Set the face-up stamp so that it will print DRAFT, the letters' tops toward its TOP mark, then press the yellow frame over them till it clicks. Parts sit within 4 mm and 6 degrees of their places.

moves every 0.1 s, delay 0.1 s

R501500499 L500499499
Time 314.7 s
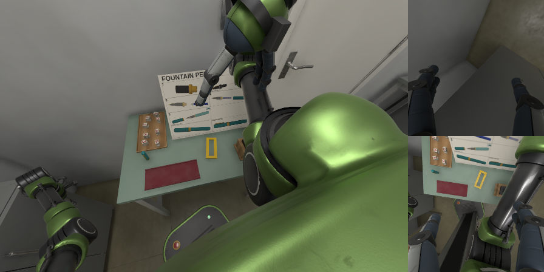C554 R516543308491599511590503544126t500425646i512574647m488574647e535553365 L315695294460588526550545426126t500575645i512426647m488426647e398633242

R501499499 L500498499
R501496499e497499500 L500496499e499495501
R501492499e497495500 L501492499e499492501
R501488499e496490500 L501488499e499487501
R501484498e496486500 L501484499e499483501
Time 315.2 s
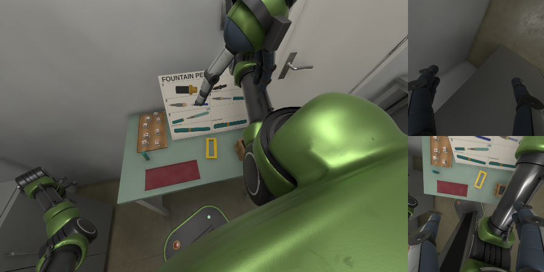C554 R516542308491599511590503544126t500425646i512574647m488574647e535553365 L315695294460588526550545426126t500575645i512426647m488426647e398633242

R501480498e496482500 L501480500e499478501
R500476498e496478500 L500475500e499474501
R500471499e496474500 L500471500e499472501
R501467499e497471500 L500467499e499472501
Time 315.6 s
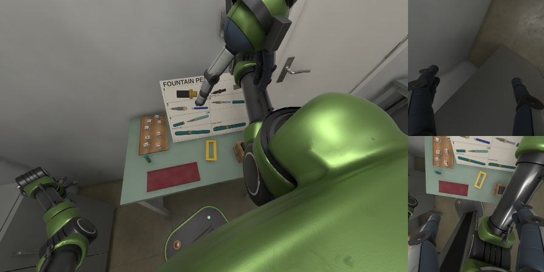C554 R516542308491599511590503544126t500425646i512574647m488574647e535554365 L315695295460588526550545426126t500575645i512426647m488426647e398634242

R501468499e497471500 L501467499e499472501
R501469499e497472500 L501468499e499472501
R501471499e497474500 L501471499e499471501
R501471499e497473500 L500470499e499471501
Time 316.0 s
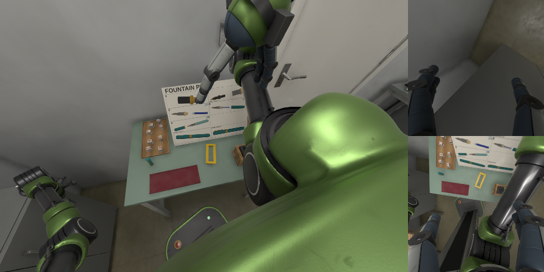C554 R516541308491599511590503544126t500425646i512574647m488574647e535553365 L315693294460588526550545426126t500575645i512426647m488426647e398634242

R501472499e497474500 L500472499e499471501
R501472498e497474500 L500472499e499471501
R501473498e496476500 L501473499e499471501
R501472499e496475500 L501472499e499471501
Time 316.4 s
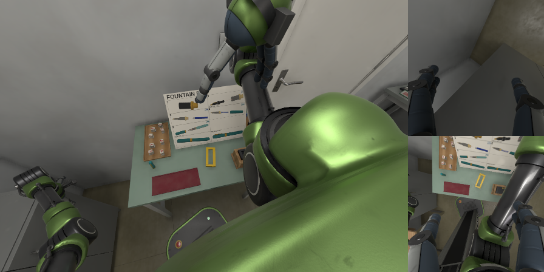C554 R516541308491599511590503544126t500425646i512574647m488574647e535551365 L315693294460588526550545426126t500575645i512426647m488426647e398633242

R501473499e496476500 L501472499e499471501
R501471499e496474500 L500471500e499471501
R501472499e496474500 L500471500e499471501
R501472499e496474500 L500471499e499471501
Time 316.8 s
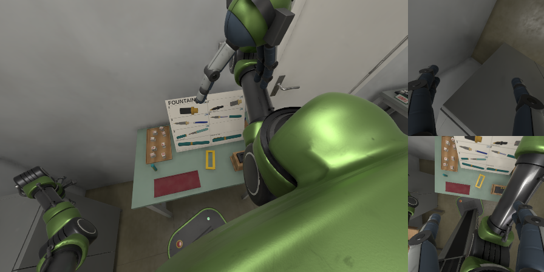C554 R516541308491599511590503544126t500425646i512574647m488574647e535553365 L315693294460588526550545426126t500575645i512426647m488426647e398634242

R501473499e496475500 L501472499e499471501
R501473498e496475500 L501472499e499471501
R501473498e496475500 L501473499e499471501
R501473498e496475500 L501472499e499471501
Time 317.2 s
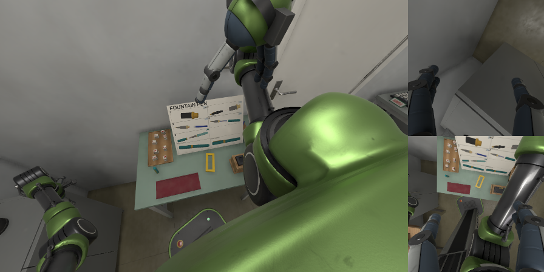C554 R516541308491599511590503544126t500425646i512574647m488574647e535553365 L315693294460588526550545426126t500575645i512426647m488426647e398634242

R501472499e496475500 L500472499e499470501
R501471499e496474500 L500470499e499470501
R501470499e496474500 L500470499e499470501
R501471499e496474500 L501471499e499470501
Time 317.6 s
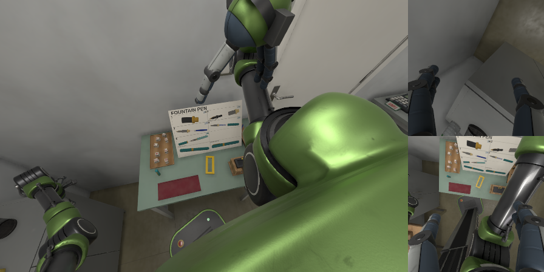C554 R516541308491599511590503544126t500425646i512574647m488574647e535553365 L315693294460588526550545426126t500575645i512426647m488426647e398634242

R501472499e496475500 L501472499e499470501
R501471498e496474500 L501471499e499470501
R501472498e496474500 L501471499e499470501
R501471498e496473500 L500470499e499470501
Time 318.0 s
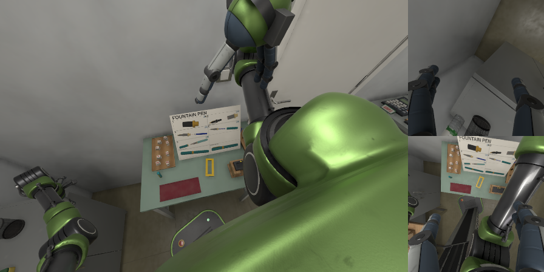C554 R516541308491599511590503544126t500425646i512574647m488574647e536553365 L315693294460588526550545426126t500575645i512426647m488426647e398634242

R501472499e496475500 L500472499e498470501
R501471499e496474500 L500471499e498470501
R501471499e496474500 L501471499e499470501
R501471499e496474500 L501470499e499470501
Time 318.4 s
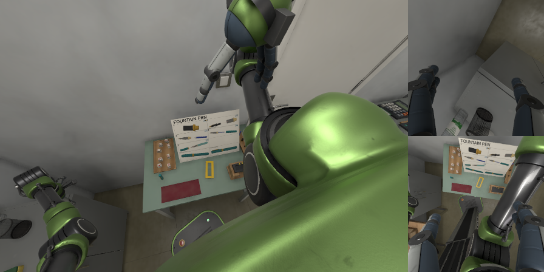C554 R516541308491599511590503544126t500425646i512574647m488574647e536553365 L315693294460588526550545426126t500575645i512426647m488426647e398634242

R501472498e496474500 L501471499e499470501
R501472498e496475500 L501472499e499470502
R501472498e496475500 L501472499e498470502
R501472499e496475500 L500472499e498470502
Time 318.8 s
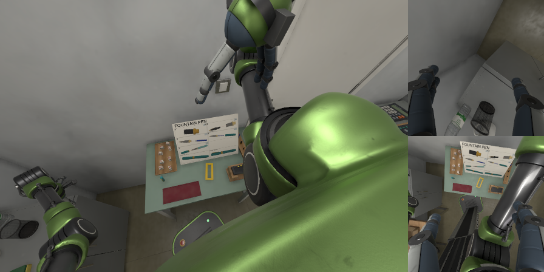C554 R516541308491599511590503544126t500425646i512574647m488574647e536553365 L315693294460588526550545426126t500575645i512426647m488426647e398634242

R501472499e496475500 L500472499e498470502
R501471499e496474500 L500471499e498470501
R501471498e496474500 L501470499e499470501
R501471498e495474500 L501470499e499470501
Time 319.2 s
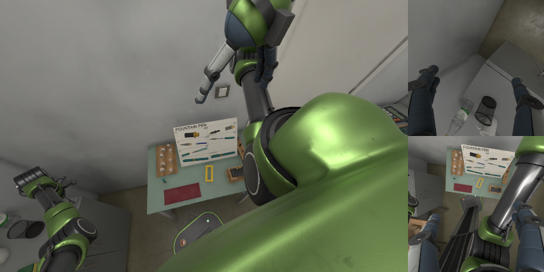C554 R516541308491599511590503544126t500425646i512574647m488574647e536553364 L315693294460588526550545426126t500575645i512426647m488426647e398634242

R501474498e495476500 L501473499e499470501
R501477499e495479501 L501476499e498470502
R501481499e496483501 L501480499e498472502
R501485499 L501484499e498478502
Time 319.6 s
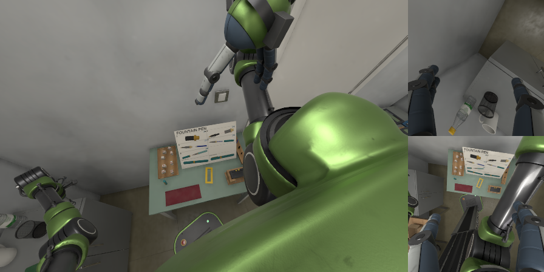C554 R516542308491599511590503544126t500425646i512574647m488574647e536553365 L315694294460588526550545426126t500575645i512426647m488426647e398634242

R501489499 L501489499e498486502
hold
hold
hold
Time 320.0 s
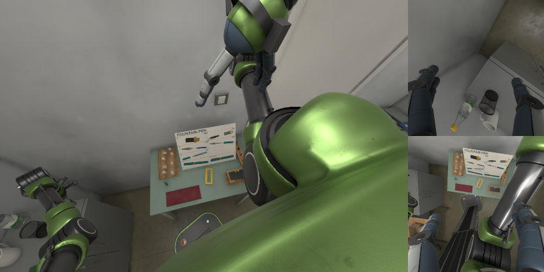C554 R516543308491599511590503544126t500425646i512574647m488574647e536553365 L315695294460588526550545426126t500575645i512426647m488426647e398633242

hold
R501499498 L504501490502493498500t500496500i500504500m500504500
L508505478505486496500t500488500i500512500m500512500
L515510462509475494500t500488500i500512500m500512500
L519513450512467493500t500489500i500511500m500511500
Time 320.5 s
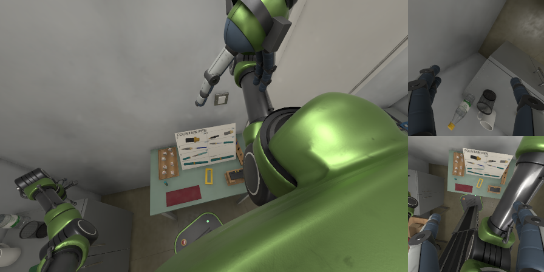C554 R516543308491599511590503544126t500425646i512574647m488574647e536553364 L316696292460588525555545429123t500571646i512431647m488431647e399634240

L525516437515459491500t500489500i500511500m500511500
L528517429517454490500t500489500i500511500m500511500
L531516425518452490500t500489500i500511500m500511500
L533513424518452491500t500489500i500511500m500511500
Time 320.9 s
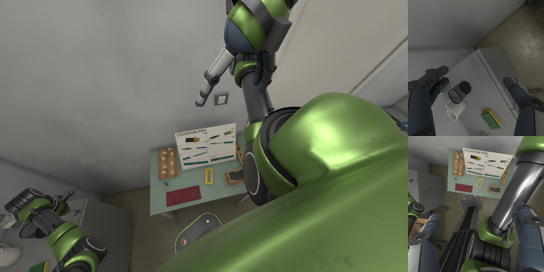C554 R516543308491599511590503544126t500425646i512574647m488574647e536553365 L322700275458588522581547464094t500556646i512445647m488445647e408644228

L531510430517455492500t500489500i500511500m500511500
L528507439515461493500t500490500
L522504453512470495500t500499500i500502500m500502500
L516503467508478497500t500492499i500506499m500506499
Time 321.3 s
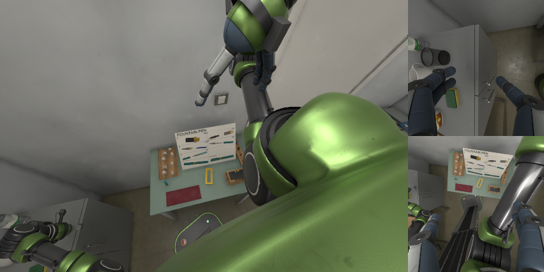C554 R516543308491599511590503544126t500425646i512574647m488574647e535553365 L332704252456588517590541517070t500544646i512457647m488457647e423653214

L509501480t500500499i500501500m500501500
L505501490502494499500t500499500
hold
hold
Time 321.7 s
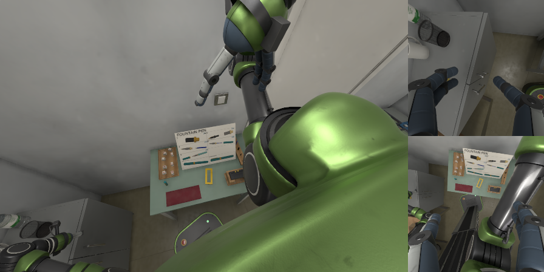C554 R516543308491599511590503544126t500425646i512574647m488574647e535553365 L335705244456588515586537536064t500541645i512460647m488460647e429655210

hold
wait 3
L501498498
hold
hold
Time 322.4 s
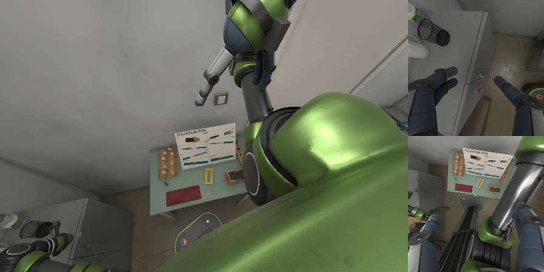C554 R516543308491599511590503544126t500425646i512574647m488574647e535553365 L336705244456588515586536537066t500542646i512459647m488459647e429655210

hold
hold
B500500497
B501498489
B501496477
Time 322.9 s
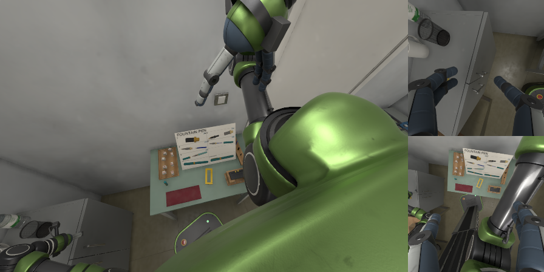C554 R516543308491599511590503544126t500425646i512574647m488574647e535553365 L336705243456589515586536537066t500542646i512459647m488459647e430655210

L501499500 B502493464
B502491453
B502489443
B502488434
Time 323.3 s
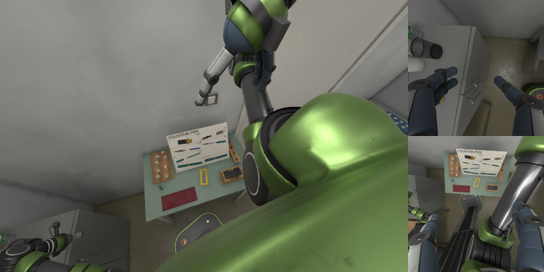C554 R516542308491599511590503544126t500425646i512574647m488574647e536553366 L336705244456589515586536537066t500542646i512459647m488459647e430655211

B503487427
B503486422
B503485420
B503485419
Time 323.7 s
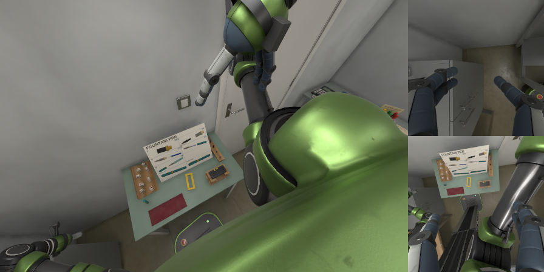C554 R516543308491599511590503544126t500425646i512574647m488574647e535553365 L336705243456589515586536537066t500542646i512459647m488459647e430655210

B503486421
B503486424
B503487430
B503488437
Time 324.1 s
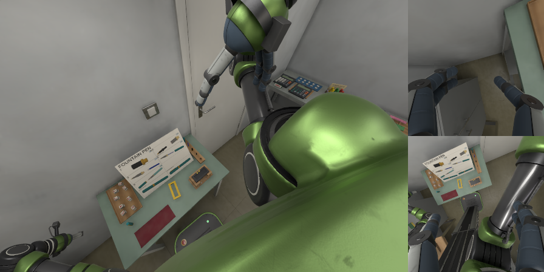C554 R516543308491599511590503544126t500425646i512574647m488574647e535553365 L336705243456589515586536537066t500542646i512459647m488459647e430655209

B502490446
B502492457
B501495469
B501497481
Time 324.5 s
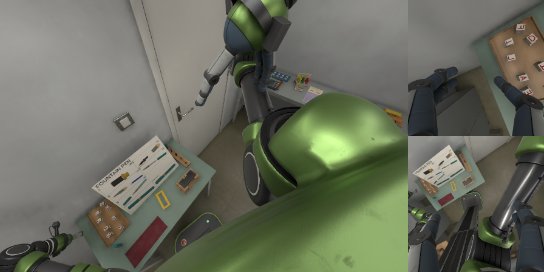C554 R516543308491599511590503544126t500425646i512574647m488574647e535553364 L336705243456588515585537537066t500542646i512459647m488459647e429655209

hold
hold
hold
hold
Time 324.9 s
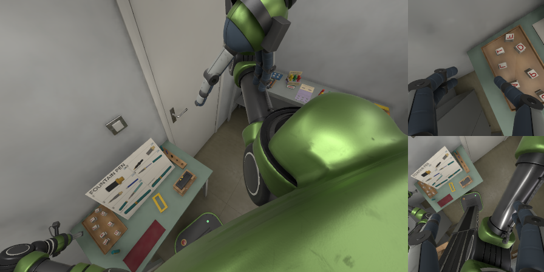C554 R516543308491599511590503544126t500425646i512574647m488574647e535553365 L336705243456588515586536537066t500542646i512459647m488459647e429655210

hold
hold
L501502506502494497500t500494500i500506500m500506500
L501506514505487494500t500488500i500512500m500512500
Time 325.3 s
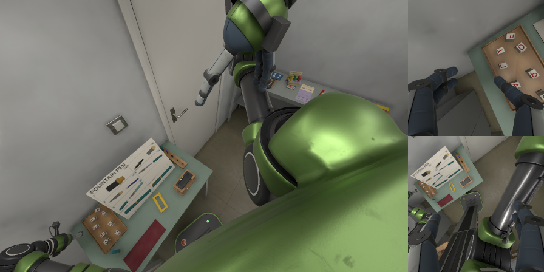C554 R516543308491599511590503544126t500425646i512574647m488574647e535553365 L336705243456589515586536537066t500542646i512459647m488459647e430655210

L500512524509476489500t500488500i500512500m500512500
L500516533511468486500t500488500i500512500m500512500
L500521539513461483500t500489497i500508498m500508498
L500525542512457482500t500497500i500503500m500503500
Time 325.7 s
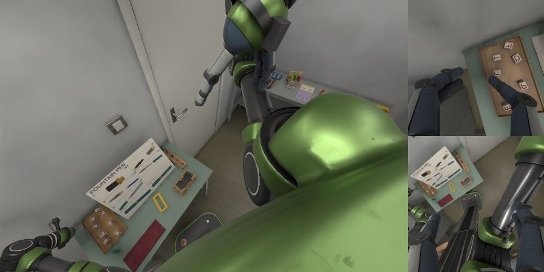C554 R516543308491599511590503544126t500425646i512574647m488574647e535553365 L336708250461591513579525556042t500530646i512470647m488470647e427654211

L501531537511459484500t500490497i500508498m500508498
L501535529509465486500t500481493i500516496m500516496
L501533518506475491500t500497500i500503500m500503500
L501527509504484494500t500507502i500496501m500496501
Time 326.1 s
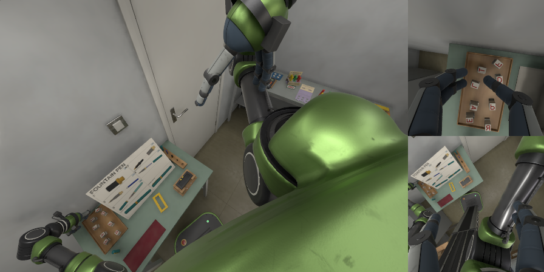C554 R516543308491599511590503544126t500425646i512574647m488574647e535553365 L336717262474596509549505587022t500518643i512480645m488480645e423653214

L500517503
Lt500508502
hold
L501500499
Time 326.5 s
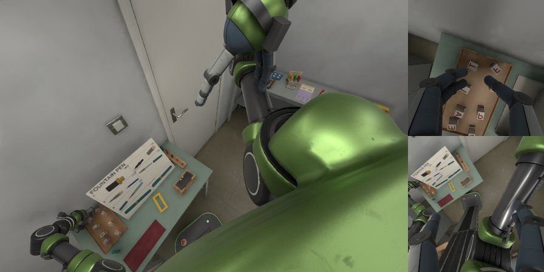C554 R516543308491599511590503544126t500425646i512574647m488574647e535553365 L336725264478597509537500593031t500524645i512477646m488477646e422652215

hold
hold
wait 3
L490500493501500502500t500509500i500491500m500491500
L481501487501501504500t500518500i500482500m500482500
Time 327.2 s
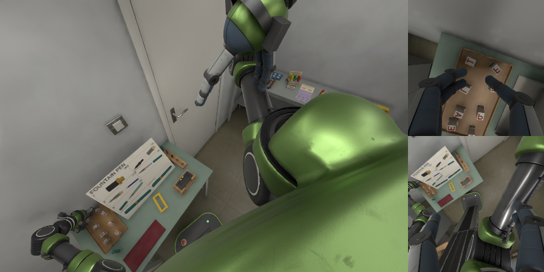C554 R516543308491599511590503544126t500425646i512574647m488574647e535553365 L336725264477597509537500593035t500527645i512475646m488475646e422652215

L475503483502501506500t500519500i500481500m500481500
L476505483502502505500i500486500m500486500
L483504488
L491501493501501502500
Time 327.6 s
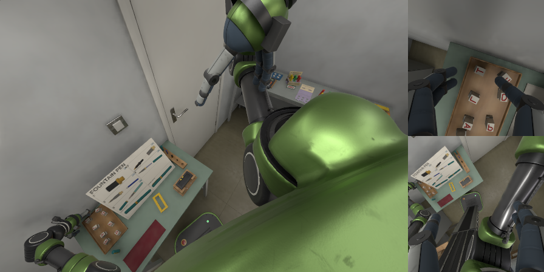C554 R516543308491599511590503544126t500425646i512574647m488574647e535553365 L329726260473596511538500592070t500544645i512457646m488457646e419651214

hold
L500499499
hold
hold
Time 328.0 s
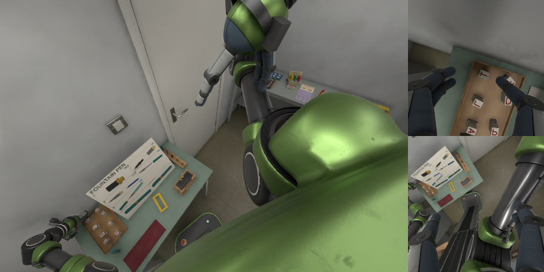C554 R516543308491599511590503544126t500425646i512574647m488574647e535553365 L327726259472595512539500592072t500545645i512456646m488456646e417651214

hold
L500507499
L500514499
L501519499
L500520499
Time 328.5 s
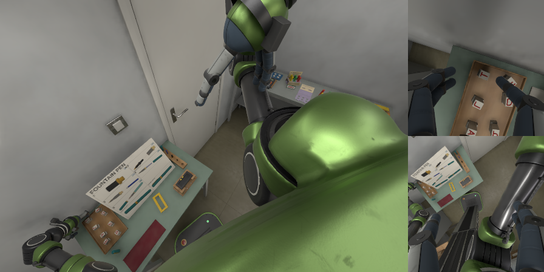C554 R516543308491599511590503544126t500425646i512574647m488574647e535553365 L327728259472595512539500592072t500545645i512456646m488456646e416650214

L501517499
L501514499
L501508500
hold
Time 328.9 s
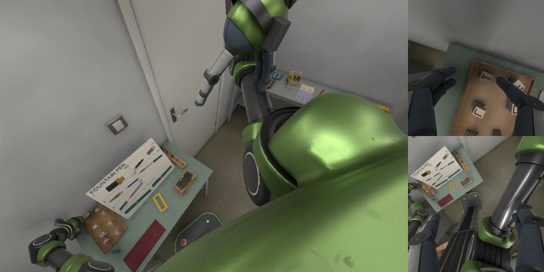C554 R516543308491599511590503544126t500425646i512574647m488574647e535553365 L327734259472595512539500592072t500545645i512456646m488456646e414650215

hold
hold
hold
Lt500491500i500509500m500509500
Lt500488500i500512500m500512500
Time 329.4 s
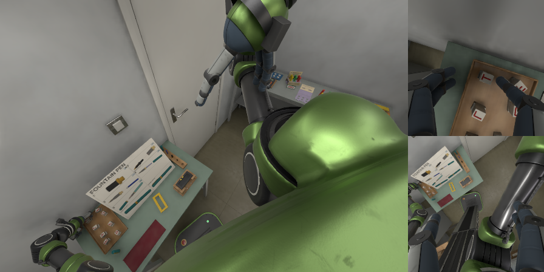C554 R516543308491599511590503544126t500425646i512574647m488574647e535553365 L327735259472595512539500592072t500545645i512456646m488456646e414649215

Lt500488500i500512500m500512500
Lt500488500i500512500m500512500
Lt500488500i500512500m500512500
Lt500488500i500512500m500512500
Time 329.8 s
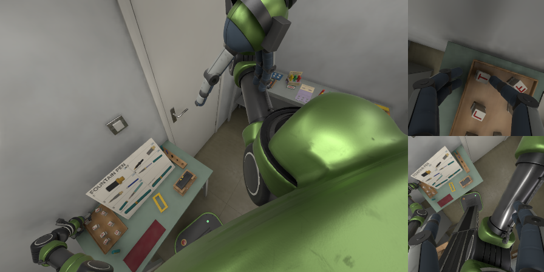C554 R516543308491599511590503544126t500425646i512574647m488574647e535553365 L327735259472595512539500592044t500531645i512470646m488470646e414649215

Lt500488500i500512500m500512500
Lt500495500i500504500m500504500
Lt500496499i500503500m500503500
Lt500495498i500503499m500503499
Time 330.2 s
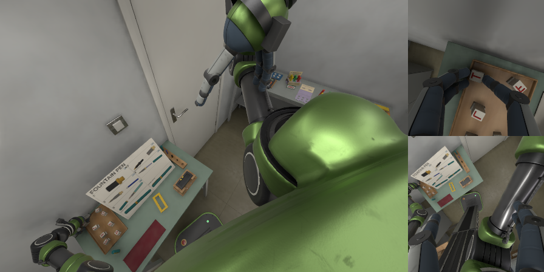C554 R516543308491599511590503544126t500425646i512574647m488574647e535553365 L327735259472595512539500592022t500520646i512481646m488481646e414649215

Lt500491497i500507498m500507498
hold
hold
Li500507498
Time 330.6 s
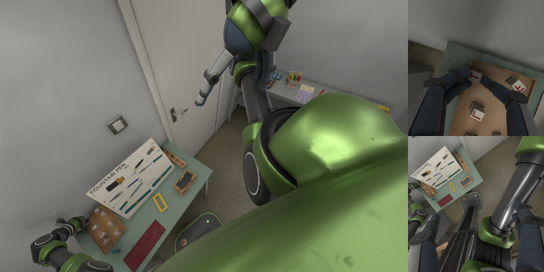C554 R516543308491599511590503544126t500425646i512574647m488574647e535553365 L327735259472595512539500592014t500515644i512482646m488486645e414649215

L500500499
Lm500501500
L500495499
L501486499500501501500
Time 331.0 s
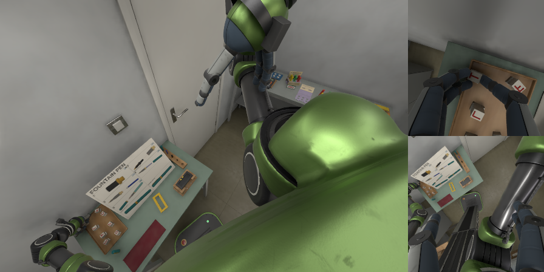C554 R516543308491599511590503544126t500425646i512574647m488574647e535553365 L327735259472595512539500592014t500515644i512482646m488487645e413649215

L504476499499504501500
L509467499499509502500
L520460498498514502500
L536454498497518502500
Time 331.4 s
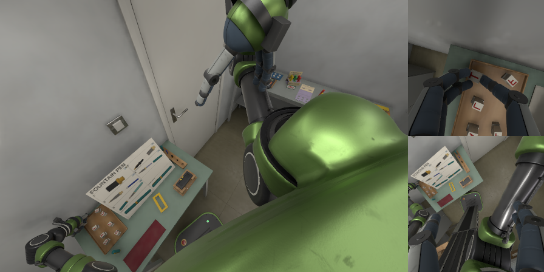C554 R516543308491599511590503544126t500425646i512574647m488574647e535553365 L329728259471595513544501590013t500515644i512482646m488488645e417651214

L553452499496521502500
L568454500496523501500
L578460502496524501500
L584468505496525500500
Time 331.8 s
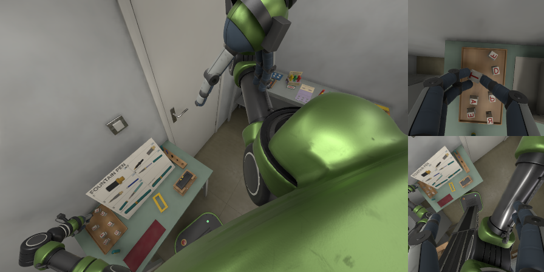C554 R516543308491599511590503544126t500425646i512574647m488574647e535553365 L348712259472595516565506576013t500515644i512482646m488488645e434656210

L587477511497525500500
L587484517498524499500
L587490524498523499500
L585493530499522498500
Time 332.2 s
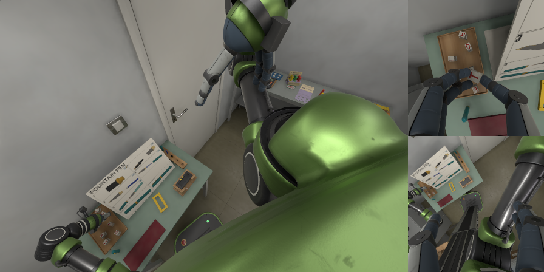C554 R516543308491599511590503544126t500425646i512574647m488574647e535553365 L371706263476595519581509559013t500515644i512482646m488488645e447657207

L584495535499522498500
L582496539500521497500
L581497542500520497500
L580499544501520496500
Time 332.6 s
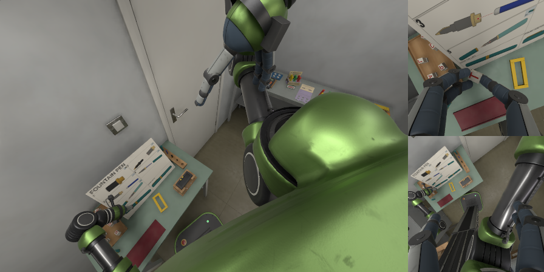C554 R515543308491599511590503544126t500425646i512574647m488574647e534553365 L397704274482596522592508538013t500515644i512482646m488488645e456657200

L579500545501520496500
L579501546501520495500
L579502546501520495500
L579503547501520495500
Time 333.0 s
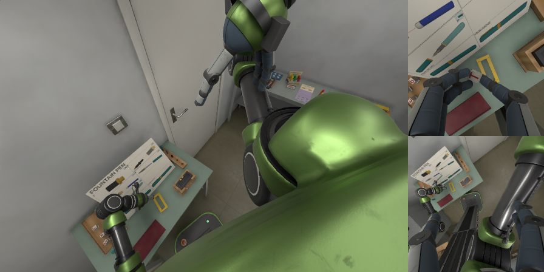C554 R515543308491599511590503544126t500425646i512574647m488574647e534553365 L425704291492596525599505515013t500515644i512482646m488488645e453657198

L578505547501521495500
L577508547501522495500
L571512544501522494500i500508498
L562516538501522494500
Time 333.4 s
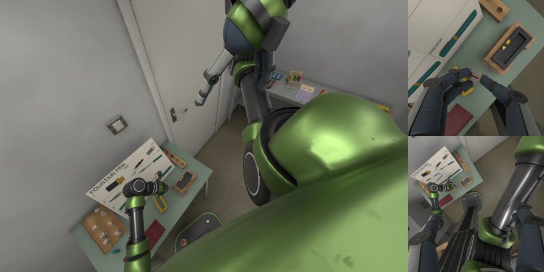C554 R515543308491599511590503544126t500425646i512574647m488574647e534553365 L446706304500596526600501495013t500515644i512482646m488488645e449657204

L547520529502520495500
L530521518502517496500
L516517509502512497500
hold
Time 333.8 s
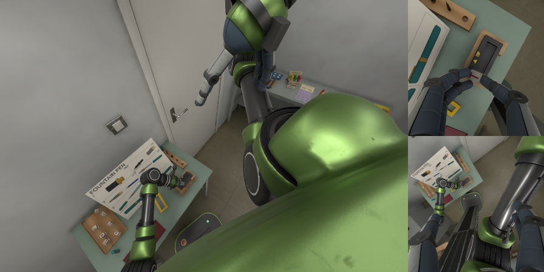C554 R516543308491599511590503544126t500425646i512574647m488574647e534553364 L461712313510596526597497474013t500515644i512482646m488488645e448656216

L503504500
hold
hold
L500500499
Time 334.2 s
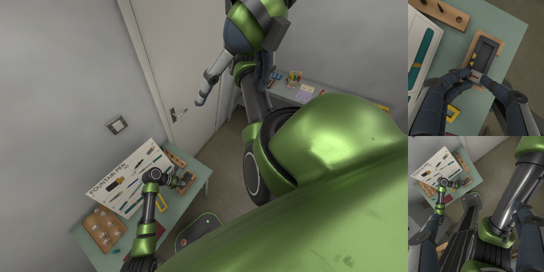C554 R516543308491599511590503544126t500425646i512574647m488574647e535553365 L462714314513596527595495471013t500515644i512482646m488488645e448656218

hold
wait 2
Lt500496499i500509497m500501500
hold
hold
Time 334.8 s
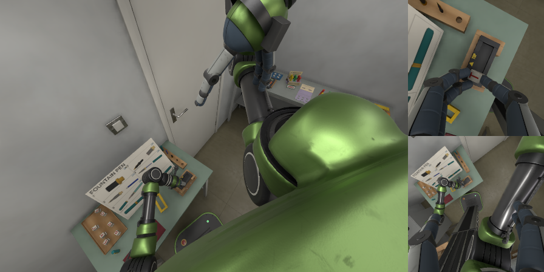C554 R516543308491599511590503544126t500425646i512574647m488574647e535553365 L462714314513596527595495471013t500515644i512482646m488488645e448656218

L499500498
hold
hold
hold
L500501496502501503500
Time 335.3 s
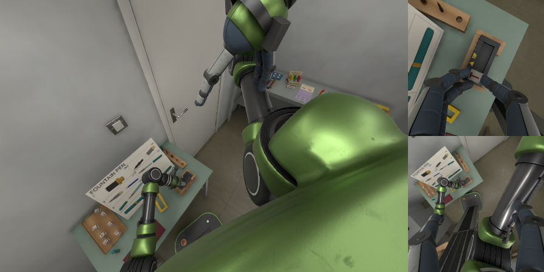C554 R516543308491599511590503544126t500425646i512574647m488574647e535553365 L462714313513596527595495471013t500516644i512482646m488489645e448656218

L501504493504501506500
L501508493
L501511495503501504500
L500512498
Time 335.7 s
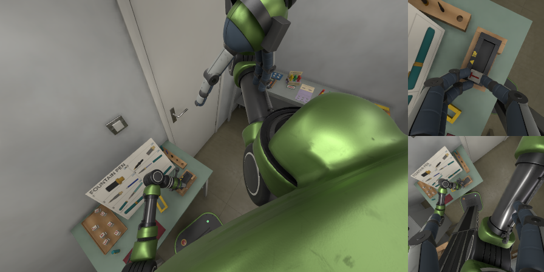C554 R516543308491599511590503544126t500425646i512574647m488574647e535553365 L462715312509595529595501470013t500516644i512482646m488489645e448656215

L499512499
L499508499
L499505499
L499502499501500500500
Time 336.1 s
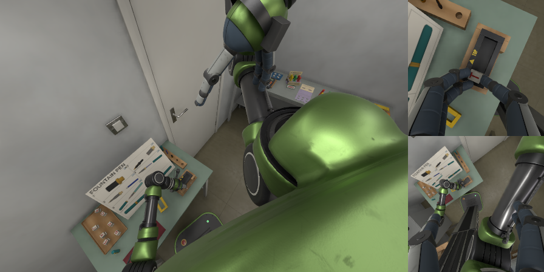C554 R515543308491599511590503544126t500425646i512574647m488574647e535553365 L462719312508595530595502469013t500516644i512482646m488489645e448656215

L499502499502500501500
L500502498504500504500
L501503497505500507500
L501504496506500508500
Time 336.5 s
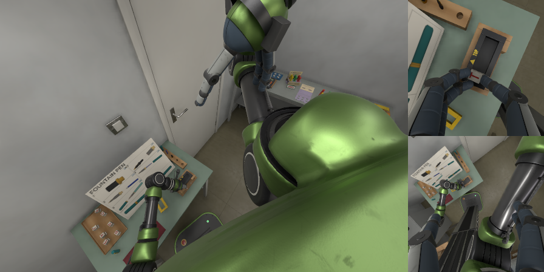C554 R516543308491599511590503544126t500425646i512574647m488574647e535553365 L462720312506594532595505469013t500516644i512482646m488489645e448657214

L501504496505500507500
hold
L500501498502500502500
hold
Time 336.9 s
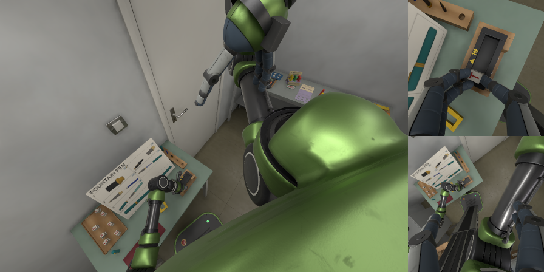C554 R515543308491599511590503544126t500425646i512574647m488574647e534553365 L462721312499593537594513470013t500516644i512482646m488489645e449657211

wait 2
L500500499t500497500i500504499
L500499499t500500501i500501500
L500498499t500502500i500498500m500498500
L500497499t500503500i500497500m500497500
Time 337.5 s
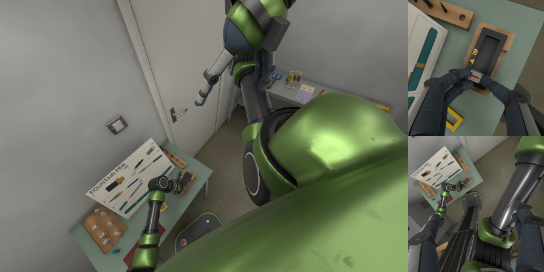C554 R515543308491599511590503544126t500425646i512574647m488574647e534553365 L462721312499593537594513470013t500516645i512482647m488489645e449657210

L500491499500499500500t500504499i500496499m500495500
L498485498500498500500t500507500i500494500m500491501
L494478494499495499500i500496500m500491501
L486474490498492499500t500505501m500492502
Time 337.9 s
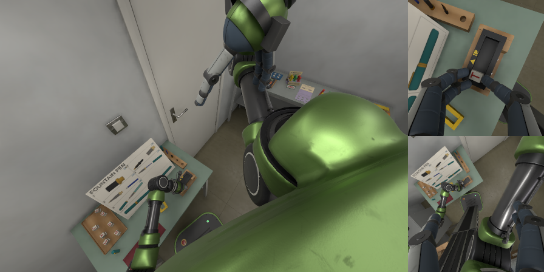C554 R515543308491599511590503544126t500425646i512574647m488574647e535553365 L462719312499593537595513470022t500520644i512478646m488484645e449657210

L472474480498488499500
L457477472498486499500m500497501
L443482463498485499500t500501500
L434486458498485499500
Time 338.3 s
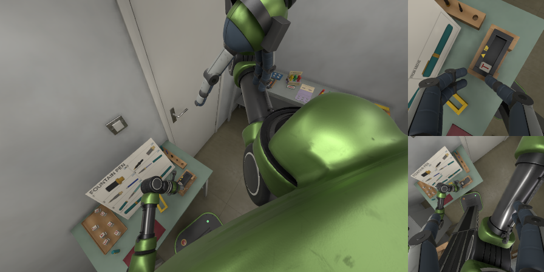C554 R515543308491599511590503544126t500425646i512574647m488574647e534553365 L452710306495594535598511483032t500525645i512476646m488476646e449657202

L429490455498485500500
L427491454498485500500
L426492454499485501500
L426493454499485501500
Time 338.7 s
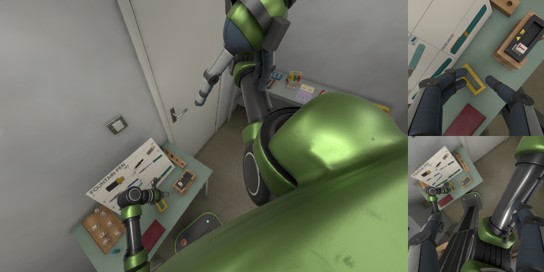C554 R516543308491599511590503544126t500425646i512574647m488574647e535553365 L433707294492594532599510496032t500525645i512476646m488476647e453657197

L426495455500485501500
L425496456500484502500
L423497457501484502500
L422498459502484502500
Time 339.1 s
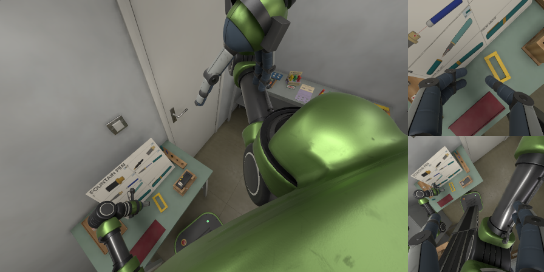C554 R515543308491599511590503544126t500425646i512574647m488574647e535553365 L410705280487594530599510513032t500525645i512476646m488476647e457656196

L421501461503485501500
L420503464504485500500
L417507470504485499500
L416510478505485499500
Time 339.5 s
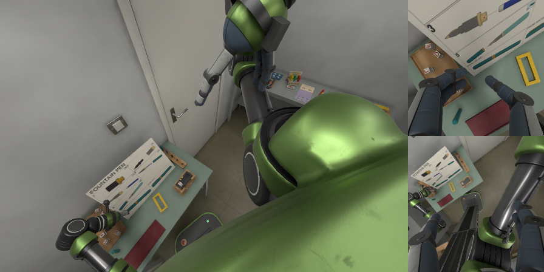C554 R515543308491599511590503544126t500425646i512574647m488574647e535553365 L385705268481593531595510529032t500525645i512476646m488476647e454657203

L416516491505485498500
L418521503505484498500
L424527518504483498500
L433532528504482498500
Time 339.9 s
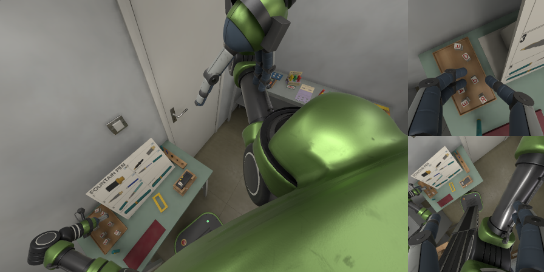C554 R516543308491599511590503544126t500425646i512574647m488574647e535553365 L359710264478592532589505545032t500525645i512476646m488476647e437656210

L448535531503483498500
L462535528502484499500
L478531520501487499500
L489524512501490500500
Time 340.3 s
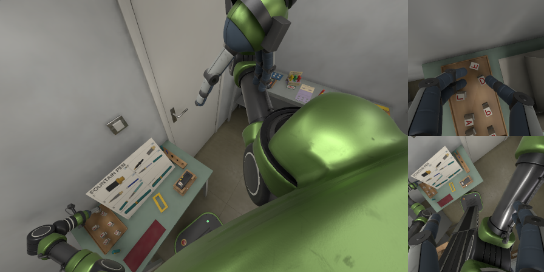C554 R516543308491599511590503544126t500425646i512574647m488574647e535553365 L340721272475592531580501561032t500525645i512476646m488476647e420652216

L497515505
hold
hold
hold
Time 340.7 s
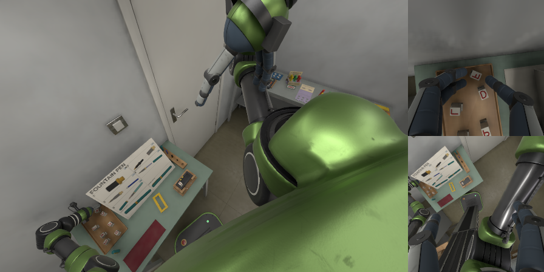C554 R516543308491599511590503544126t500425646i512574647m488574647e535553365 L337727275473591530574500567032t500525645i512476646m488476647e417650217

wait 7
L501499500
hold
hold
L500506500
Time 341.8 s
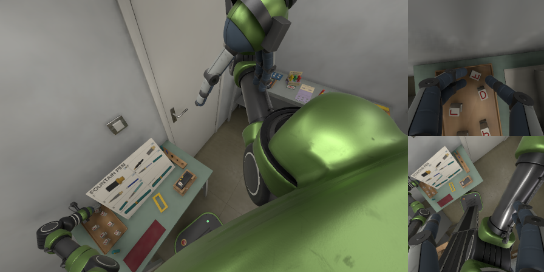C554 R516543308491599511590503544126t500425646i512574647m488574647e535553365 L337727275473591530574500567032t500525645i512476646m488476647e417650218

L500513500
L500518499
L501520499500499500500
L501517499
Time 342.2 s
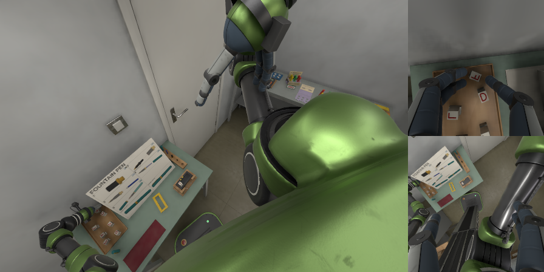C554 R516543308491599511590503544126t500425646i512574647m488574647e535553365 L337730276473591530574500567032t500525645i512476646m488476647e415650218

L501513499
L501508499
L501504499
hold
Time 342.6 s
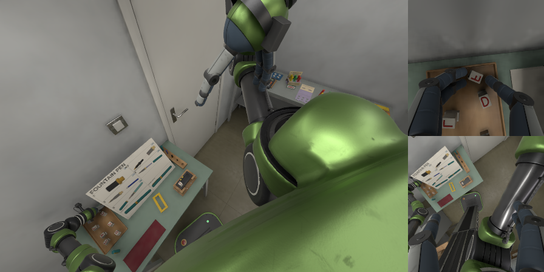C554 R516543308491599511590503544126t500425646i512574647m488574647e535553365 L337735275472591530573500568032t500525645i512476646m488476647e414649219

hold
hold
Lt500492500i500508500m500505500
Lt500490500i500510500
Lt500496500i500505500
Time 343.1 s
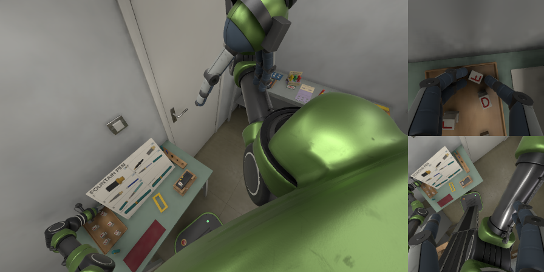C554 R516543308491599511590503544126t500425646i512574647m488574647e535553365 L337736276472591530573500568027t500522645i512479646m488478647e413649219

Lt500496500i500505500m500505500
Lt500501500i500499500m500505500
Li500501500m500502500
Lt500497499i500503499m500501499
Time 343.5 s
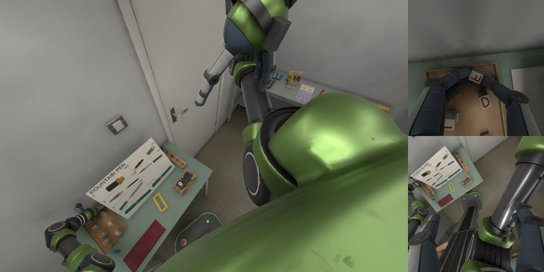C554 R516543308491599511590503544126t500425646i512574647m488574647e535553365 L337736276472591530573500568019t500519646i512482647m488483647e413649219

Lt500492497i500507498m500503498
Lt500490497i500508498m500505498
hold
L501495499501502502500t500494498i500509497
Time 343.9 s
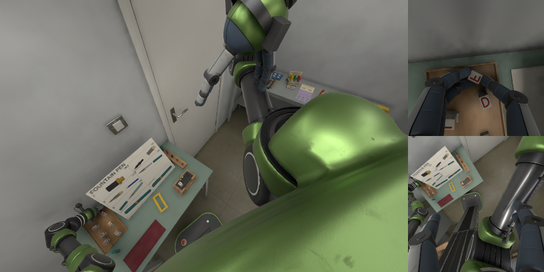C554 R516543308491599511590503544126t500425646i512574647m488574647e535553365 L337736275472591530573500568014t500515644i512483647m488486645e414649219

L501487499501505504500i500510497
L503479497501510509500i500511496m500501500
L505474496501516515500
L510470492500524522500
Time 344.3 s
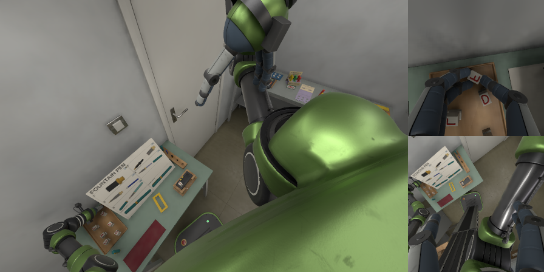C554 R516543308491599511590503544126t500425646i512574647m488574647e535553365 L338732275469590532577504563013t500515644i512482647m488488645e416650218

L516467487497532527500
L525463480493538529500
L535458474488542528500
L545457471484544525500
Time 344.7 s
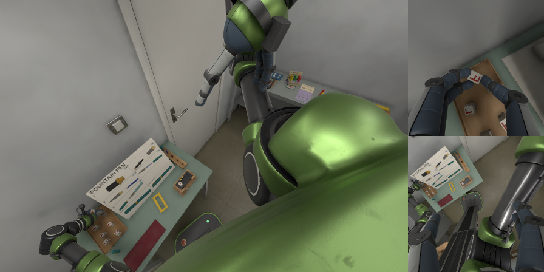C554 R516543308491599511590503544126t500425646i512574647m488574647e535553365 L344719270457580543590534527013t500515644i512483647m488489645e432655212

L554458472480545521500
L562463477478545519500
L568470485477545517500
L572479495477545517500
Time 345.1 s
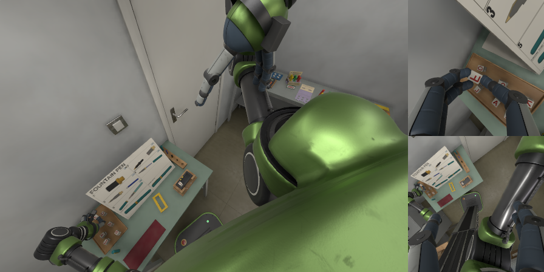C554 R516543308491599511590503544126t500425646i512574647m488574647e535553365 L359708264460579546583553481013t500515644i512483647m488489645e444657208

L574488505477546516500
L575496514478547516500
L573502523479548515500
L570506530480548515500
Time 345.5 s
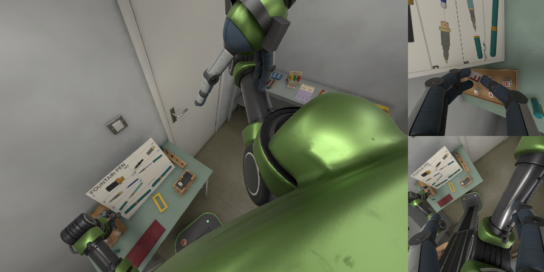C554 R516543308491599511590503544126t500425646i512574647m488574647e534553365 L383705266468584543550554432013t500515644i512483647m488489645e457656200

L566509535481548514500
L561510540482549514500
L558511543483550512500
L555510546483550511500
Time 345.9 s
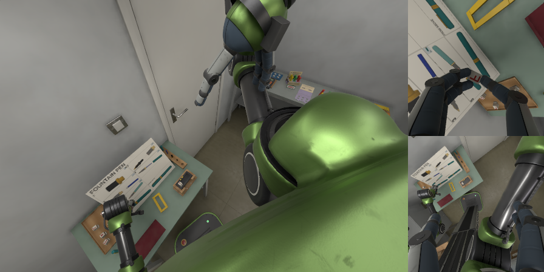C554 R515543309491599511590503544126t500425646i512574647m488574647e534554365 L403708277476589539499540408013t500515644i512483647m488489645e456656194

L555509548482550510500
L555507548482550509500
L556505547481550508500
L558502545479549506500
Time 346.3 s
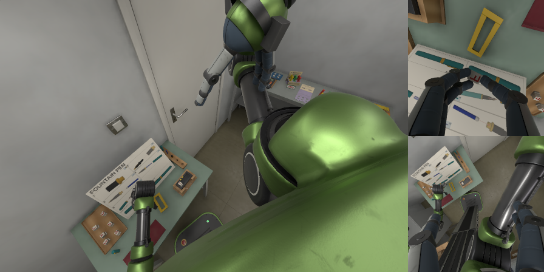C554 R515543308491599511590503544126t500425646i512574647m488574647e535553365 L421711292486594531446519418013t500515644i512483647m488489645e450657202

L560499543477548505500
L560496541476547502500
L561494539474545500500
L559493536472543497500
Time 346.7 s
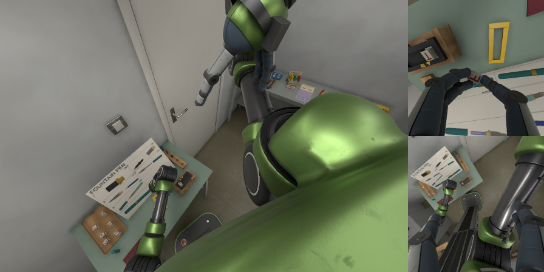C554 R516543308491599511590503544126t500425646i512574647m488574647e535553365 L440711306492599512411499455013t500515644i512483647m488489645e450656219

L557493533470541495500
L551495529470539493500
L543500524470536491500
L532504517472531490500
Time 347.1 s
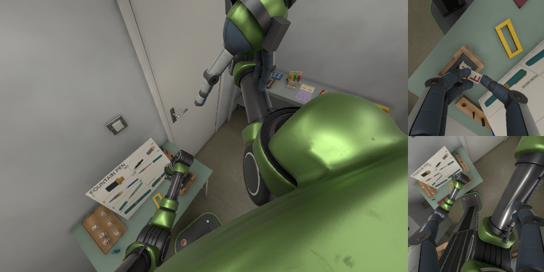C554 R515543308491599511590503544126t500425646i512574647m488574647e534553364 L457709316496598482400496500013t500515644i512483647m488489645e457650240

L521509511476526490500
L512510505482519491500
L506509501488513493500
L502506499
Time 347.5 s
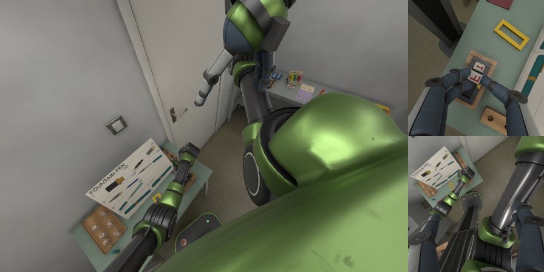C554 R515543308491599511590503544126t500425646i512574647m488574647e534553364 L464712319497590457404510527013t500515644i512483647m488489645e462641255

hold
L500501499499501499500
hold
L500499499
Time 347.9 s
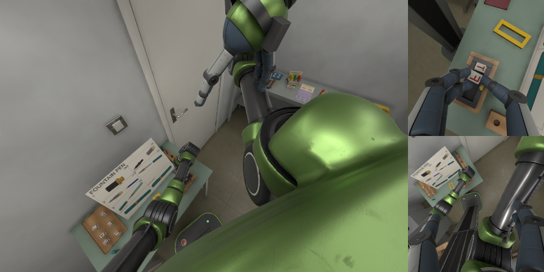C554 R515543308491599511590503544126t500425646i512574647m488574647e534553364 L465713320498589454406514530013t500515644i512483647m488489645e463639259

hold
hold
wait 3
L499499498
hold
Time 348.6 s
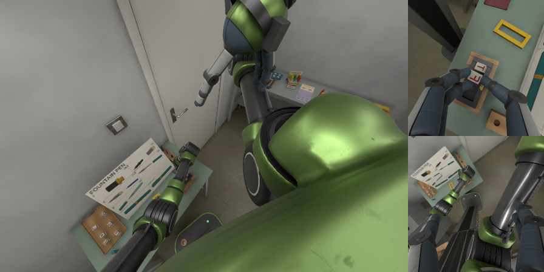C554 R515543308491599511590503544126t500425646i512574647m488574647e534553364 L465713319498589454406514530013t500515644i512483647m488489645e462639259

hold
Lt500495499i500511496
hold
hold
L498503498500496500500
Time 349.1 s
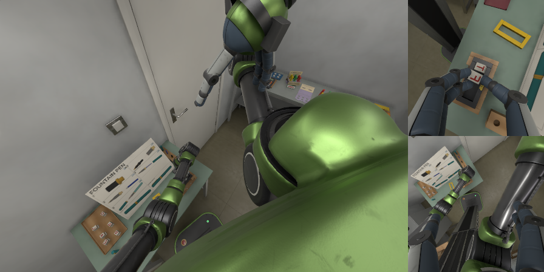C554 R515543308491599511590503544126t500425646i512574647m488574647e534553364 L465713319498589454406514530013t500516645i512483646m488489645e462639258

L497507497500493500500
L497511497500492500500
L498513497
L499513497
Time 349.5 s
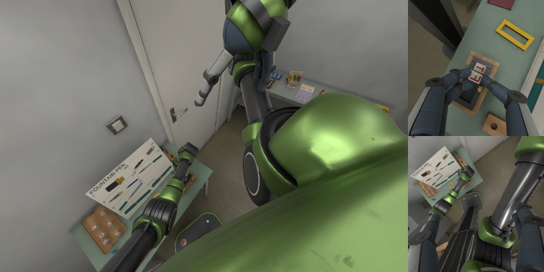C554 R515543308491599511590503544126t500425646i512574647m488574647e534553364 L464716319501588453404514524013t500516645i512484646m488489645e462638260

L499511497
L499508498
L499504499
L498502500
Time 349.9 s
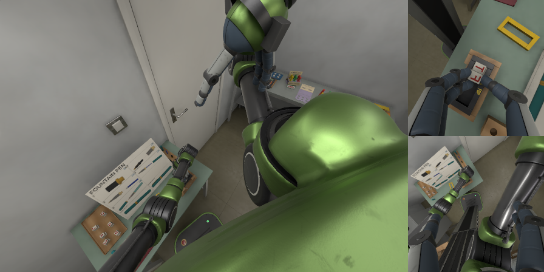C554 R515543308491599511590503544126t500425646i512574647m488574647e534553364 L464719319501588453404514523013t500516645i512484646m488489645e462637261

L498501500501500501500
L499502498503500504500
L501502496506500507500
L501503495506500508500
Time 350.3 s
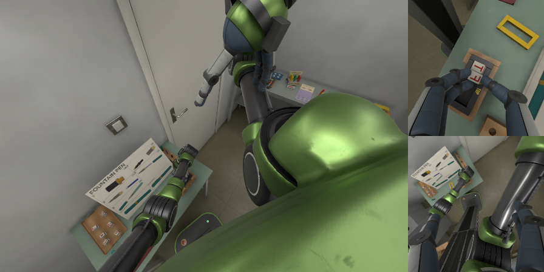C554 R515543308491599511590503544126t500425646i512574647m488574647e534553364 L464720319499589455403510523013t500516645i512483646m488489645e462637261

L501503496506500507500
hold
hold
hold
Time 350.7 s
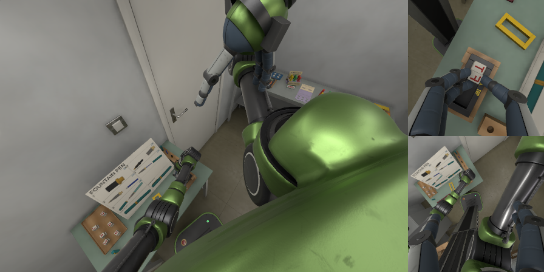C554 R515543308491599511590503544126t500425646i512574647m488574647e534553365 L464721319493591460403503524013t500516645i512483646m488489645e463639259

hold
Lt500497499i500506498
L500499498t500501500i500501500
L500498498t500502500i500499500m500498500
L500496498t500503500i500498500m500497500
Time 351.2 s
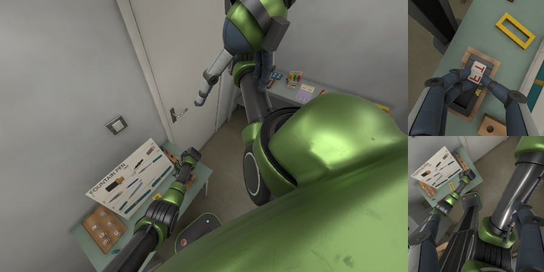C554 R515543308491599511590503544126t500425646i512574647m488574647e534553364 L464721319493591460403503523013t500516645i512483647m488489645e463639258

L499491498501500501500t500504500i500496500m500495500
L498485497504499501500t500508500i500493500m500491501
L495479495509497502500i500495500m500491501
L489476489515494503500m500492502
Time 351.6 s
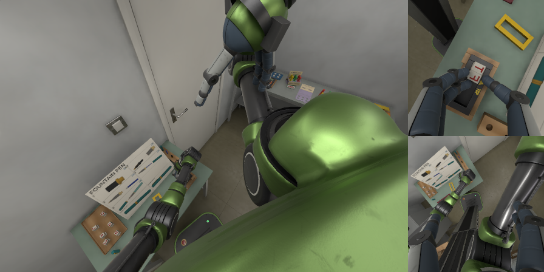C554 R515543308491599511590503544126t500425646i512574647m488574647e534553364 L464719318493592461403502523022t500521645i512479647m488484645e463640256

L474479477522491503500
L457485465527488503500m500497501
L442492454528487503500
L434497449526486503500
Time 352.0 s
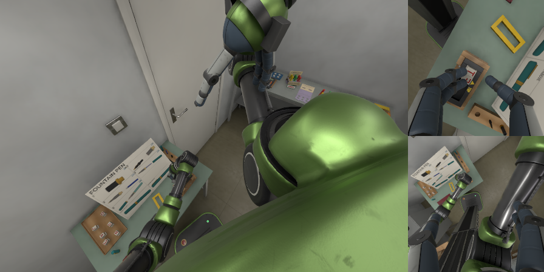C554 R515543308491599511590503544126t500425646i512574647m488574647e534553364 L457713314492598480401495515032t500526645i512476647m488477647e457650239

L430500446523487502500
L429501446520487502500
L430501447517487501500
L430501448514487501500
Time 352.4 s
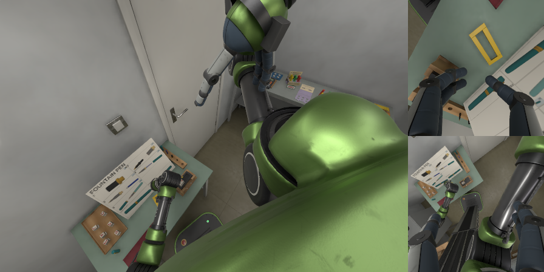C554 R515543308491599511590503544126t500425646i512574647m488574647e535553365 L436713299491599505400491499033t500526645i512476647m488476647e450657210

L430501448511487500500
L430502448508488499500
L429503449505488498500
L429503449503488497500
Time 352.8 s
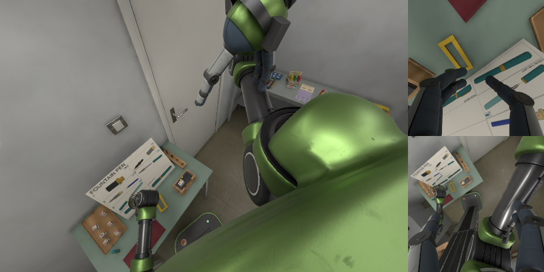C554 R516543308491599511590503544126t500425646i512574647m488574647e535553365 L414713283491598518402493484033t500526645i512476647m488476647e452656191

L429504450500487495500
L428505451498487493500
L428506451496487491500
L427508451494487489500
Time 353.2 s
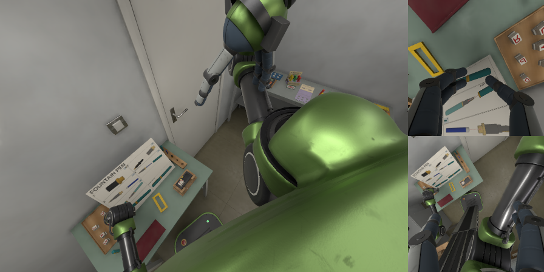C554 R515543309491599511590503544126t500425646i512574647m488574647e534554365 L392714268494598518404499470033t500526645i512476647m488476647e459655190

L428511452492486487500
L431514454491486486500
L441520461490487485500
L454524469490488486500
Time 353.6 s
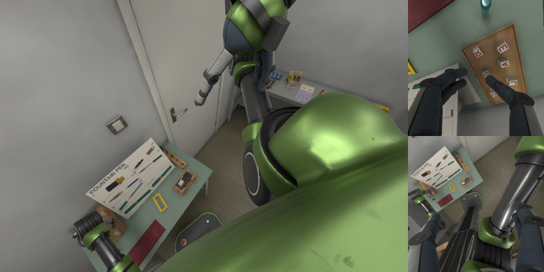C554 R515543309491599511590503544126t500425646i512574647m488574647e534554365 L370717253505599512411509456033t500526645i512476647m488476647e452657203

L471525481492491489500
L484521489494493492500
L494513495
hold
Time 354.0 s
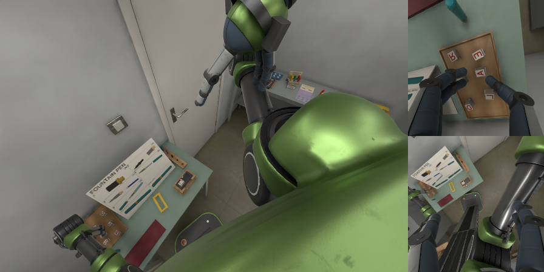C554 R516543308491599511590503544126t500425646i512574647m488574647e535553365 L359726245518598504418517445033t500526645i512476647m488476647e438656212

hold
hold
hold
hold
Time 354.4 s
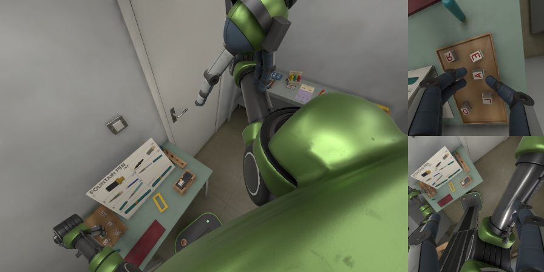C554 R516543308491599511590503544126t500425646i512574647m488574647e535553365 L358727245519598503419517444033t500526645i512476647m488476647e437656212

hold
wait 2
L501500500
hold
hold
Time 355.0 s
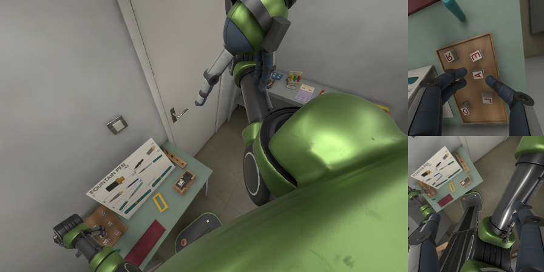C554 R516543308491599511590503544126t500425646i512574647m488574647e535553365 L358727245519598503419517444033t500526645i512476647m488476647e437656212

hold
hold
L500507500
L500514500
L500519500
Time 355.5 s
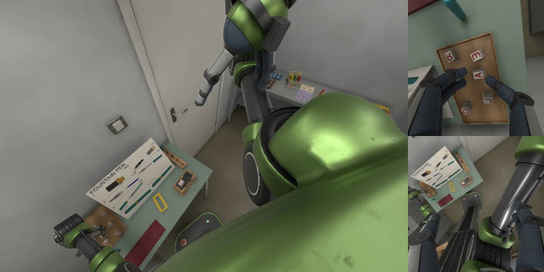C554 R516543308491599511590503544126t500425646i512574647m488574647e535553365 L358727245519598503419517444033t500526645i512476647m488476647e437656212

L500519500
L500517499
L500514499
hold
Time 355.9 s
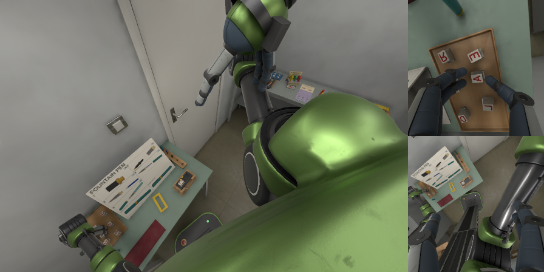C554 R516543308491599511590503544126t500425646i512574647m488574647e535553365 L358734245519598503419518444033t500526645i512476647m488476647e435656213

L500504499
hold
hold
hold
Lt500492500i500505500m500505500
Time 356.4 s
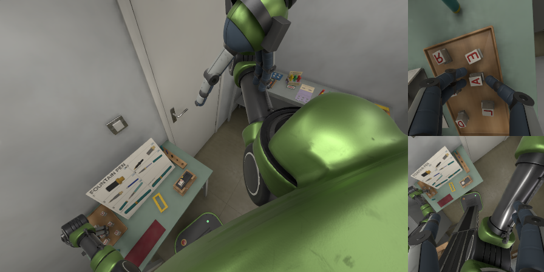C554 R516543308491599511590503544126t500425646i512574647m488574647e535553365 L358735245519598503419517444033t500526645i512476647m488476647e435656213

Lt500490500
Lt500495500i500505500m500505500
Lt500495500i500506500m500505500
Li500505500m500505500
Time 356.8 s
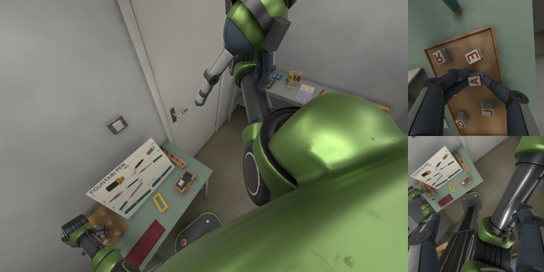C554 R516543308491599511590503544126t500425646i512574647m488574647e535553365 L358735245519598503419517444021t500518645i512480647m488481647e435656213

Lt500498500i500501500m500501500
Lt500496499i500502499m500503499
Lt500493497i500504498m500505498
L501495499t500492497i500505498m500507498
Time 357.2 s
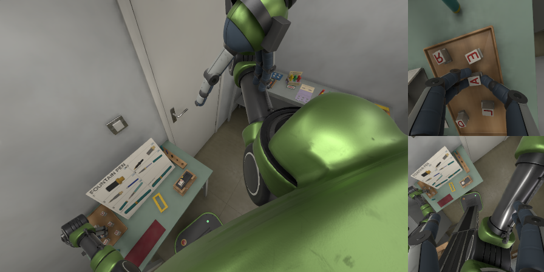C554 R516543308491599511590503544126t500425646i512574647m488574647e535553365 L358735245519598503419517444017t500516645i512484646m488482647e435656213

L501487499500498501500t500492497i500505498m500508497
L504478500501494503500m500509497
L509472502502489506500t500494498
L522470506505482508500
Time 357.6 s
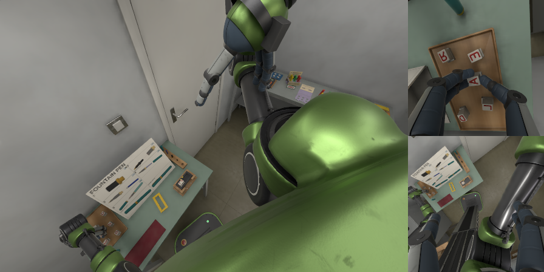C554 R516543308491599511590503544126t500425646i512574647m488574647e535553365 L359731245517598504421516441012t500514645i512489644m488482647e436656213

L539470514507476510500
L556474522509472511500
L569479530510470510500
L575484537511471507500
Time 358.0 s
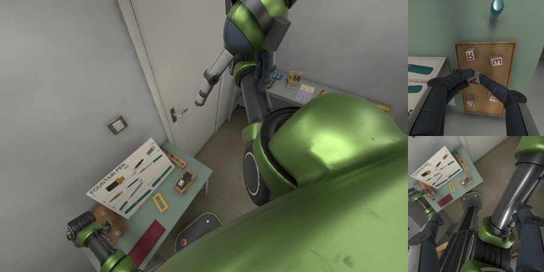C554 R516543308491599511590503544126t500425646i512574647m488574647e535553365 L370722251504599514436513424012t500514645i512489644m488482647e447657207

L576488543512472504500
L574490548513473502500
L572492551513474499500
L570493554514475497500
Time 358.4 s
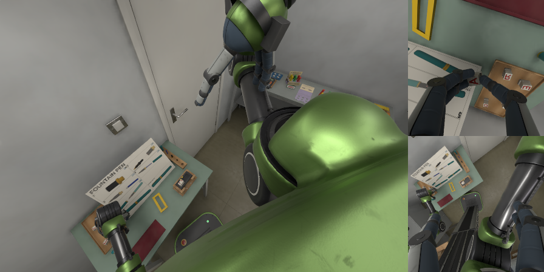C554 R515543309491599511590503544126t500425646i512574647m488574647e534553365 L393718265491596526461520410012t500514645i512489644m488482647e455656198

L570494555514476494500
L570493555515476492500
L570492555515477491500
L571491555514477489500
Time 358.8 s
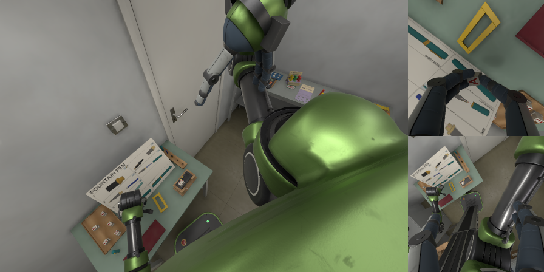C554 R515543308491599511590503544126t500425646i512574647m488574647e535553365 L415716283486592537488535407012t500514645i512489644m488482647e453656196

L571489555512478488500
L572488554510478488500
L572486554507477487500
L573486552504477487500
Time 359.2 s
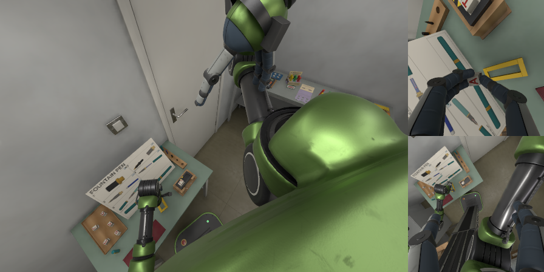C554 R515543308491599511590503544126t500425646i512574647m488574647e534553365 L437713300485588545514547413012t500514645i512489644m488482647e449657203

L574486550500477487500
L571491544495478489500
L563498536491479490500
L548506526489482492500
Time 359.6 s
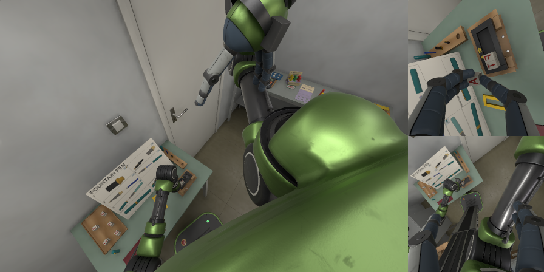C554 R516543308491599511590503544126t500425646i512574647m488574647e534553365 L459709315485590541541543420012t500514645i512489644m488482647e450656218

L530511516489486494500
L515512508492491496500
hold
hold
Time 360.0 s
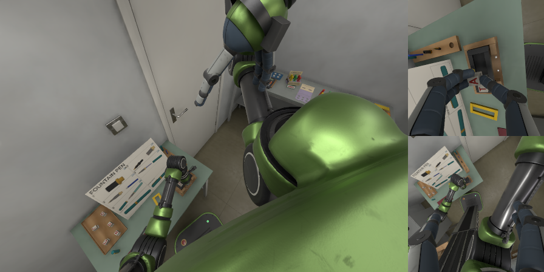C554 R515543308491599511590503544126t500425646i512574647m488574647e534553364 L468713320485595528556532423012t500514645i512489644m488482647e453653232

hold
Lm500510496
hold
hold
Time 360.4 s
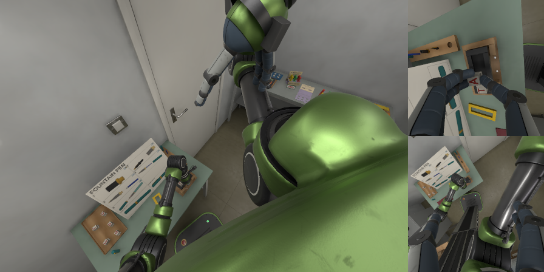C554 R515543308491599511590503544126t500425646i512574647m488574647e534553365 L469713321485595527556531423012t500514645i512489644m488482647e454653234

hold
hold
hold
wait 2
L500499498
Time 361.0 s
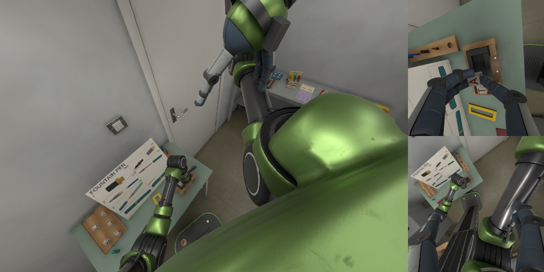C554 R515543308491599511590503544126t500425646i512574647m488574647e534553365 L469713321486595527556531423012t500514645i512489644m488482646e454653233

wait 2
L500503497499502500500
L500507496499504499500
L500511496499504499500
L499513497
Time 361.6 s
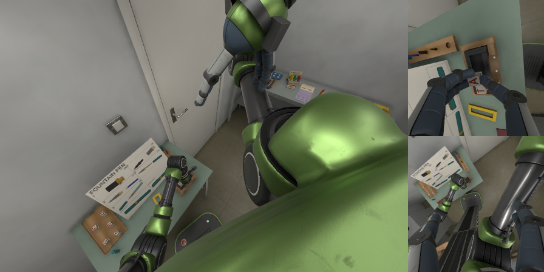C554 R515543308491599511590503544126t500425646i512574647m488574647e534553365 L469714320487595527555530422012t500514645i512489644m488482646e453653233

L499513497
L499511498
L500508497
L500505498
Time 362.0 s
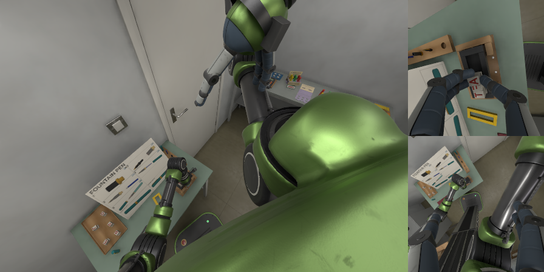C554 R515543308491599511590503544126t500425646i512574647m488574647e534553365 L469719320487596527554529421012t500514645i512489644m488482646e453653233

L501503498
L501502498499501499500
L499501498497501496500
L498502499495500493500
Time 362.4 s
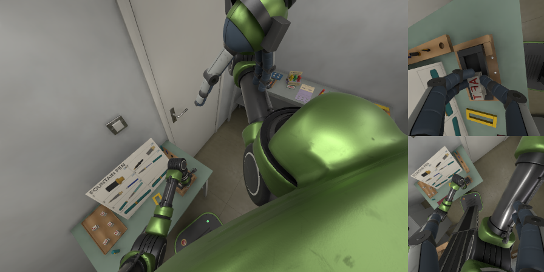C554 R515543308491599511590503544126t500425646i512574647m488574647e534553365 L469720319488596526553529420012t500514645i512489644m488482646e453653233

L497503499495500492500
L497503499495500493500
hold
L499501499
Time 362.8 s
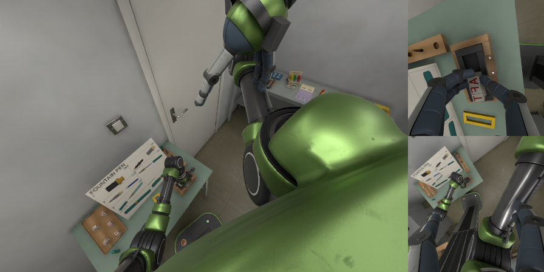C554 R515543308491599511590503544126t500425646i512574647m488574647e534553364 L468721319496598521555520419012t500514645i512489644m488482646e452652236

hold
Lt500495499m500510497
hold
hold
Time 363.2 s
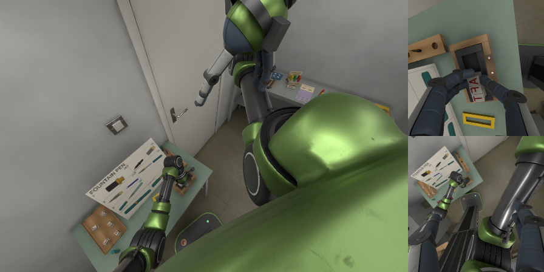C554 R515543308491599511590503544126t500425646i512574647m488574647e534553365 L468721320497598520555518419012t500514645i512489644m488482646e452651237

L499500499t500498499m500506498
L499499499t500500499m500501500
Lt500502500i500498500m500499500
L499496498t500503500i500497500m500497500
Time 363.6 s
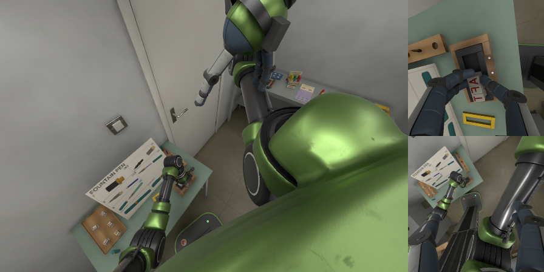C554 R515543308491599511590503544126t500425646i512574647m488574647e534553365 L468721320497598520555518419013t500515645i512489644m488481647e452651237

L499490497502501500500t500504500i500495500m500496499
L499484496505503501500t500508500i500491501m500493500
L496479493511508503500t500508501i500491502m500496500
L491478487516514505500i500492502
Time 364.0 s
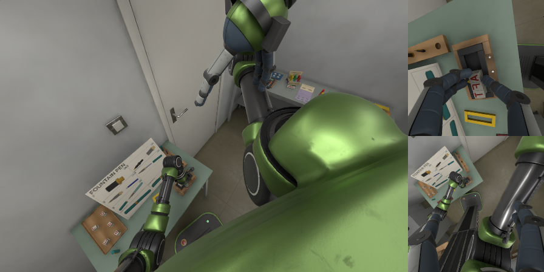C554 R515543308491599511590503544126t500425646i512574647m488574647e534553364 L468717319496597524553523418027t500522645i512481645m488475646e452652234

L477482472518522508500
L463487458518529512500i500497501m500501500
L449495446513533516500t500501500
L440500441507535518500
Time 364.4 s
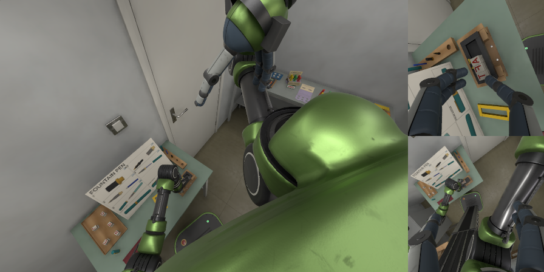C554 R515543308491599511590503544126t500425646i512574647m488574647e534553364 L460713311496591542531541414032t500525646i512477647m488475646e450656220

L435504441500536520500i500499500
L431505443495537521500
L429505446491538522500
L428504447488539522500
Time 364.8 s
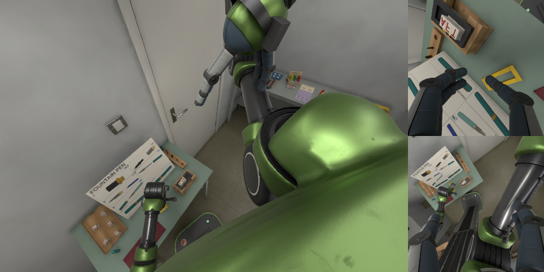C554 R515543309491599511590503544126t500425646i512574647m488574647e535553365 L440713294495589545486544411033t500526646i512476647m488476646e449657200

L427503448487540521500
L427503447487540519500
L426503447488541517500
L427503447489541515500
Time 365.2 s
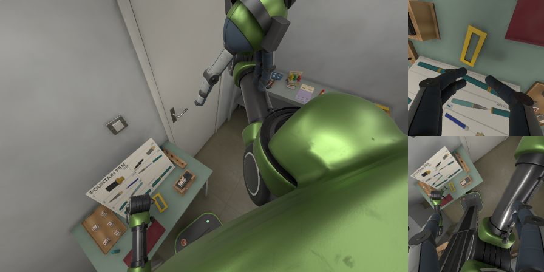C554 R515543308491599511590503544126t500425646i512574647m488574647e535553365 L417714278494593536442526423033t500526646i512476647m488476646e453655189

L429504449490542513500
L432506452492541511500
L438508456493539510500
L444510460495537508500
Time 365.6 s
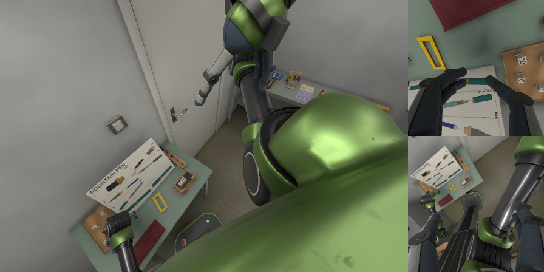C554 R515543309491599511590503544126t500425646i512574647m488574647e534554365 L396716262498596529411511456033t500526646i512476647m488476646e463654185

L452513466497534507500
L459516472498532506500
L469519479499528506500
L479521485499523505500
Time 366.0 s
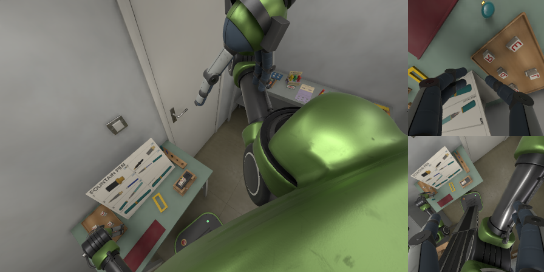C554 R515543309491599511590503544126t500425646i512574647m488574647e534554365 L381720252502597525400504492033t500526646i512476647m488476646e469654191

L488519491500517504500
L494515494500511503500
L497509497500507502500
L499504498500503501500
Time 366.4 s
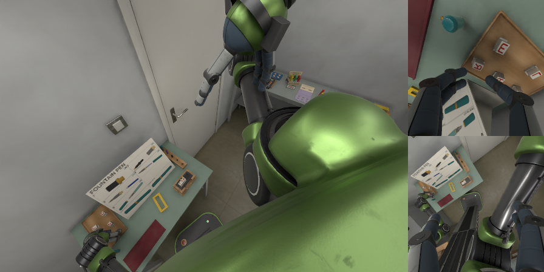C554 R515543309491599511590503544126t500425646i512574647m488574647e535553365 L377726249503597524401500511033t500526646i512476647m488476646e469654196

hold
hold
L500500499
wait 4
L501500500
hold
hold
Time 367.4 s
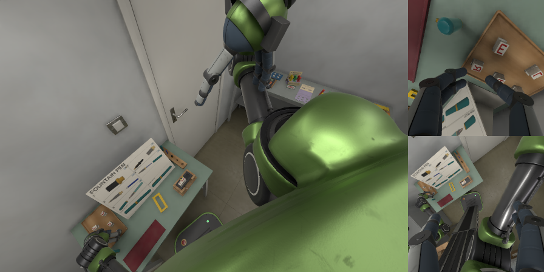C554 R515543309491599511590503544126t500425646i512574647m488574647e534554365 L377727249503597524401500513033t500526646i512476647m488476646e469654196

hold
hold
L500507500
L499514501
L499519501
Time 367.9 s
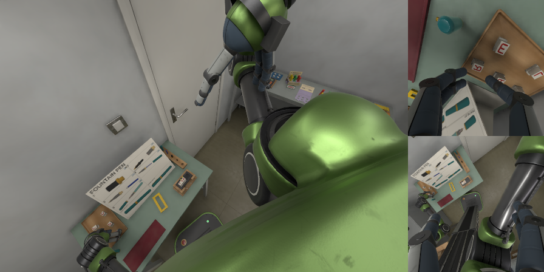C554 R515543309491599511590503544126t500425646i512574647m488574647e534553365 L377727249503597524401500513033t500526646i512476647m488476646e469654196

L498520501
L499517500
L500514500
hold
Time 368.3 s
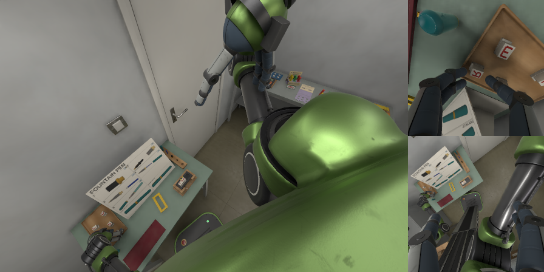C554 R515543309491599511590503544126t500425646i512574647m488574647e535554365 L377733250503597524401500513033t500526646i512476647m488476646e467655197

L500504499
hold
hold
hold
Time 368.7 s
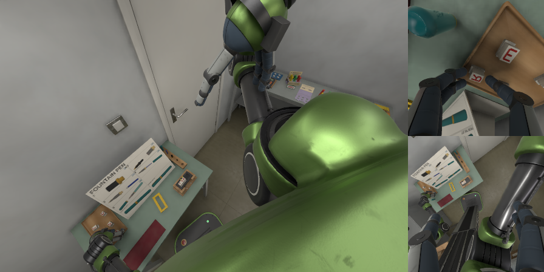C554 R515543308491599511590503544126t500425646i512574647m488574647e534553365 L377735250503597524401500513033t500526646i512476647m488476646e466655197

Lt500496500i500504500m500504500
Lt500495500i500505500m500510500
Lt500495500m500505500
Lt500495500i500505500m500505500
Lt500495500i500505500m500503500
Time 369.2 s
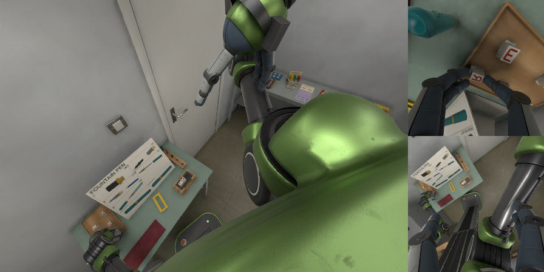C554 R515543309491599511590503544126t500425646i512574647m488574647e534554365 L377735250503597524401500513023t500521646i512480647m488482647e466655197

Lt500495500i500505500m500503500
Lt500497499i500502499
Lt500495497i500504498m500504498
L501499499t500492497i500507498m500506498
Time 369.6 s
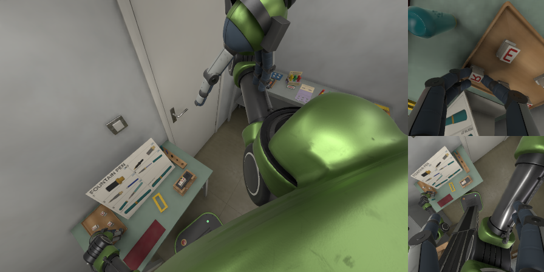C554 R515543309491599511590503544126t500425646i512574647m488574647e535553365 L377735250503597524401500513016t500517645i512482647m488485646e466655197

L501491499t500493497
L502483500i500508497
L505474504499500501500t500495499i500510497
L512470509499500503500m500501500
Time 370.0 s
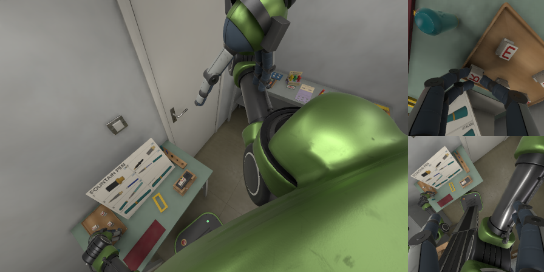C554 R515543308491599511590503544126t500425646i512574647m488574647e535553365 L377731250503597524401500513011t500514644i512482647m488490645e467655196

L525469521499501504500
L539472533499501505500
L552476544500502505500
L560480550501502505500
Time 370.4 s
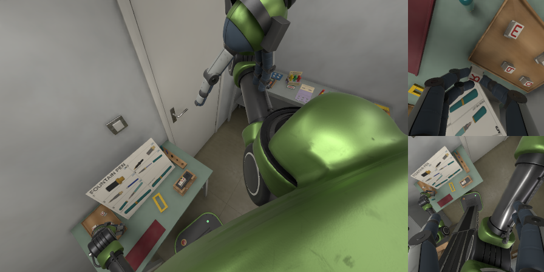C554 R515543308491599511590503544126t500425646i512574647m488574647e534553365 L385723257499598522401496513011t500515645i512482647m488491645e470654191

L565482553503502505500
L567482554504502504500
L568482553504503502500
L569483553503503500500
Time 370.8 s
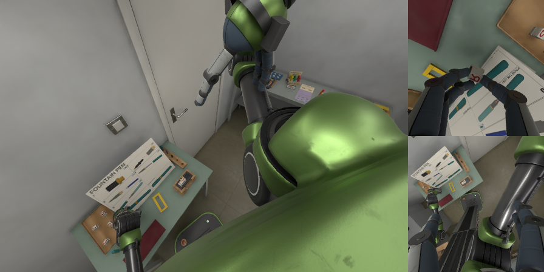C554 R515543309491599511590503544126t500425646i512574647m488574647e534554365 L408717276493597525402489516011t500515645i512482647m488491645e459653180

L570483553502503498500
L570484553501504497500
L570484553500504495500
L570485553499504494500
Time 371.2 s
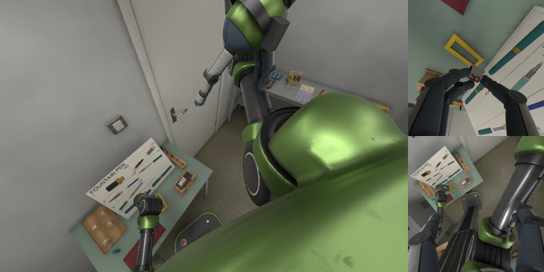C554 R515543309491599511590503544126t500425646i512574647m488574647e534554365 L427712291495596526402489519011t500515645i512482647m488491645e451655185

L570486554498505492500
L570488554496505491500
L569491554495505490500
L567494552494505490500
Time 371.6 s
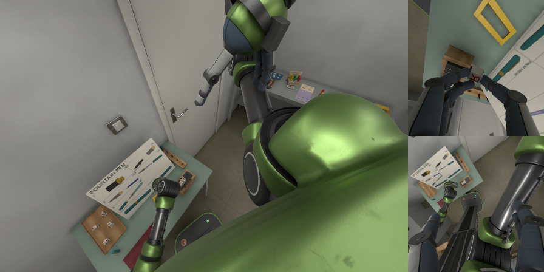C554 R515543308491599511590503544126t500425646i512574647m488574647e534553365 L448708308503597524403497523011t500515645i512482647m488491645e449657203

L558501546494505490500
L547509537494505490500
L531515524496504492500
L517516513497503494500
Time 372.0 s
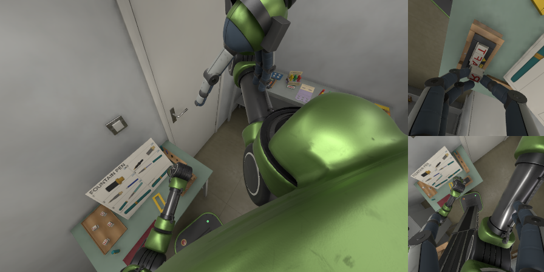C554 R515543308491599511590503544126t500425646i512574647m488574647e534553364 L467709323514598517404509528011t500515645i512482647m488491645e453655222

L507512504499502496500i500511496m500501500
hold
hold
L500500499t500496499
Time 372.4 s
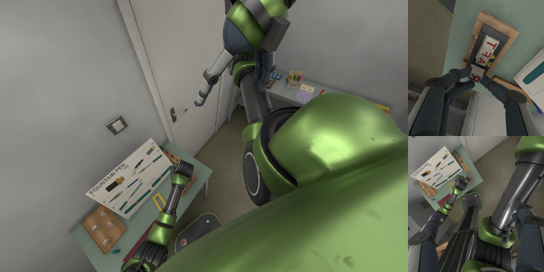C554 R515543308491599511590503544126t500425646i512574647m488574647e534553365 L470713325519597515406513530011t500515645i512482647m488492645e455654227

Li500509497
Lm500499500
Lt500496499i500508497
hold
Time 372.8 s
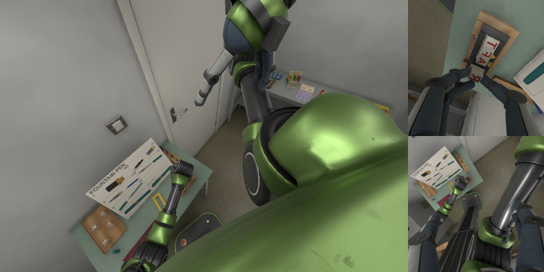C554 R515543308491599511590503544126t500425646i512574647m488574647e534553365 L470713325519597515406514530011t500515645i512483647m488491645e455654227

Lt500497499
hold
Li500508497
Lt500495498
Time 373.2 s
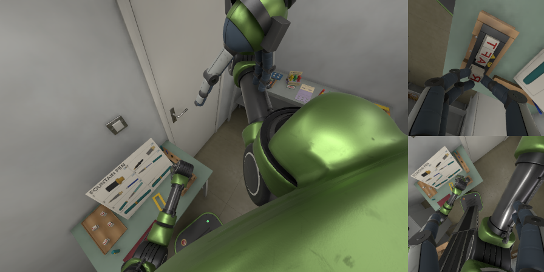C554 R515543308491599511590503544126t500425646i512574647m488574647e534553365 L470713325519597515406514530012t500516645i512483646m488491645e455654227

L500501500498499499500t500494498i500509497
L499505502495497498500m500501500
L499509502494496498500t500494498i500510497
L498513500
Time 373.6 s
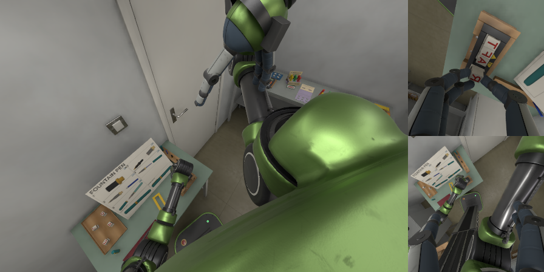C554 R515543308491599511590503544126t500425646i512574647m488574647e534553365 L470714326520597513405515528012t500516645i512483646m488491645e455654229

L499513499498498499500
L499512498
L499509498i500508497
L499506498t500495498m500499500
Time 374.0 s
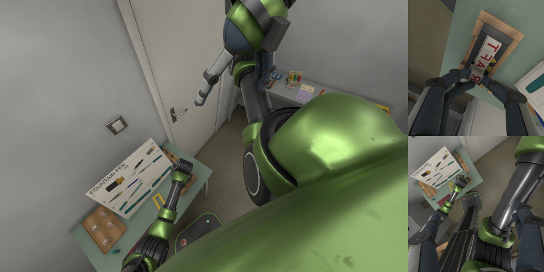C554 R515543308491599511590503544126t500425646i512574647m488574647e534553364 L469718326520597510405517526011t500516645i512483647m488492645e455653231

L499504499
L499502500501500501500t500496499
L499502499502500503500t500495499i500509497
L500502497504500506500t500494499i500510497m500501500
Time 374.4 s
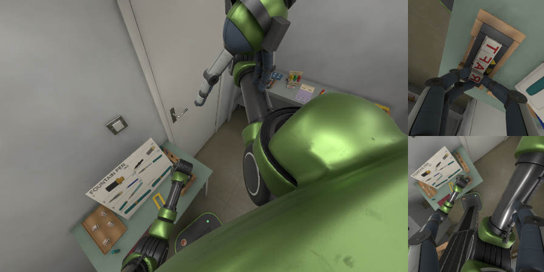C554 R515543308491599511590503544126t500425646i512574647m488574647e534553365 L469720326520597511405517525012t500516645i512483647m488491645e455653232

L501503496506500508500t500493498
L502503496506500508500t500494498i500509497
L501503497505500506500t500496498i500508497m500499500
Lt500498499i500507498m500498501
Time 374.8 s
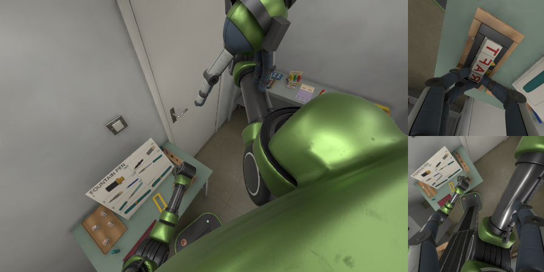C554 R515543308491599511590503544126t500425646i512574647m488574647e534553365 L469721325512598516404508526011t500515645i512483647m488492645e456654229

L500501498t500499499i500506498m500497501
Lt500497499m500498501
Lt500495499i500507498m500500499
Lt500493498i500509497m500502499
Lt500494498i500507498
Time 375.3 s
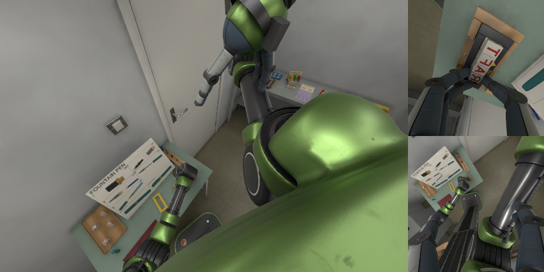C554 R515543308491599511590503544126t500425646i512574647m488574647e534553365 L469721325511598518404506526013t500516645i512483647m488490645e456654229

L500500498t500499499i500503499m500500501
L500499498t500502500i500499500m500498501
L500498498t500503500i500498500m500496501
L500496499t500504500i500496500m500495500
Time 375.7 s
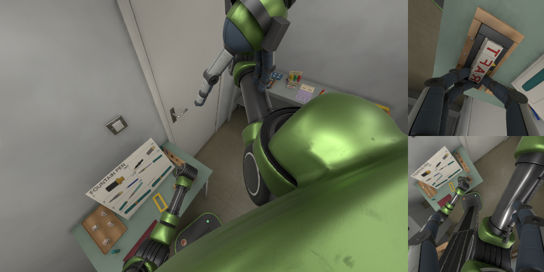C554 R515543308491599511590503544126t500425646i512574647m488574647e534553365 L469721325511598518404506526014t500517645i512482647m488490645e456654228

L499490499500497500500t500505500i500495500m500494500
L499484498500493500500t500507500i500494500m500489501
L496479494501485499500i500496500m500490501
L491478489502476499500m500492501
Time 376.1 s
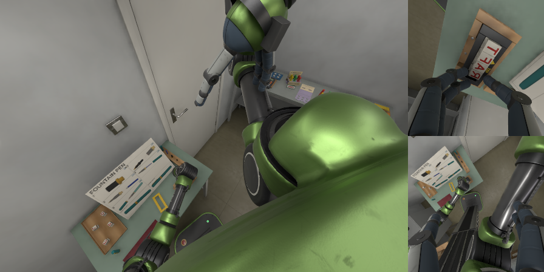C554 R515543308491599511590503544126t500425646i512574647m488574647e534553365 L469718325510598518403506522027t500523645i512477647m488482646e456654228

L478480478503465498500
L465485467504457497500
L451491454505453496500
L442496446506452495500m500499500
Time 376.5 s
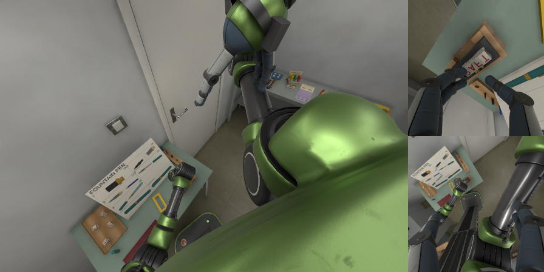C554 R515543308491599511590503544126t500425646i512574647m488574647e534553364 L462712318504597524401508485033t500525645i512475647m488476646e454655225

L436499441507452494500
L434499439508452493500
L434499439509451492500
L434497440509451491500
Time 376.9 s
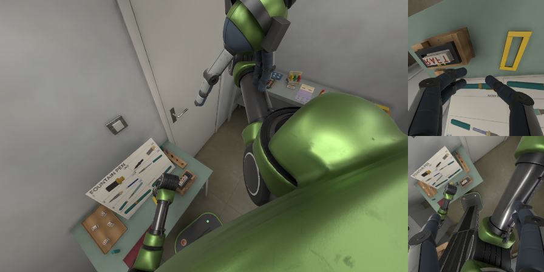C554 R515543308491599511590503544126t500425646i512574647m488574647e534553365 L442712301496595532423518439033t500525645i512475647m488476647e450657210

L434495440510450490500
L433493441511450489500
L432493442512449488500
L431493444514450487500
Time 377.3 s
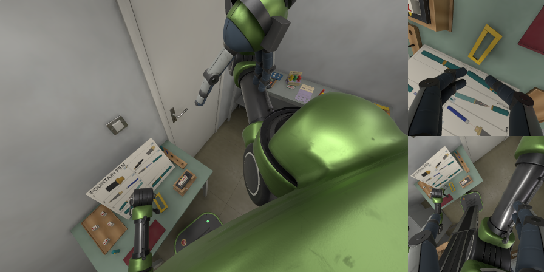C554 R516543308491599511590503544126t500425646i512574647m488574647e535553365 L421710283488591539468533411033t500525645i512475647m488476647e451656194

L428496448516451485500
L425500452518452484500
L421505460519453483500
L419510467519455481500
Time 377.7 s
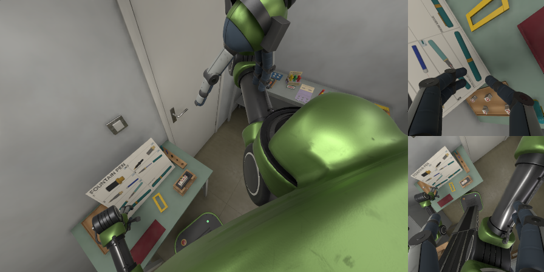C554 R515543309491599511590503544126t500425646i512574647m488574647e534554365 L398709267481587546524550416033t500525645i512475647m488476647e461655190

L415514480518457479500
L414517492515459476500
L414519507508459473500
L419521519501461471500
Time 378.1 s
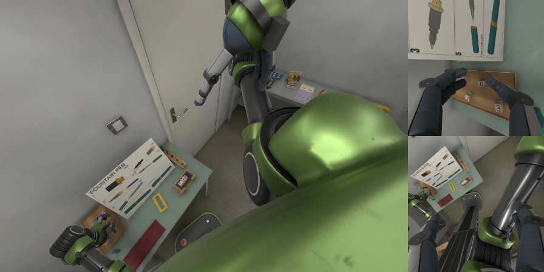C554 R515543309491599511590503544126t500425646i512574647m488574647e534554365 L372714261478582552569551449033t500525645i512475647m488476647e453657203

L431523526493463470500
L446525526487467471500
L465523520485473476500
L481520513485480481500
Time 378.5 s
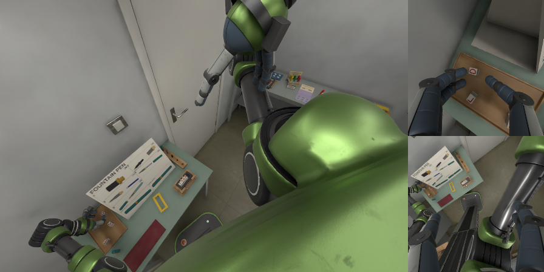C554 R516543308491599511590503544126t500425646i512574647m488574647e535553365 L350722269487591539596522480033t500525645i512475647m488475647e423652216

L493514506488487487500
L498508502492492492500
L501504500495496496500
hold
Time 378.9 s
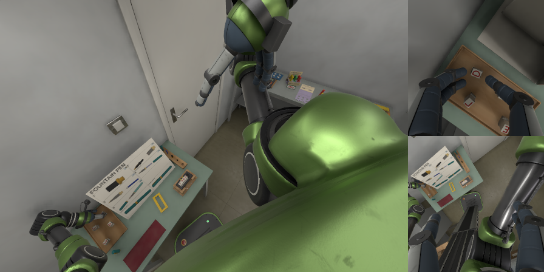C554 R516543308491599511590503544126t500425646i512574647m488574647e536553365 L347727271496597526600506493033t500525645i512475647m488475647e407645224

hold
hold
hold
hold
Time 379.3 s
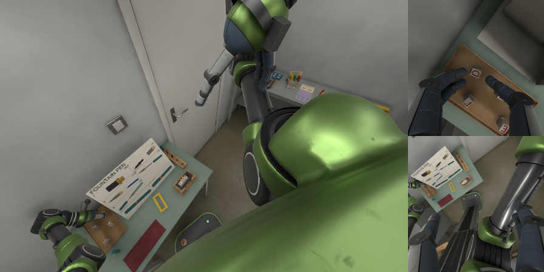C554 R516543308491599511590503544126t500425646i512574647m488574647e535553365 L347727271497597524600505494033t500525645i512475647m488475647e406644225

hold
L500506499
L500514499
L499519499
L500520499
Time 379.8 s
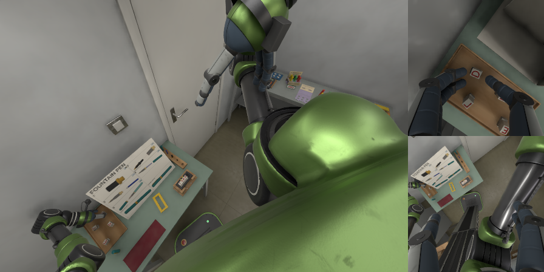C554 R516543308491599511590503544126t500425646i512574647m488574647e535553365 L347729271497597524600505494033t500525645i512475647m488475647e405643225

L500516499
L500512499
L501507499
hold
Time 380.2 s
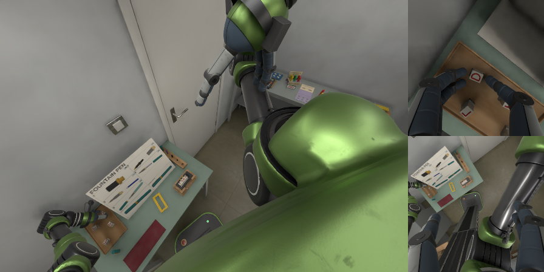C554 R516543308491599511590503544126t500425646i512574647m488574647e536553365 L347735271497597524600505494033t500525645i512475647m488475647e402641227

hold
hold
hold
Lt500492500i500505500m500508500
Lt500490500m500510500
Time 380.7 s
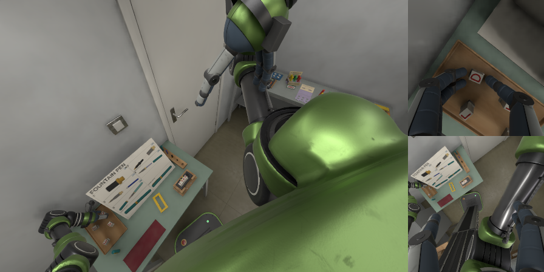C554 R516543308491599511590503544126t500425646i512574647m488574647e535553365 L347736271497597524600505494033t500525645i512475647m488476647e401641227

Lt500495500i500505500m500505500
Lt500495500i500505500m500505500
Lt500498500i500505500
Lt500499500i500501500m500501500
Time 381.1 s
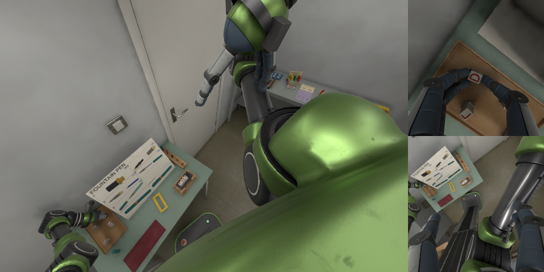C554 R516543308491599511590503544126t500425646i512574647m488574647e535553365 L347736271497597524600505494018t500517645i512481647m488483647e401641227

Lt500496499i500503499m500503499
Lt500493497i500505498m500504498
Lt500492497i500507498m500506498
hold
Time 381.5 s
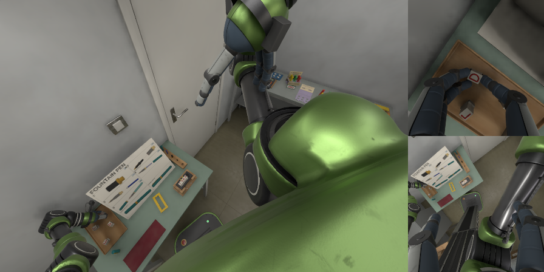C554 R516543308491599511590503544126t500425646i512574647m488574647e535553365 L347736271497597524600505494014t500515645i512482647m488487646e401641227

L501495499502501501500t500494498i500509497m500504499
L501488499503502502500t500494498
L503481497507505504500
L506475494512510507500
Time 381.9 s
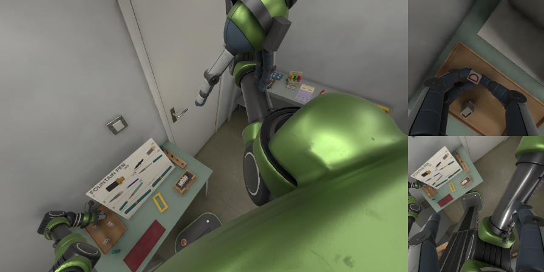C554 R516543308491599511590503544126t500425646i512574647m488574647e536553365 L347734271496596526600506493011t500514644i512481647m488491644e403642226

L515473488516517512500
L527470481517524518500
L542469474514530524500
L557468469507534527500
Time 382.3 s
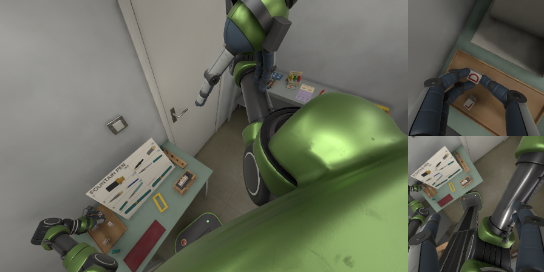C554 R516543308491599511590503544126t500425646i512574647m488574647e536553365 L353724267488589544593526473011t500514644i512481647m488491644e422652216

L569469470500537529500
L578472477493539529500
L581477490488542528500
L581482507484544525500
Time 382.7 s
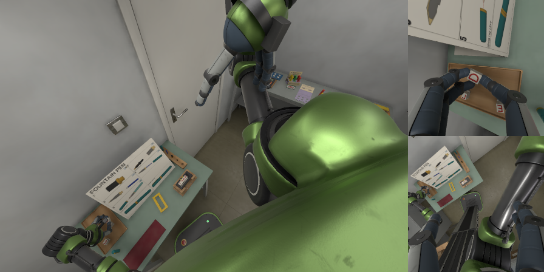C554 R516543308491599511590503544126t500425646i512574647m488574647e535553365 L372716260481585549568547444011t500514644i512481647m488491644e445657208

L578487523482545522500
L574492536483546519500
L570496545484546516500
L567498551486547514500
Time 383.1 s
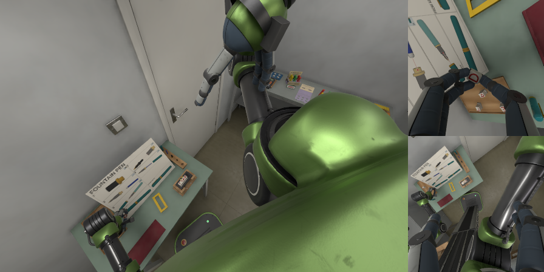C554 R515543309491599511590503544126t500425646i512574647m488574647e534554365 L396712267482589541520544412011t500514644i512481647m488491644e459656195

L565499556488547512500
L565499558489548511500
L565499558489548510500
L565498558489548509500
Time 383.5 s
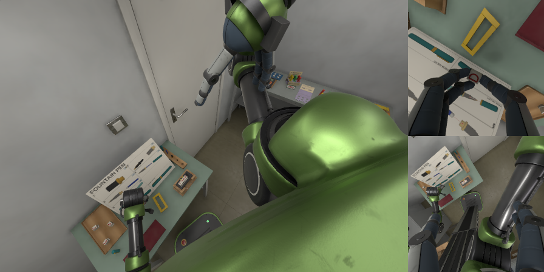C554 R515543309491599511590503544126t500425646i512574647m488574647e534554365 L417712285489593535467530410011t500514644i512481647m488491644e452656196

L564496558488548508500
L564494558486548506500
L565492558484547504500
L565490556481546502500
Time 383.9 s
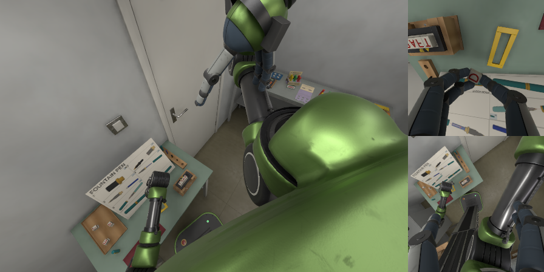C554 R516543308491599511590503544126t500425646i512574647m488574647e534553365 L437711303496597525424514437011t500514644i512481647m488491644e449657211

L565490553479545500500
L564491550478545498500
L560494544477543495500
L552499537477541493500
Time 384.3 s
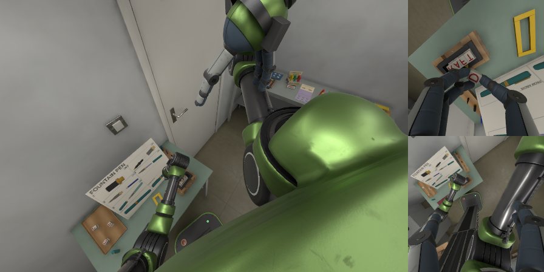C554 R516543308491599511590503544126t500425646i512574647m488574647e534553365 L458709320503600502402504479011t500514644i512481647m488491644e455652235

L541504528478537491500i500510497
L528510518481531491500
L516512510485524492500
L508511504490516494500
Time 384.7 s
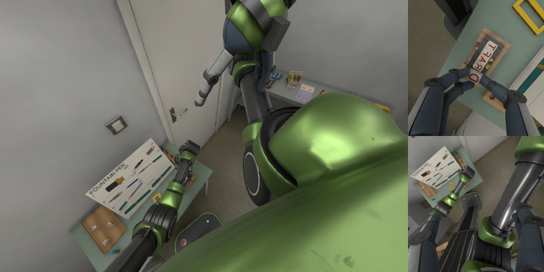C554 R515543308491599511590503544126t500425646i512574647m488574647e534553364 L471711329507597475402512517011t500514644i512482647m488491644e462642255

L503508501494510495500
L501504499
hold
hold
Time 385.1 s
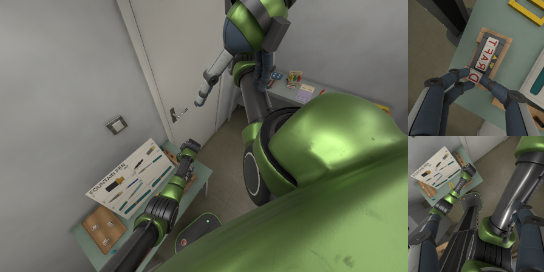C554 R515543308491599511590503544126t500425646i512574647m488574647e534553364 L472713330509594467406518527011t500514644i512482647m488491644e463637261

hold
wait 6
L499499498
Lt500495499i500511496
hold
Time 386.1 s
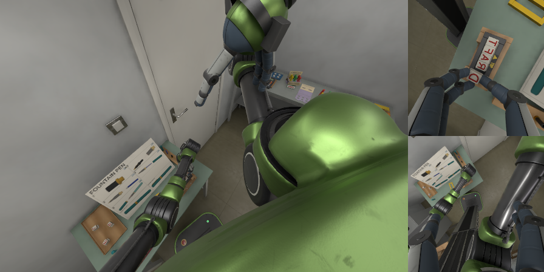C554 R515543308491599511590503544126t500425646i512574647m488574647e534553364 L472713330509594467406519527011t500514644i512482647m488491644e463637261

hold
L498502499500497500500
L497506499500494501500i500509497
L497510499t500495498i500508497
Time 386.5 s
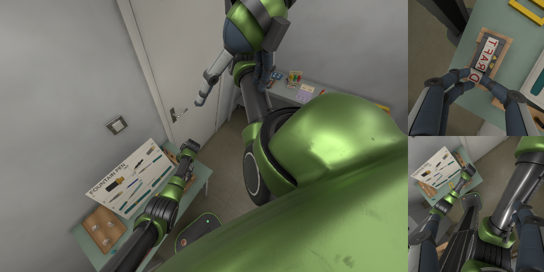C554 R515543308491599511590503544126t500425646i512574647m488574647e534553364 L472714330510594468405518525011t500515645i512482646m488491644e463637262

L497512498m500499500
L498512497t500496499
L499511497
L499508498t500494498i500509497
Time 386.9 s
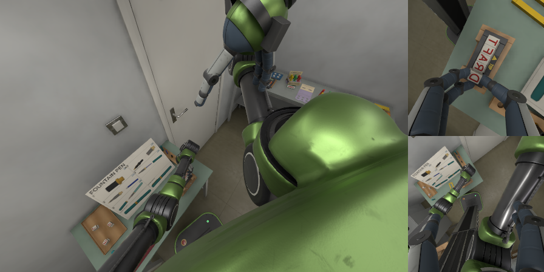C554 R515543308491599511590503544126t500425646i512574647m488574647e534553364 L471718329510594468404518522012t500515645i512482646m488491644e463636263

L499505499m500501500
hold
L499501499501500501500
L500501498503500504500
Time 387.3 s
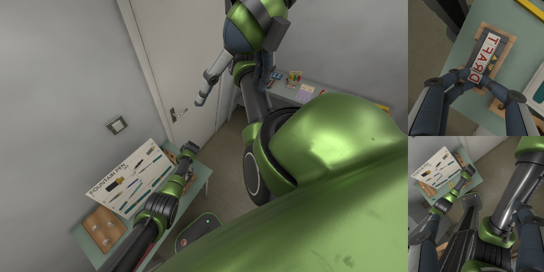C554 R515543308491599511590503544126t500425646i512574647m488574647e534553364 L471720330510594468404518522011t500515645i512483646m488491644e463635264

L501502497505500507500
L502503497506500508500
L502503497505500507500
Lt500495499i500507498m500499501
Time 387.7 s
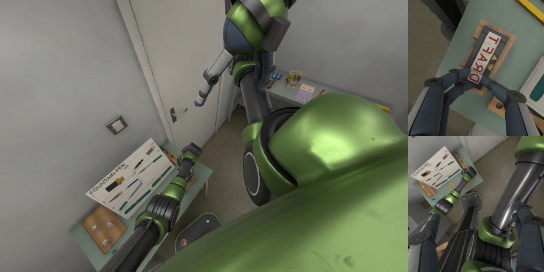C554 R515543308491599511590503544126t500425646i512574647m488574647e534553364 L471721329504596472403510523011t500515645i512482646m488491644e464636262

L500501498502500502500
hold
Lt500496498m500499500
Lt500498499i500506498m500498500
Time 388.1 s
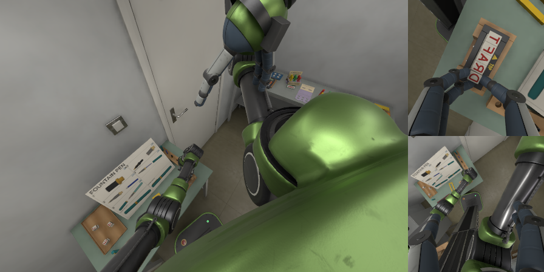C554 R515543308491599511590503544126t500425646i512574647m488574647e534553364 L471721329501597474403507523011t500515646i512482646m488490645e465637261

Li500505499
Lt500499500i500503499m500499500
L500499498t500499500i500501500m500501500
L500498498t500501500i500499500m500499500
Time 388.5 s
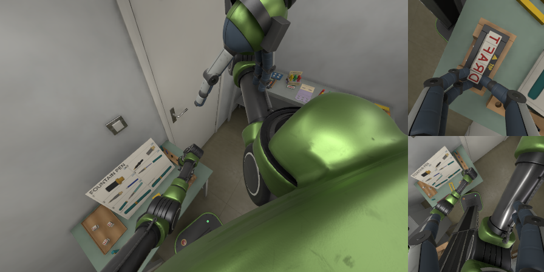C554 R515543308491599511590503544126t500425646i512574647m488574647e534553364 L471721329501597474403507523013t500515645i512481647m488489645e465637261

L500497498t500503500i500498500m500498500
L500493498500499500500t500504500i500496499m500496500
L500487498501498500500t500509500i500492500m500490501
L498480497503496501500t500516500i500485500m500481501
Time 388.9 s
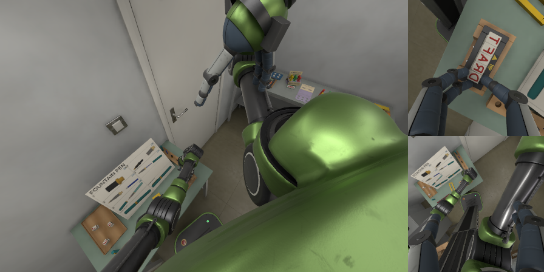C554 R515543308491599511590503544126t500425646i512574647m488574647e534553364 L471720329501597474403507523018t500518645i512478646m488487645e465637260

L495474494507492502500t500521500i500480500m500476501
L486475484512485503500t500517500i500486500
L471481469517477503500i500493500m500488500
L456489453520471502500i500499500
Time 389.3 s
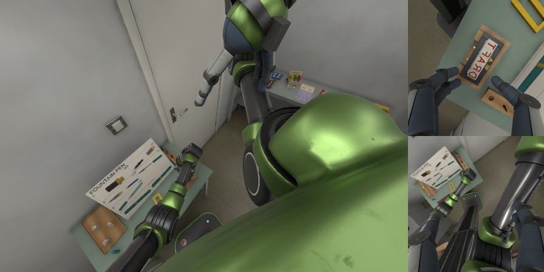C554 R515543308491599511590503544126t500425646i512574647m488574647e534553364 L469713327501598483401504513059t500538646i512461647m488464646e463642254

L444496442520467501500
L438502437517466500500
L436508436511466500500
L437516438505467500500
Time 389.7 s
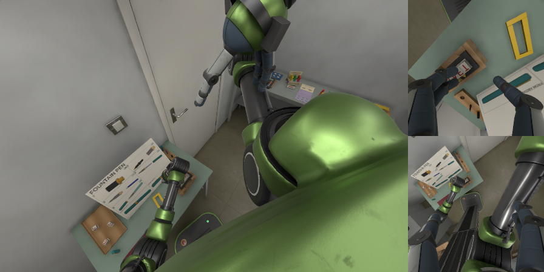C554 R515543308491599511590503544126t500425646i512574647m488574647e534553365 L453712311503600504402503479063t500540646i512460647m488461646e454653230

L440524442499468500500
L448533451495471500500
L460539462494475501500
L474538474494481501500
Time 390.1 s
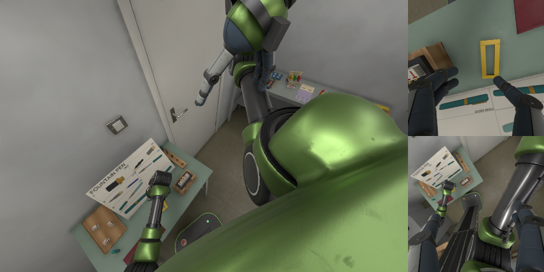C554 R516543308491599511590503544126t500425646i512574647m488574647e535553365 L434720294501600505415504447063t500540646i512460647m488461646e449657215

L486532485496487501500
L494522493497492501500
hold
hold
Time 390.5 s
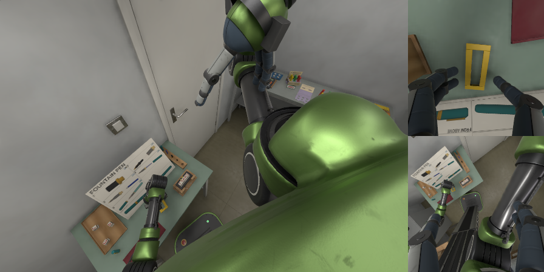C554 R516543308491599511590503544126t500425646i512574647m488574647e535553365 L429730289500600500424500435063t500540646i512460647m488461646e449656215

hold
hold
hold
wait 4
L499508499
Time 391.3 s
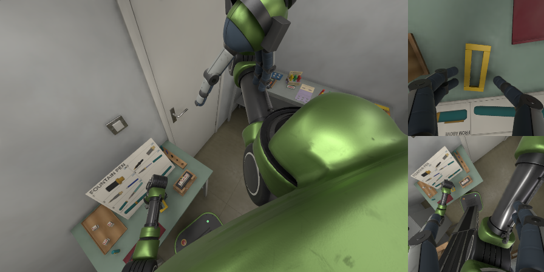C554 R516543308491599511590503544126t500425646i512574647m488574647e535553365 L429730289500600500424500435063t500540646i512460647m488461646e448656216

L499517499
L499523499
L499522499
L500519499
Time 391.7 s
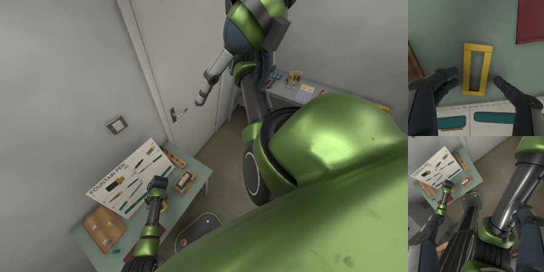C554 R516543308491599511590503544126t500425646i512574647m488574647e535553365 L429735289500600500424500435063t500540646i512460647m488461646e448656217

L500515499
hold
L500504499
L499504498500501500500
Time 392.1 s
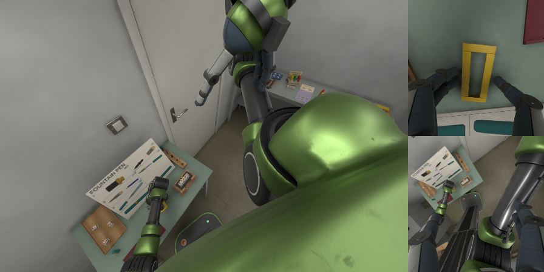C554 R516543308491599511590503544126t500425646i512574647m488574647e535553365 L429739289500600500424500435062t500541645i512461646m488461646e448656219

hold
hold
L500504498500500500500m500498501
Lt500495500i500505500m500505500
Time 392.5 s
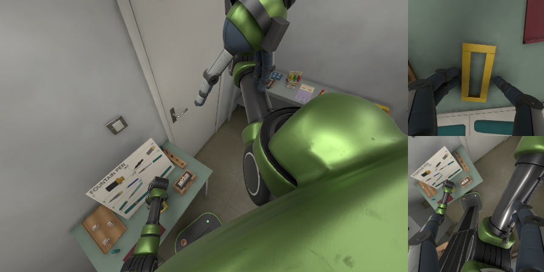C554 R515543309491599511590503544126t500425646i512574647m488574647e534554365 L429739290500600500424500435063t500541645i512461646m488461646e448656219

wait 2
Lt500495500i500505500m500505500
Lt500495500m500505500
Lt500499500
Li500505500m500505500
Lt500501500
hold
Li500504500
Lt500497500i500501500m500501500
Lt500493500i500504500m500504500
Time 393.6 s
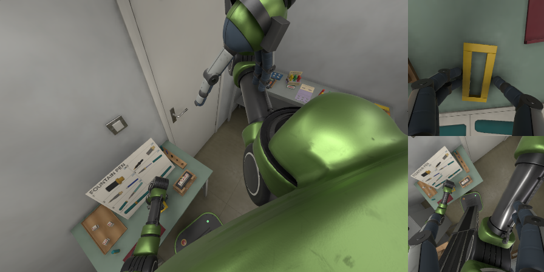C554 R515543308491599511590503544126t500425646i512574647m488574647e534553365 L429739290500600500424500435055t500539645i512466646m488468646e448656219

L499499497500501500500
L499491497500502500500
L501482498502506500500t500495500i500504500m500505500
L504472501504511500500t500495499i500504499m500506499
L511465505506519501500
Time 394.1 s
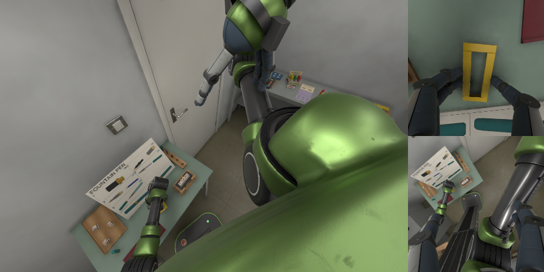C554 R515543308491599511590503544126t500425646i512574647m488574647e535553365 L429737289500600501423500437049t500535645i512469646m488469646e448656217

L521458512507527502500t500495499i500504500
L533453521508534503500
L542450529508540504500
L549451536505544504500
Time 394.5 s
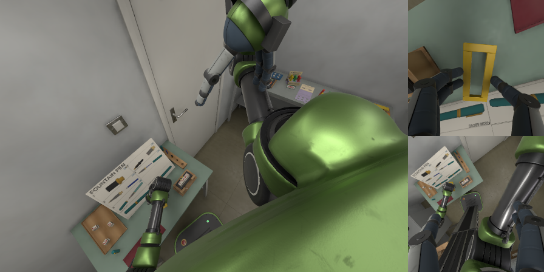C554 R516543308491599511590503544126t500425646i512574647m488574647e535553365 L434725293499600507409503458048t500535645i512469646m488470646e449657211

L554455541502545504500
L557464546498546504500
L558474550495546504500
L553489546493544503500
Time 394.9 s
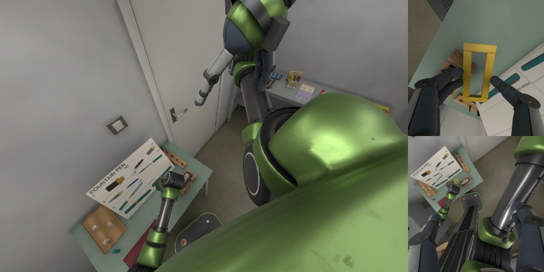C554 R515543308491599511590503544126t500425646i512574647m488574647e534553365 L450711306500599511400499505048t500535645i512470647m488470646e451657214

L543504538492539502500
L529514526493530501500
L516519514495521500500
L507516505498512500500
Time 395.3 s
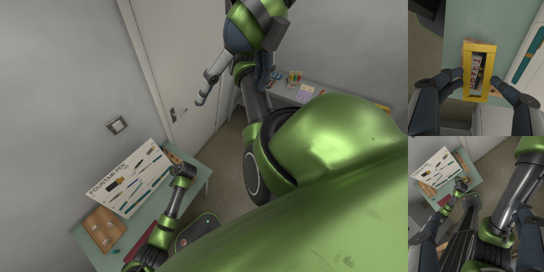C554 R515543308491599511590503544126t500425646i512574647m488574647e534553364 L465710319499600502412498548048t500535645i512470647m488470646e455654226

L502510500499506499500
hold
hold
hold
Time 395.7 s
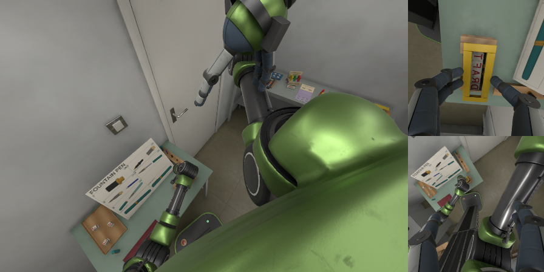C554 R515543308491599511590503544126t500425646i512574647m488574647e534553365 L467714321500600500418500557048t500535645i512470647m488470646e456654228

L500500499501500500500
hold
hold
hold
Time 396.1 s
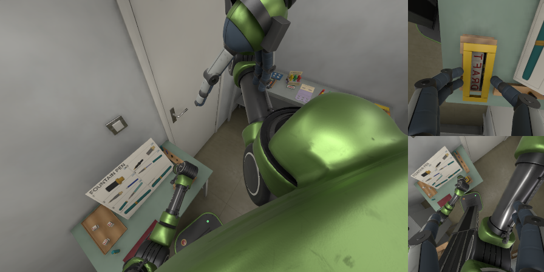C554 R515543308491599511590503544126t500425646i512574647m488574647e534553365 L467714321500600500418500557048t500535645i512470647m488470646e456654227

hold
L500500497501501498500
L500501496502501497500
L500503496502501497500
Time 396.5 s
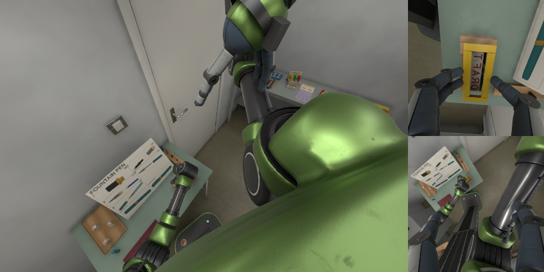C554 R515543308491599511590503544126t500425646i512574647m488574647e534553365 L467714321500600501418500557048t500535645i512470647m488470646e456654227

L500504497
L499505498501500499500
L499505498
L500505499501500500500
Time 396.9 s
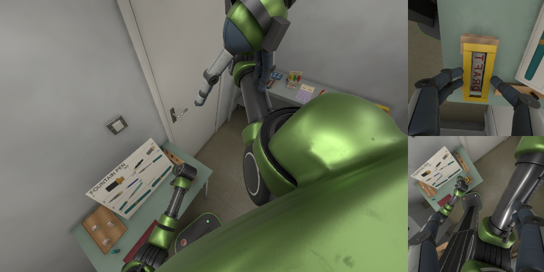C554 R515543308491599511590503544126t500425646i512574647m488574647e534553365 L467716320503600502419501558048t500535645i512470647m488470646e455655226

L500504499
L501502500
L501501500
L502501501499500501500
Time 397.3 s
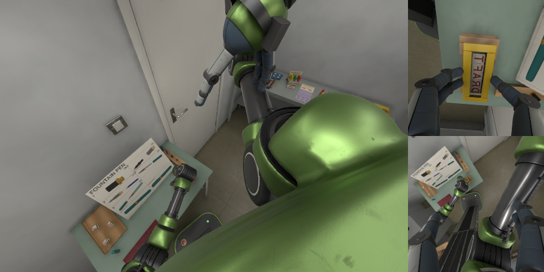C554 R515543308491599511590503544126t500425646i512574647m488574647e534553365 L467717320503600503419501558048t500535645i512470647m488470646e455655225

L501502500497500502500
L501502500496500503500
L500502499496500503500
hold
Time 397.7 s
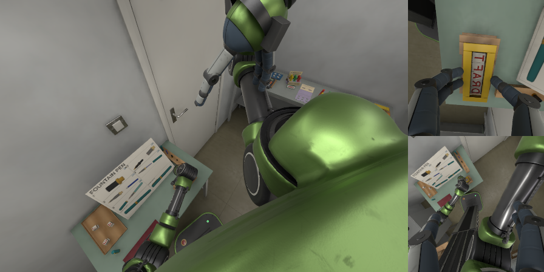C554 R515543308491599511590503544126t500425646i512574647m488574647e534553365 L468718321501600500419501558048t500535645i512470647m488470646e456654228

hold
L500500499
hold
hold
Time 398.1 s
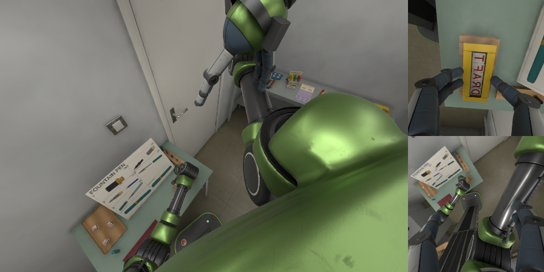C554 R515543308491599511590503544126t500425646i512574647m488574647e534553365 L467718320500600498419501558048t500535645i512470647m488470646e456654229

L500499499
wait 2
L500502499
L500506498
L500509498499500500500
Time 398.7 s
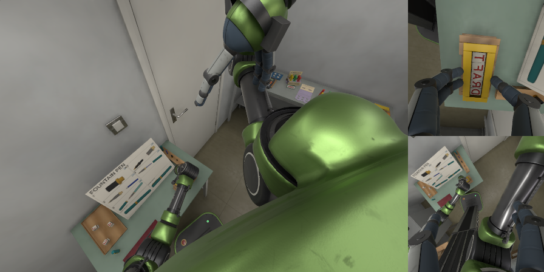C554 R515543308491599511590503544126t500425646i512574647m488574647e534553365 L468719321500600498419501558048t500535645i512470647m488470646e456654229

L500510498
L500509499
L499509499
hold
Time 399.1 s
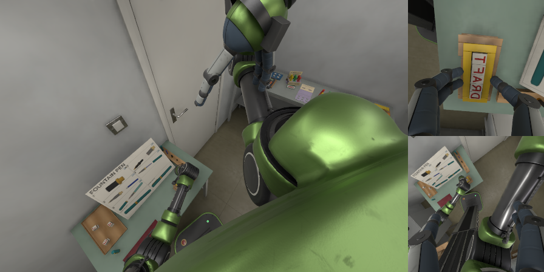C554 R515543308491599511590503544126t500425646i512574647m488574647e534553365 L468722321500600497419501558048t500535645i512470647m488470646e457653230

hold
hold
Lt500495500i500505499
hold
hold
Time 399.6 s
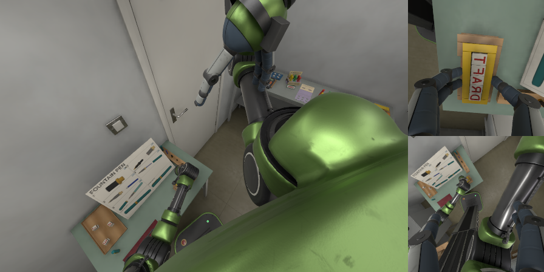C554 R515543308491599511590503544126t500425646i512574647m488574647e534553365 L468722321500600497419501558048t500535645i512470646m488470646e457653230

L499503498t500491499i500508498m500509499
L499504498t500477494i500518495m500519496
L499505498t500463485i500529490m500530490
L499506498t500458481i500533487m500534487
L500507498i500534487m500535487
L500508498
L500510497
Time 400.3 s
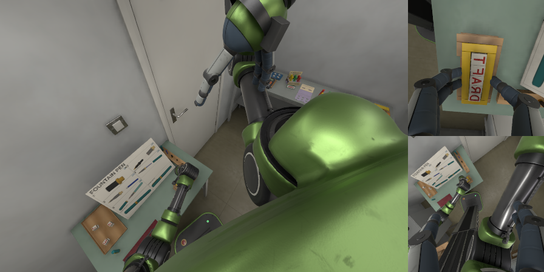C554 R515543308491599511590503544126t500425646i512574647m488574647e534553365 L467723321500600498419501558045t500532644i512470646m488470646e457653231

L500513497
L500514497i500533488m500534487
L500515497
L499515497
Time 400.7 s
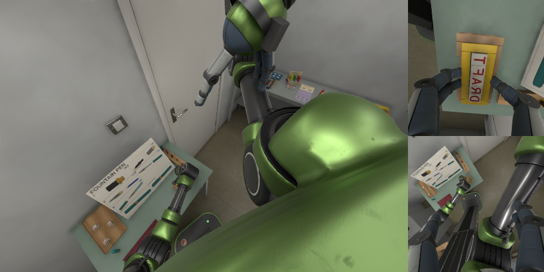C554 R515543309491599511590503544126t500425646i512574647m488574647e534554366 L468724322500600498419501558045t500532644i512470646m488470646e457653232

hold
L499511497499500500500
L500507497
L500503497
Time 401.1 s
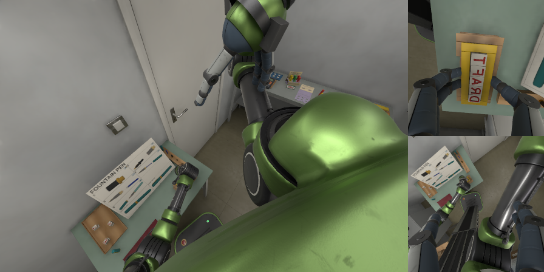C554 R515543309491599511590503544126t500425646i512574647m488574647e534554366 L467724322500600498419501558045t500532644i512470645m488470645e457653232

L500500497
L500497497
L500496497
L500495497
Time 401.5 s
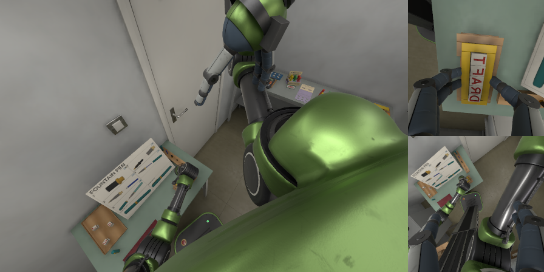C554 R515543309491599511590503544126t500425646i512574647m488574647e534554365 L468723321500600497419502558045t500532644i512470646m488470646e457653231

L500494498
hold
hold
hold
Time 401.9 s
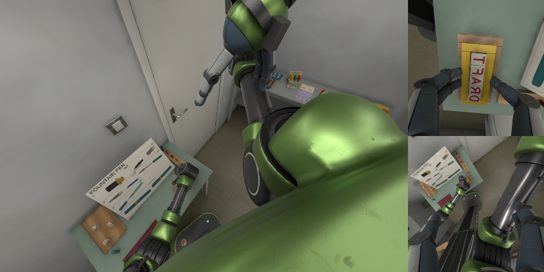C554 R515542308491599511590503544126t500425646i512574647m488574647e534553364 L468722320500600497419502558045t500532644i512469646m488470646e457653230

hold
hold
L500501498
L500503498
hold
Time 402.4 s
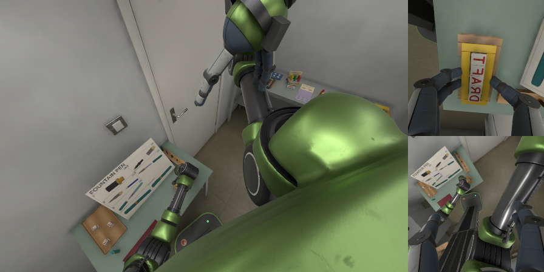C554 R515543308491599511590503544126t500425646i512574647m488574647e534553364 L468722321500600497419502558045t500532644i512469646m488470646e457653230

hold
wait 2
L499500498t500479494i500518496m500519496
Lt500501500i500501500m500501500
Lt500502500i500499500m500499500
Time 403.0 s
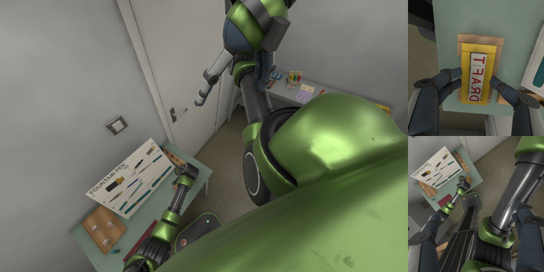C554 R515543308491599511590503544126t500425646i512574647m488574647e534553364 L468723321500600497419502558045t500532644i512469646m488470646e457653230

L499499498t500502500i500498500m500498500
L499498498t500502500i500496500m500497500
L500496499t500502500m500497500
L500490499t500502500
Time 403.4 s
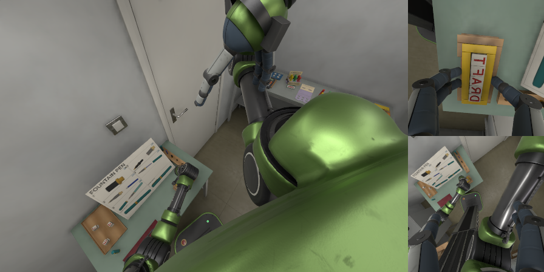C554 R515543308491599511590503544126t500425646i512574647m488574647e534553365 L467723320500600497419502558051t500535644i512467646m488467646e457653230

L500483499502501500500i500498500m500497500
L500474497504500499500t500501501i500498500
L500467495507500499500t500501501m500498500
L499461489513500498500t500501501
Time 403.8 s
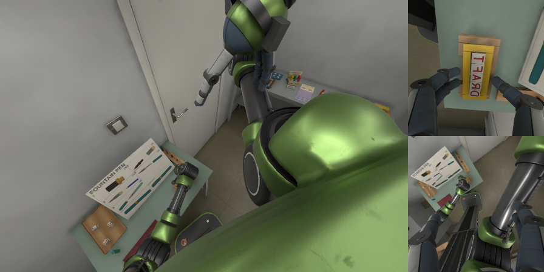C554 R515543308491599511590503544126t500425646i512574647m488574647e534553365 L467718320500600498419501559056t500537644i512464646m488464646e456654229

L497458484518500498500m500499500
L496462482519500497500
L497469484517500497500t500501500
L498481490511500498500
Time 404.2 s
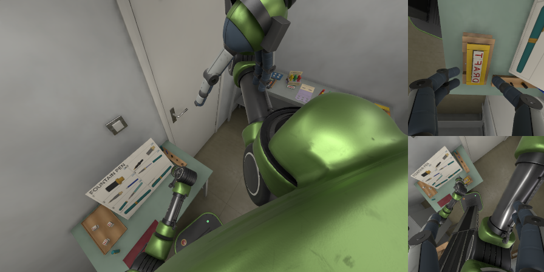C554 R515543308491599511590503544126t500425646i512574647m488574647e534553364 L467706317502599514419493558058t500538645i512463646m488463646e453656217

hold
hold
hold
L500499499
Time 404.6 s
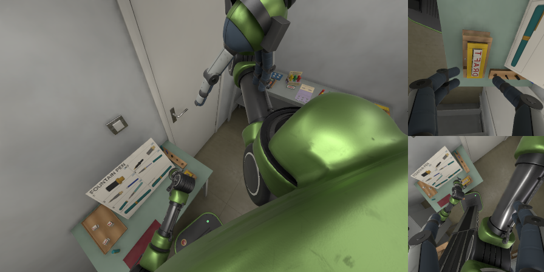C554 R515543309491599511590503544126t500425646i512574647m488574647e534554365 L467702316504597524419489557058t500539645i512463646m488463646e451657211

L500499498
hold
hold
hold
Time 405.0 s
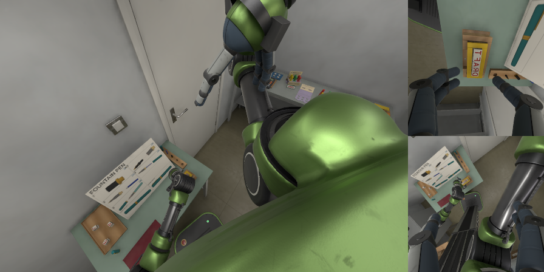C554 R515543308491599511590503544126t500425646i512574647m488574647e534553365 L467701316504597524419489557058t500539645i512463646m488463646e451657211

hold
hold
hold
hold
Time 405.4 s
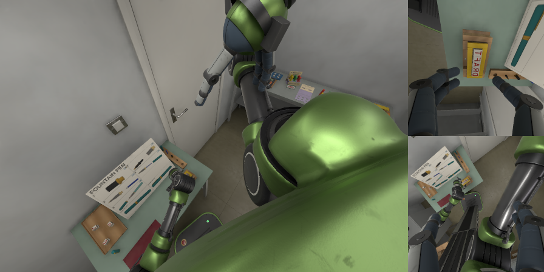C554 R515543308491599511590503544126t500425646i512574647m488574647e534553365 L467701316504597524419489557058t500539645i512463646m488463646e451657211

hold
hold
hold
hold
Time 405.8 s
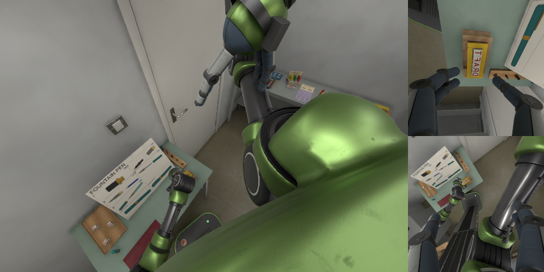C554 R515543308491599511590503544126t500425646i512574647m488574647e534553365 L467701316504597524419489557058t500539645i512463646m488463646e451657211

hold
hold
hold
hold
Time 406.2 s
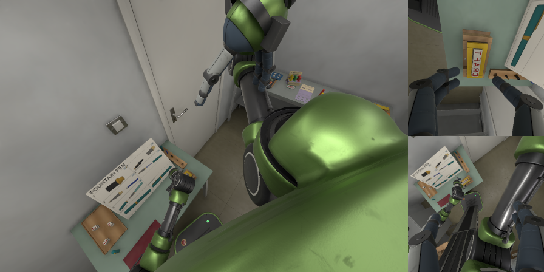C554 R515543308491599511590503544126t500425646i512574647m488574647e534553365 L467701316504597524419489557058t500539645i512463646m488463646e451657211

done
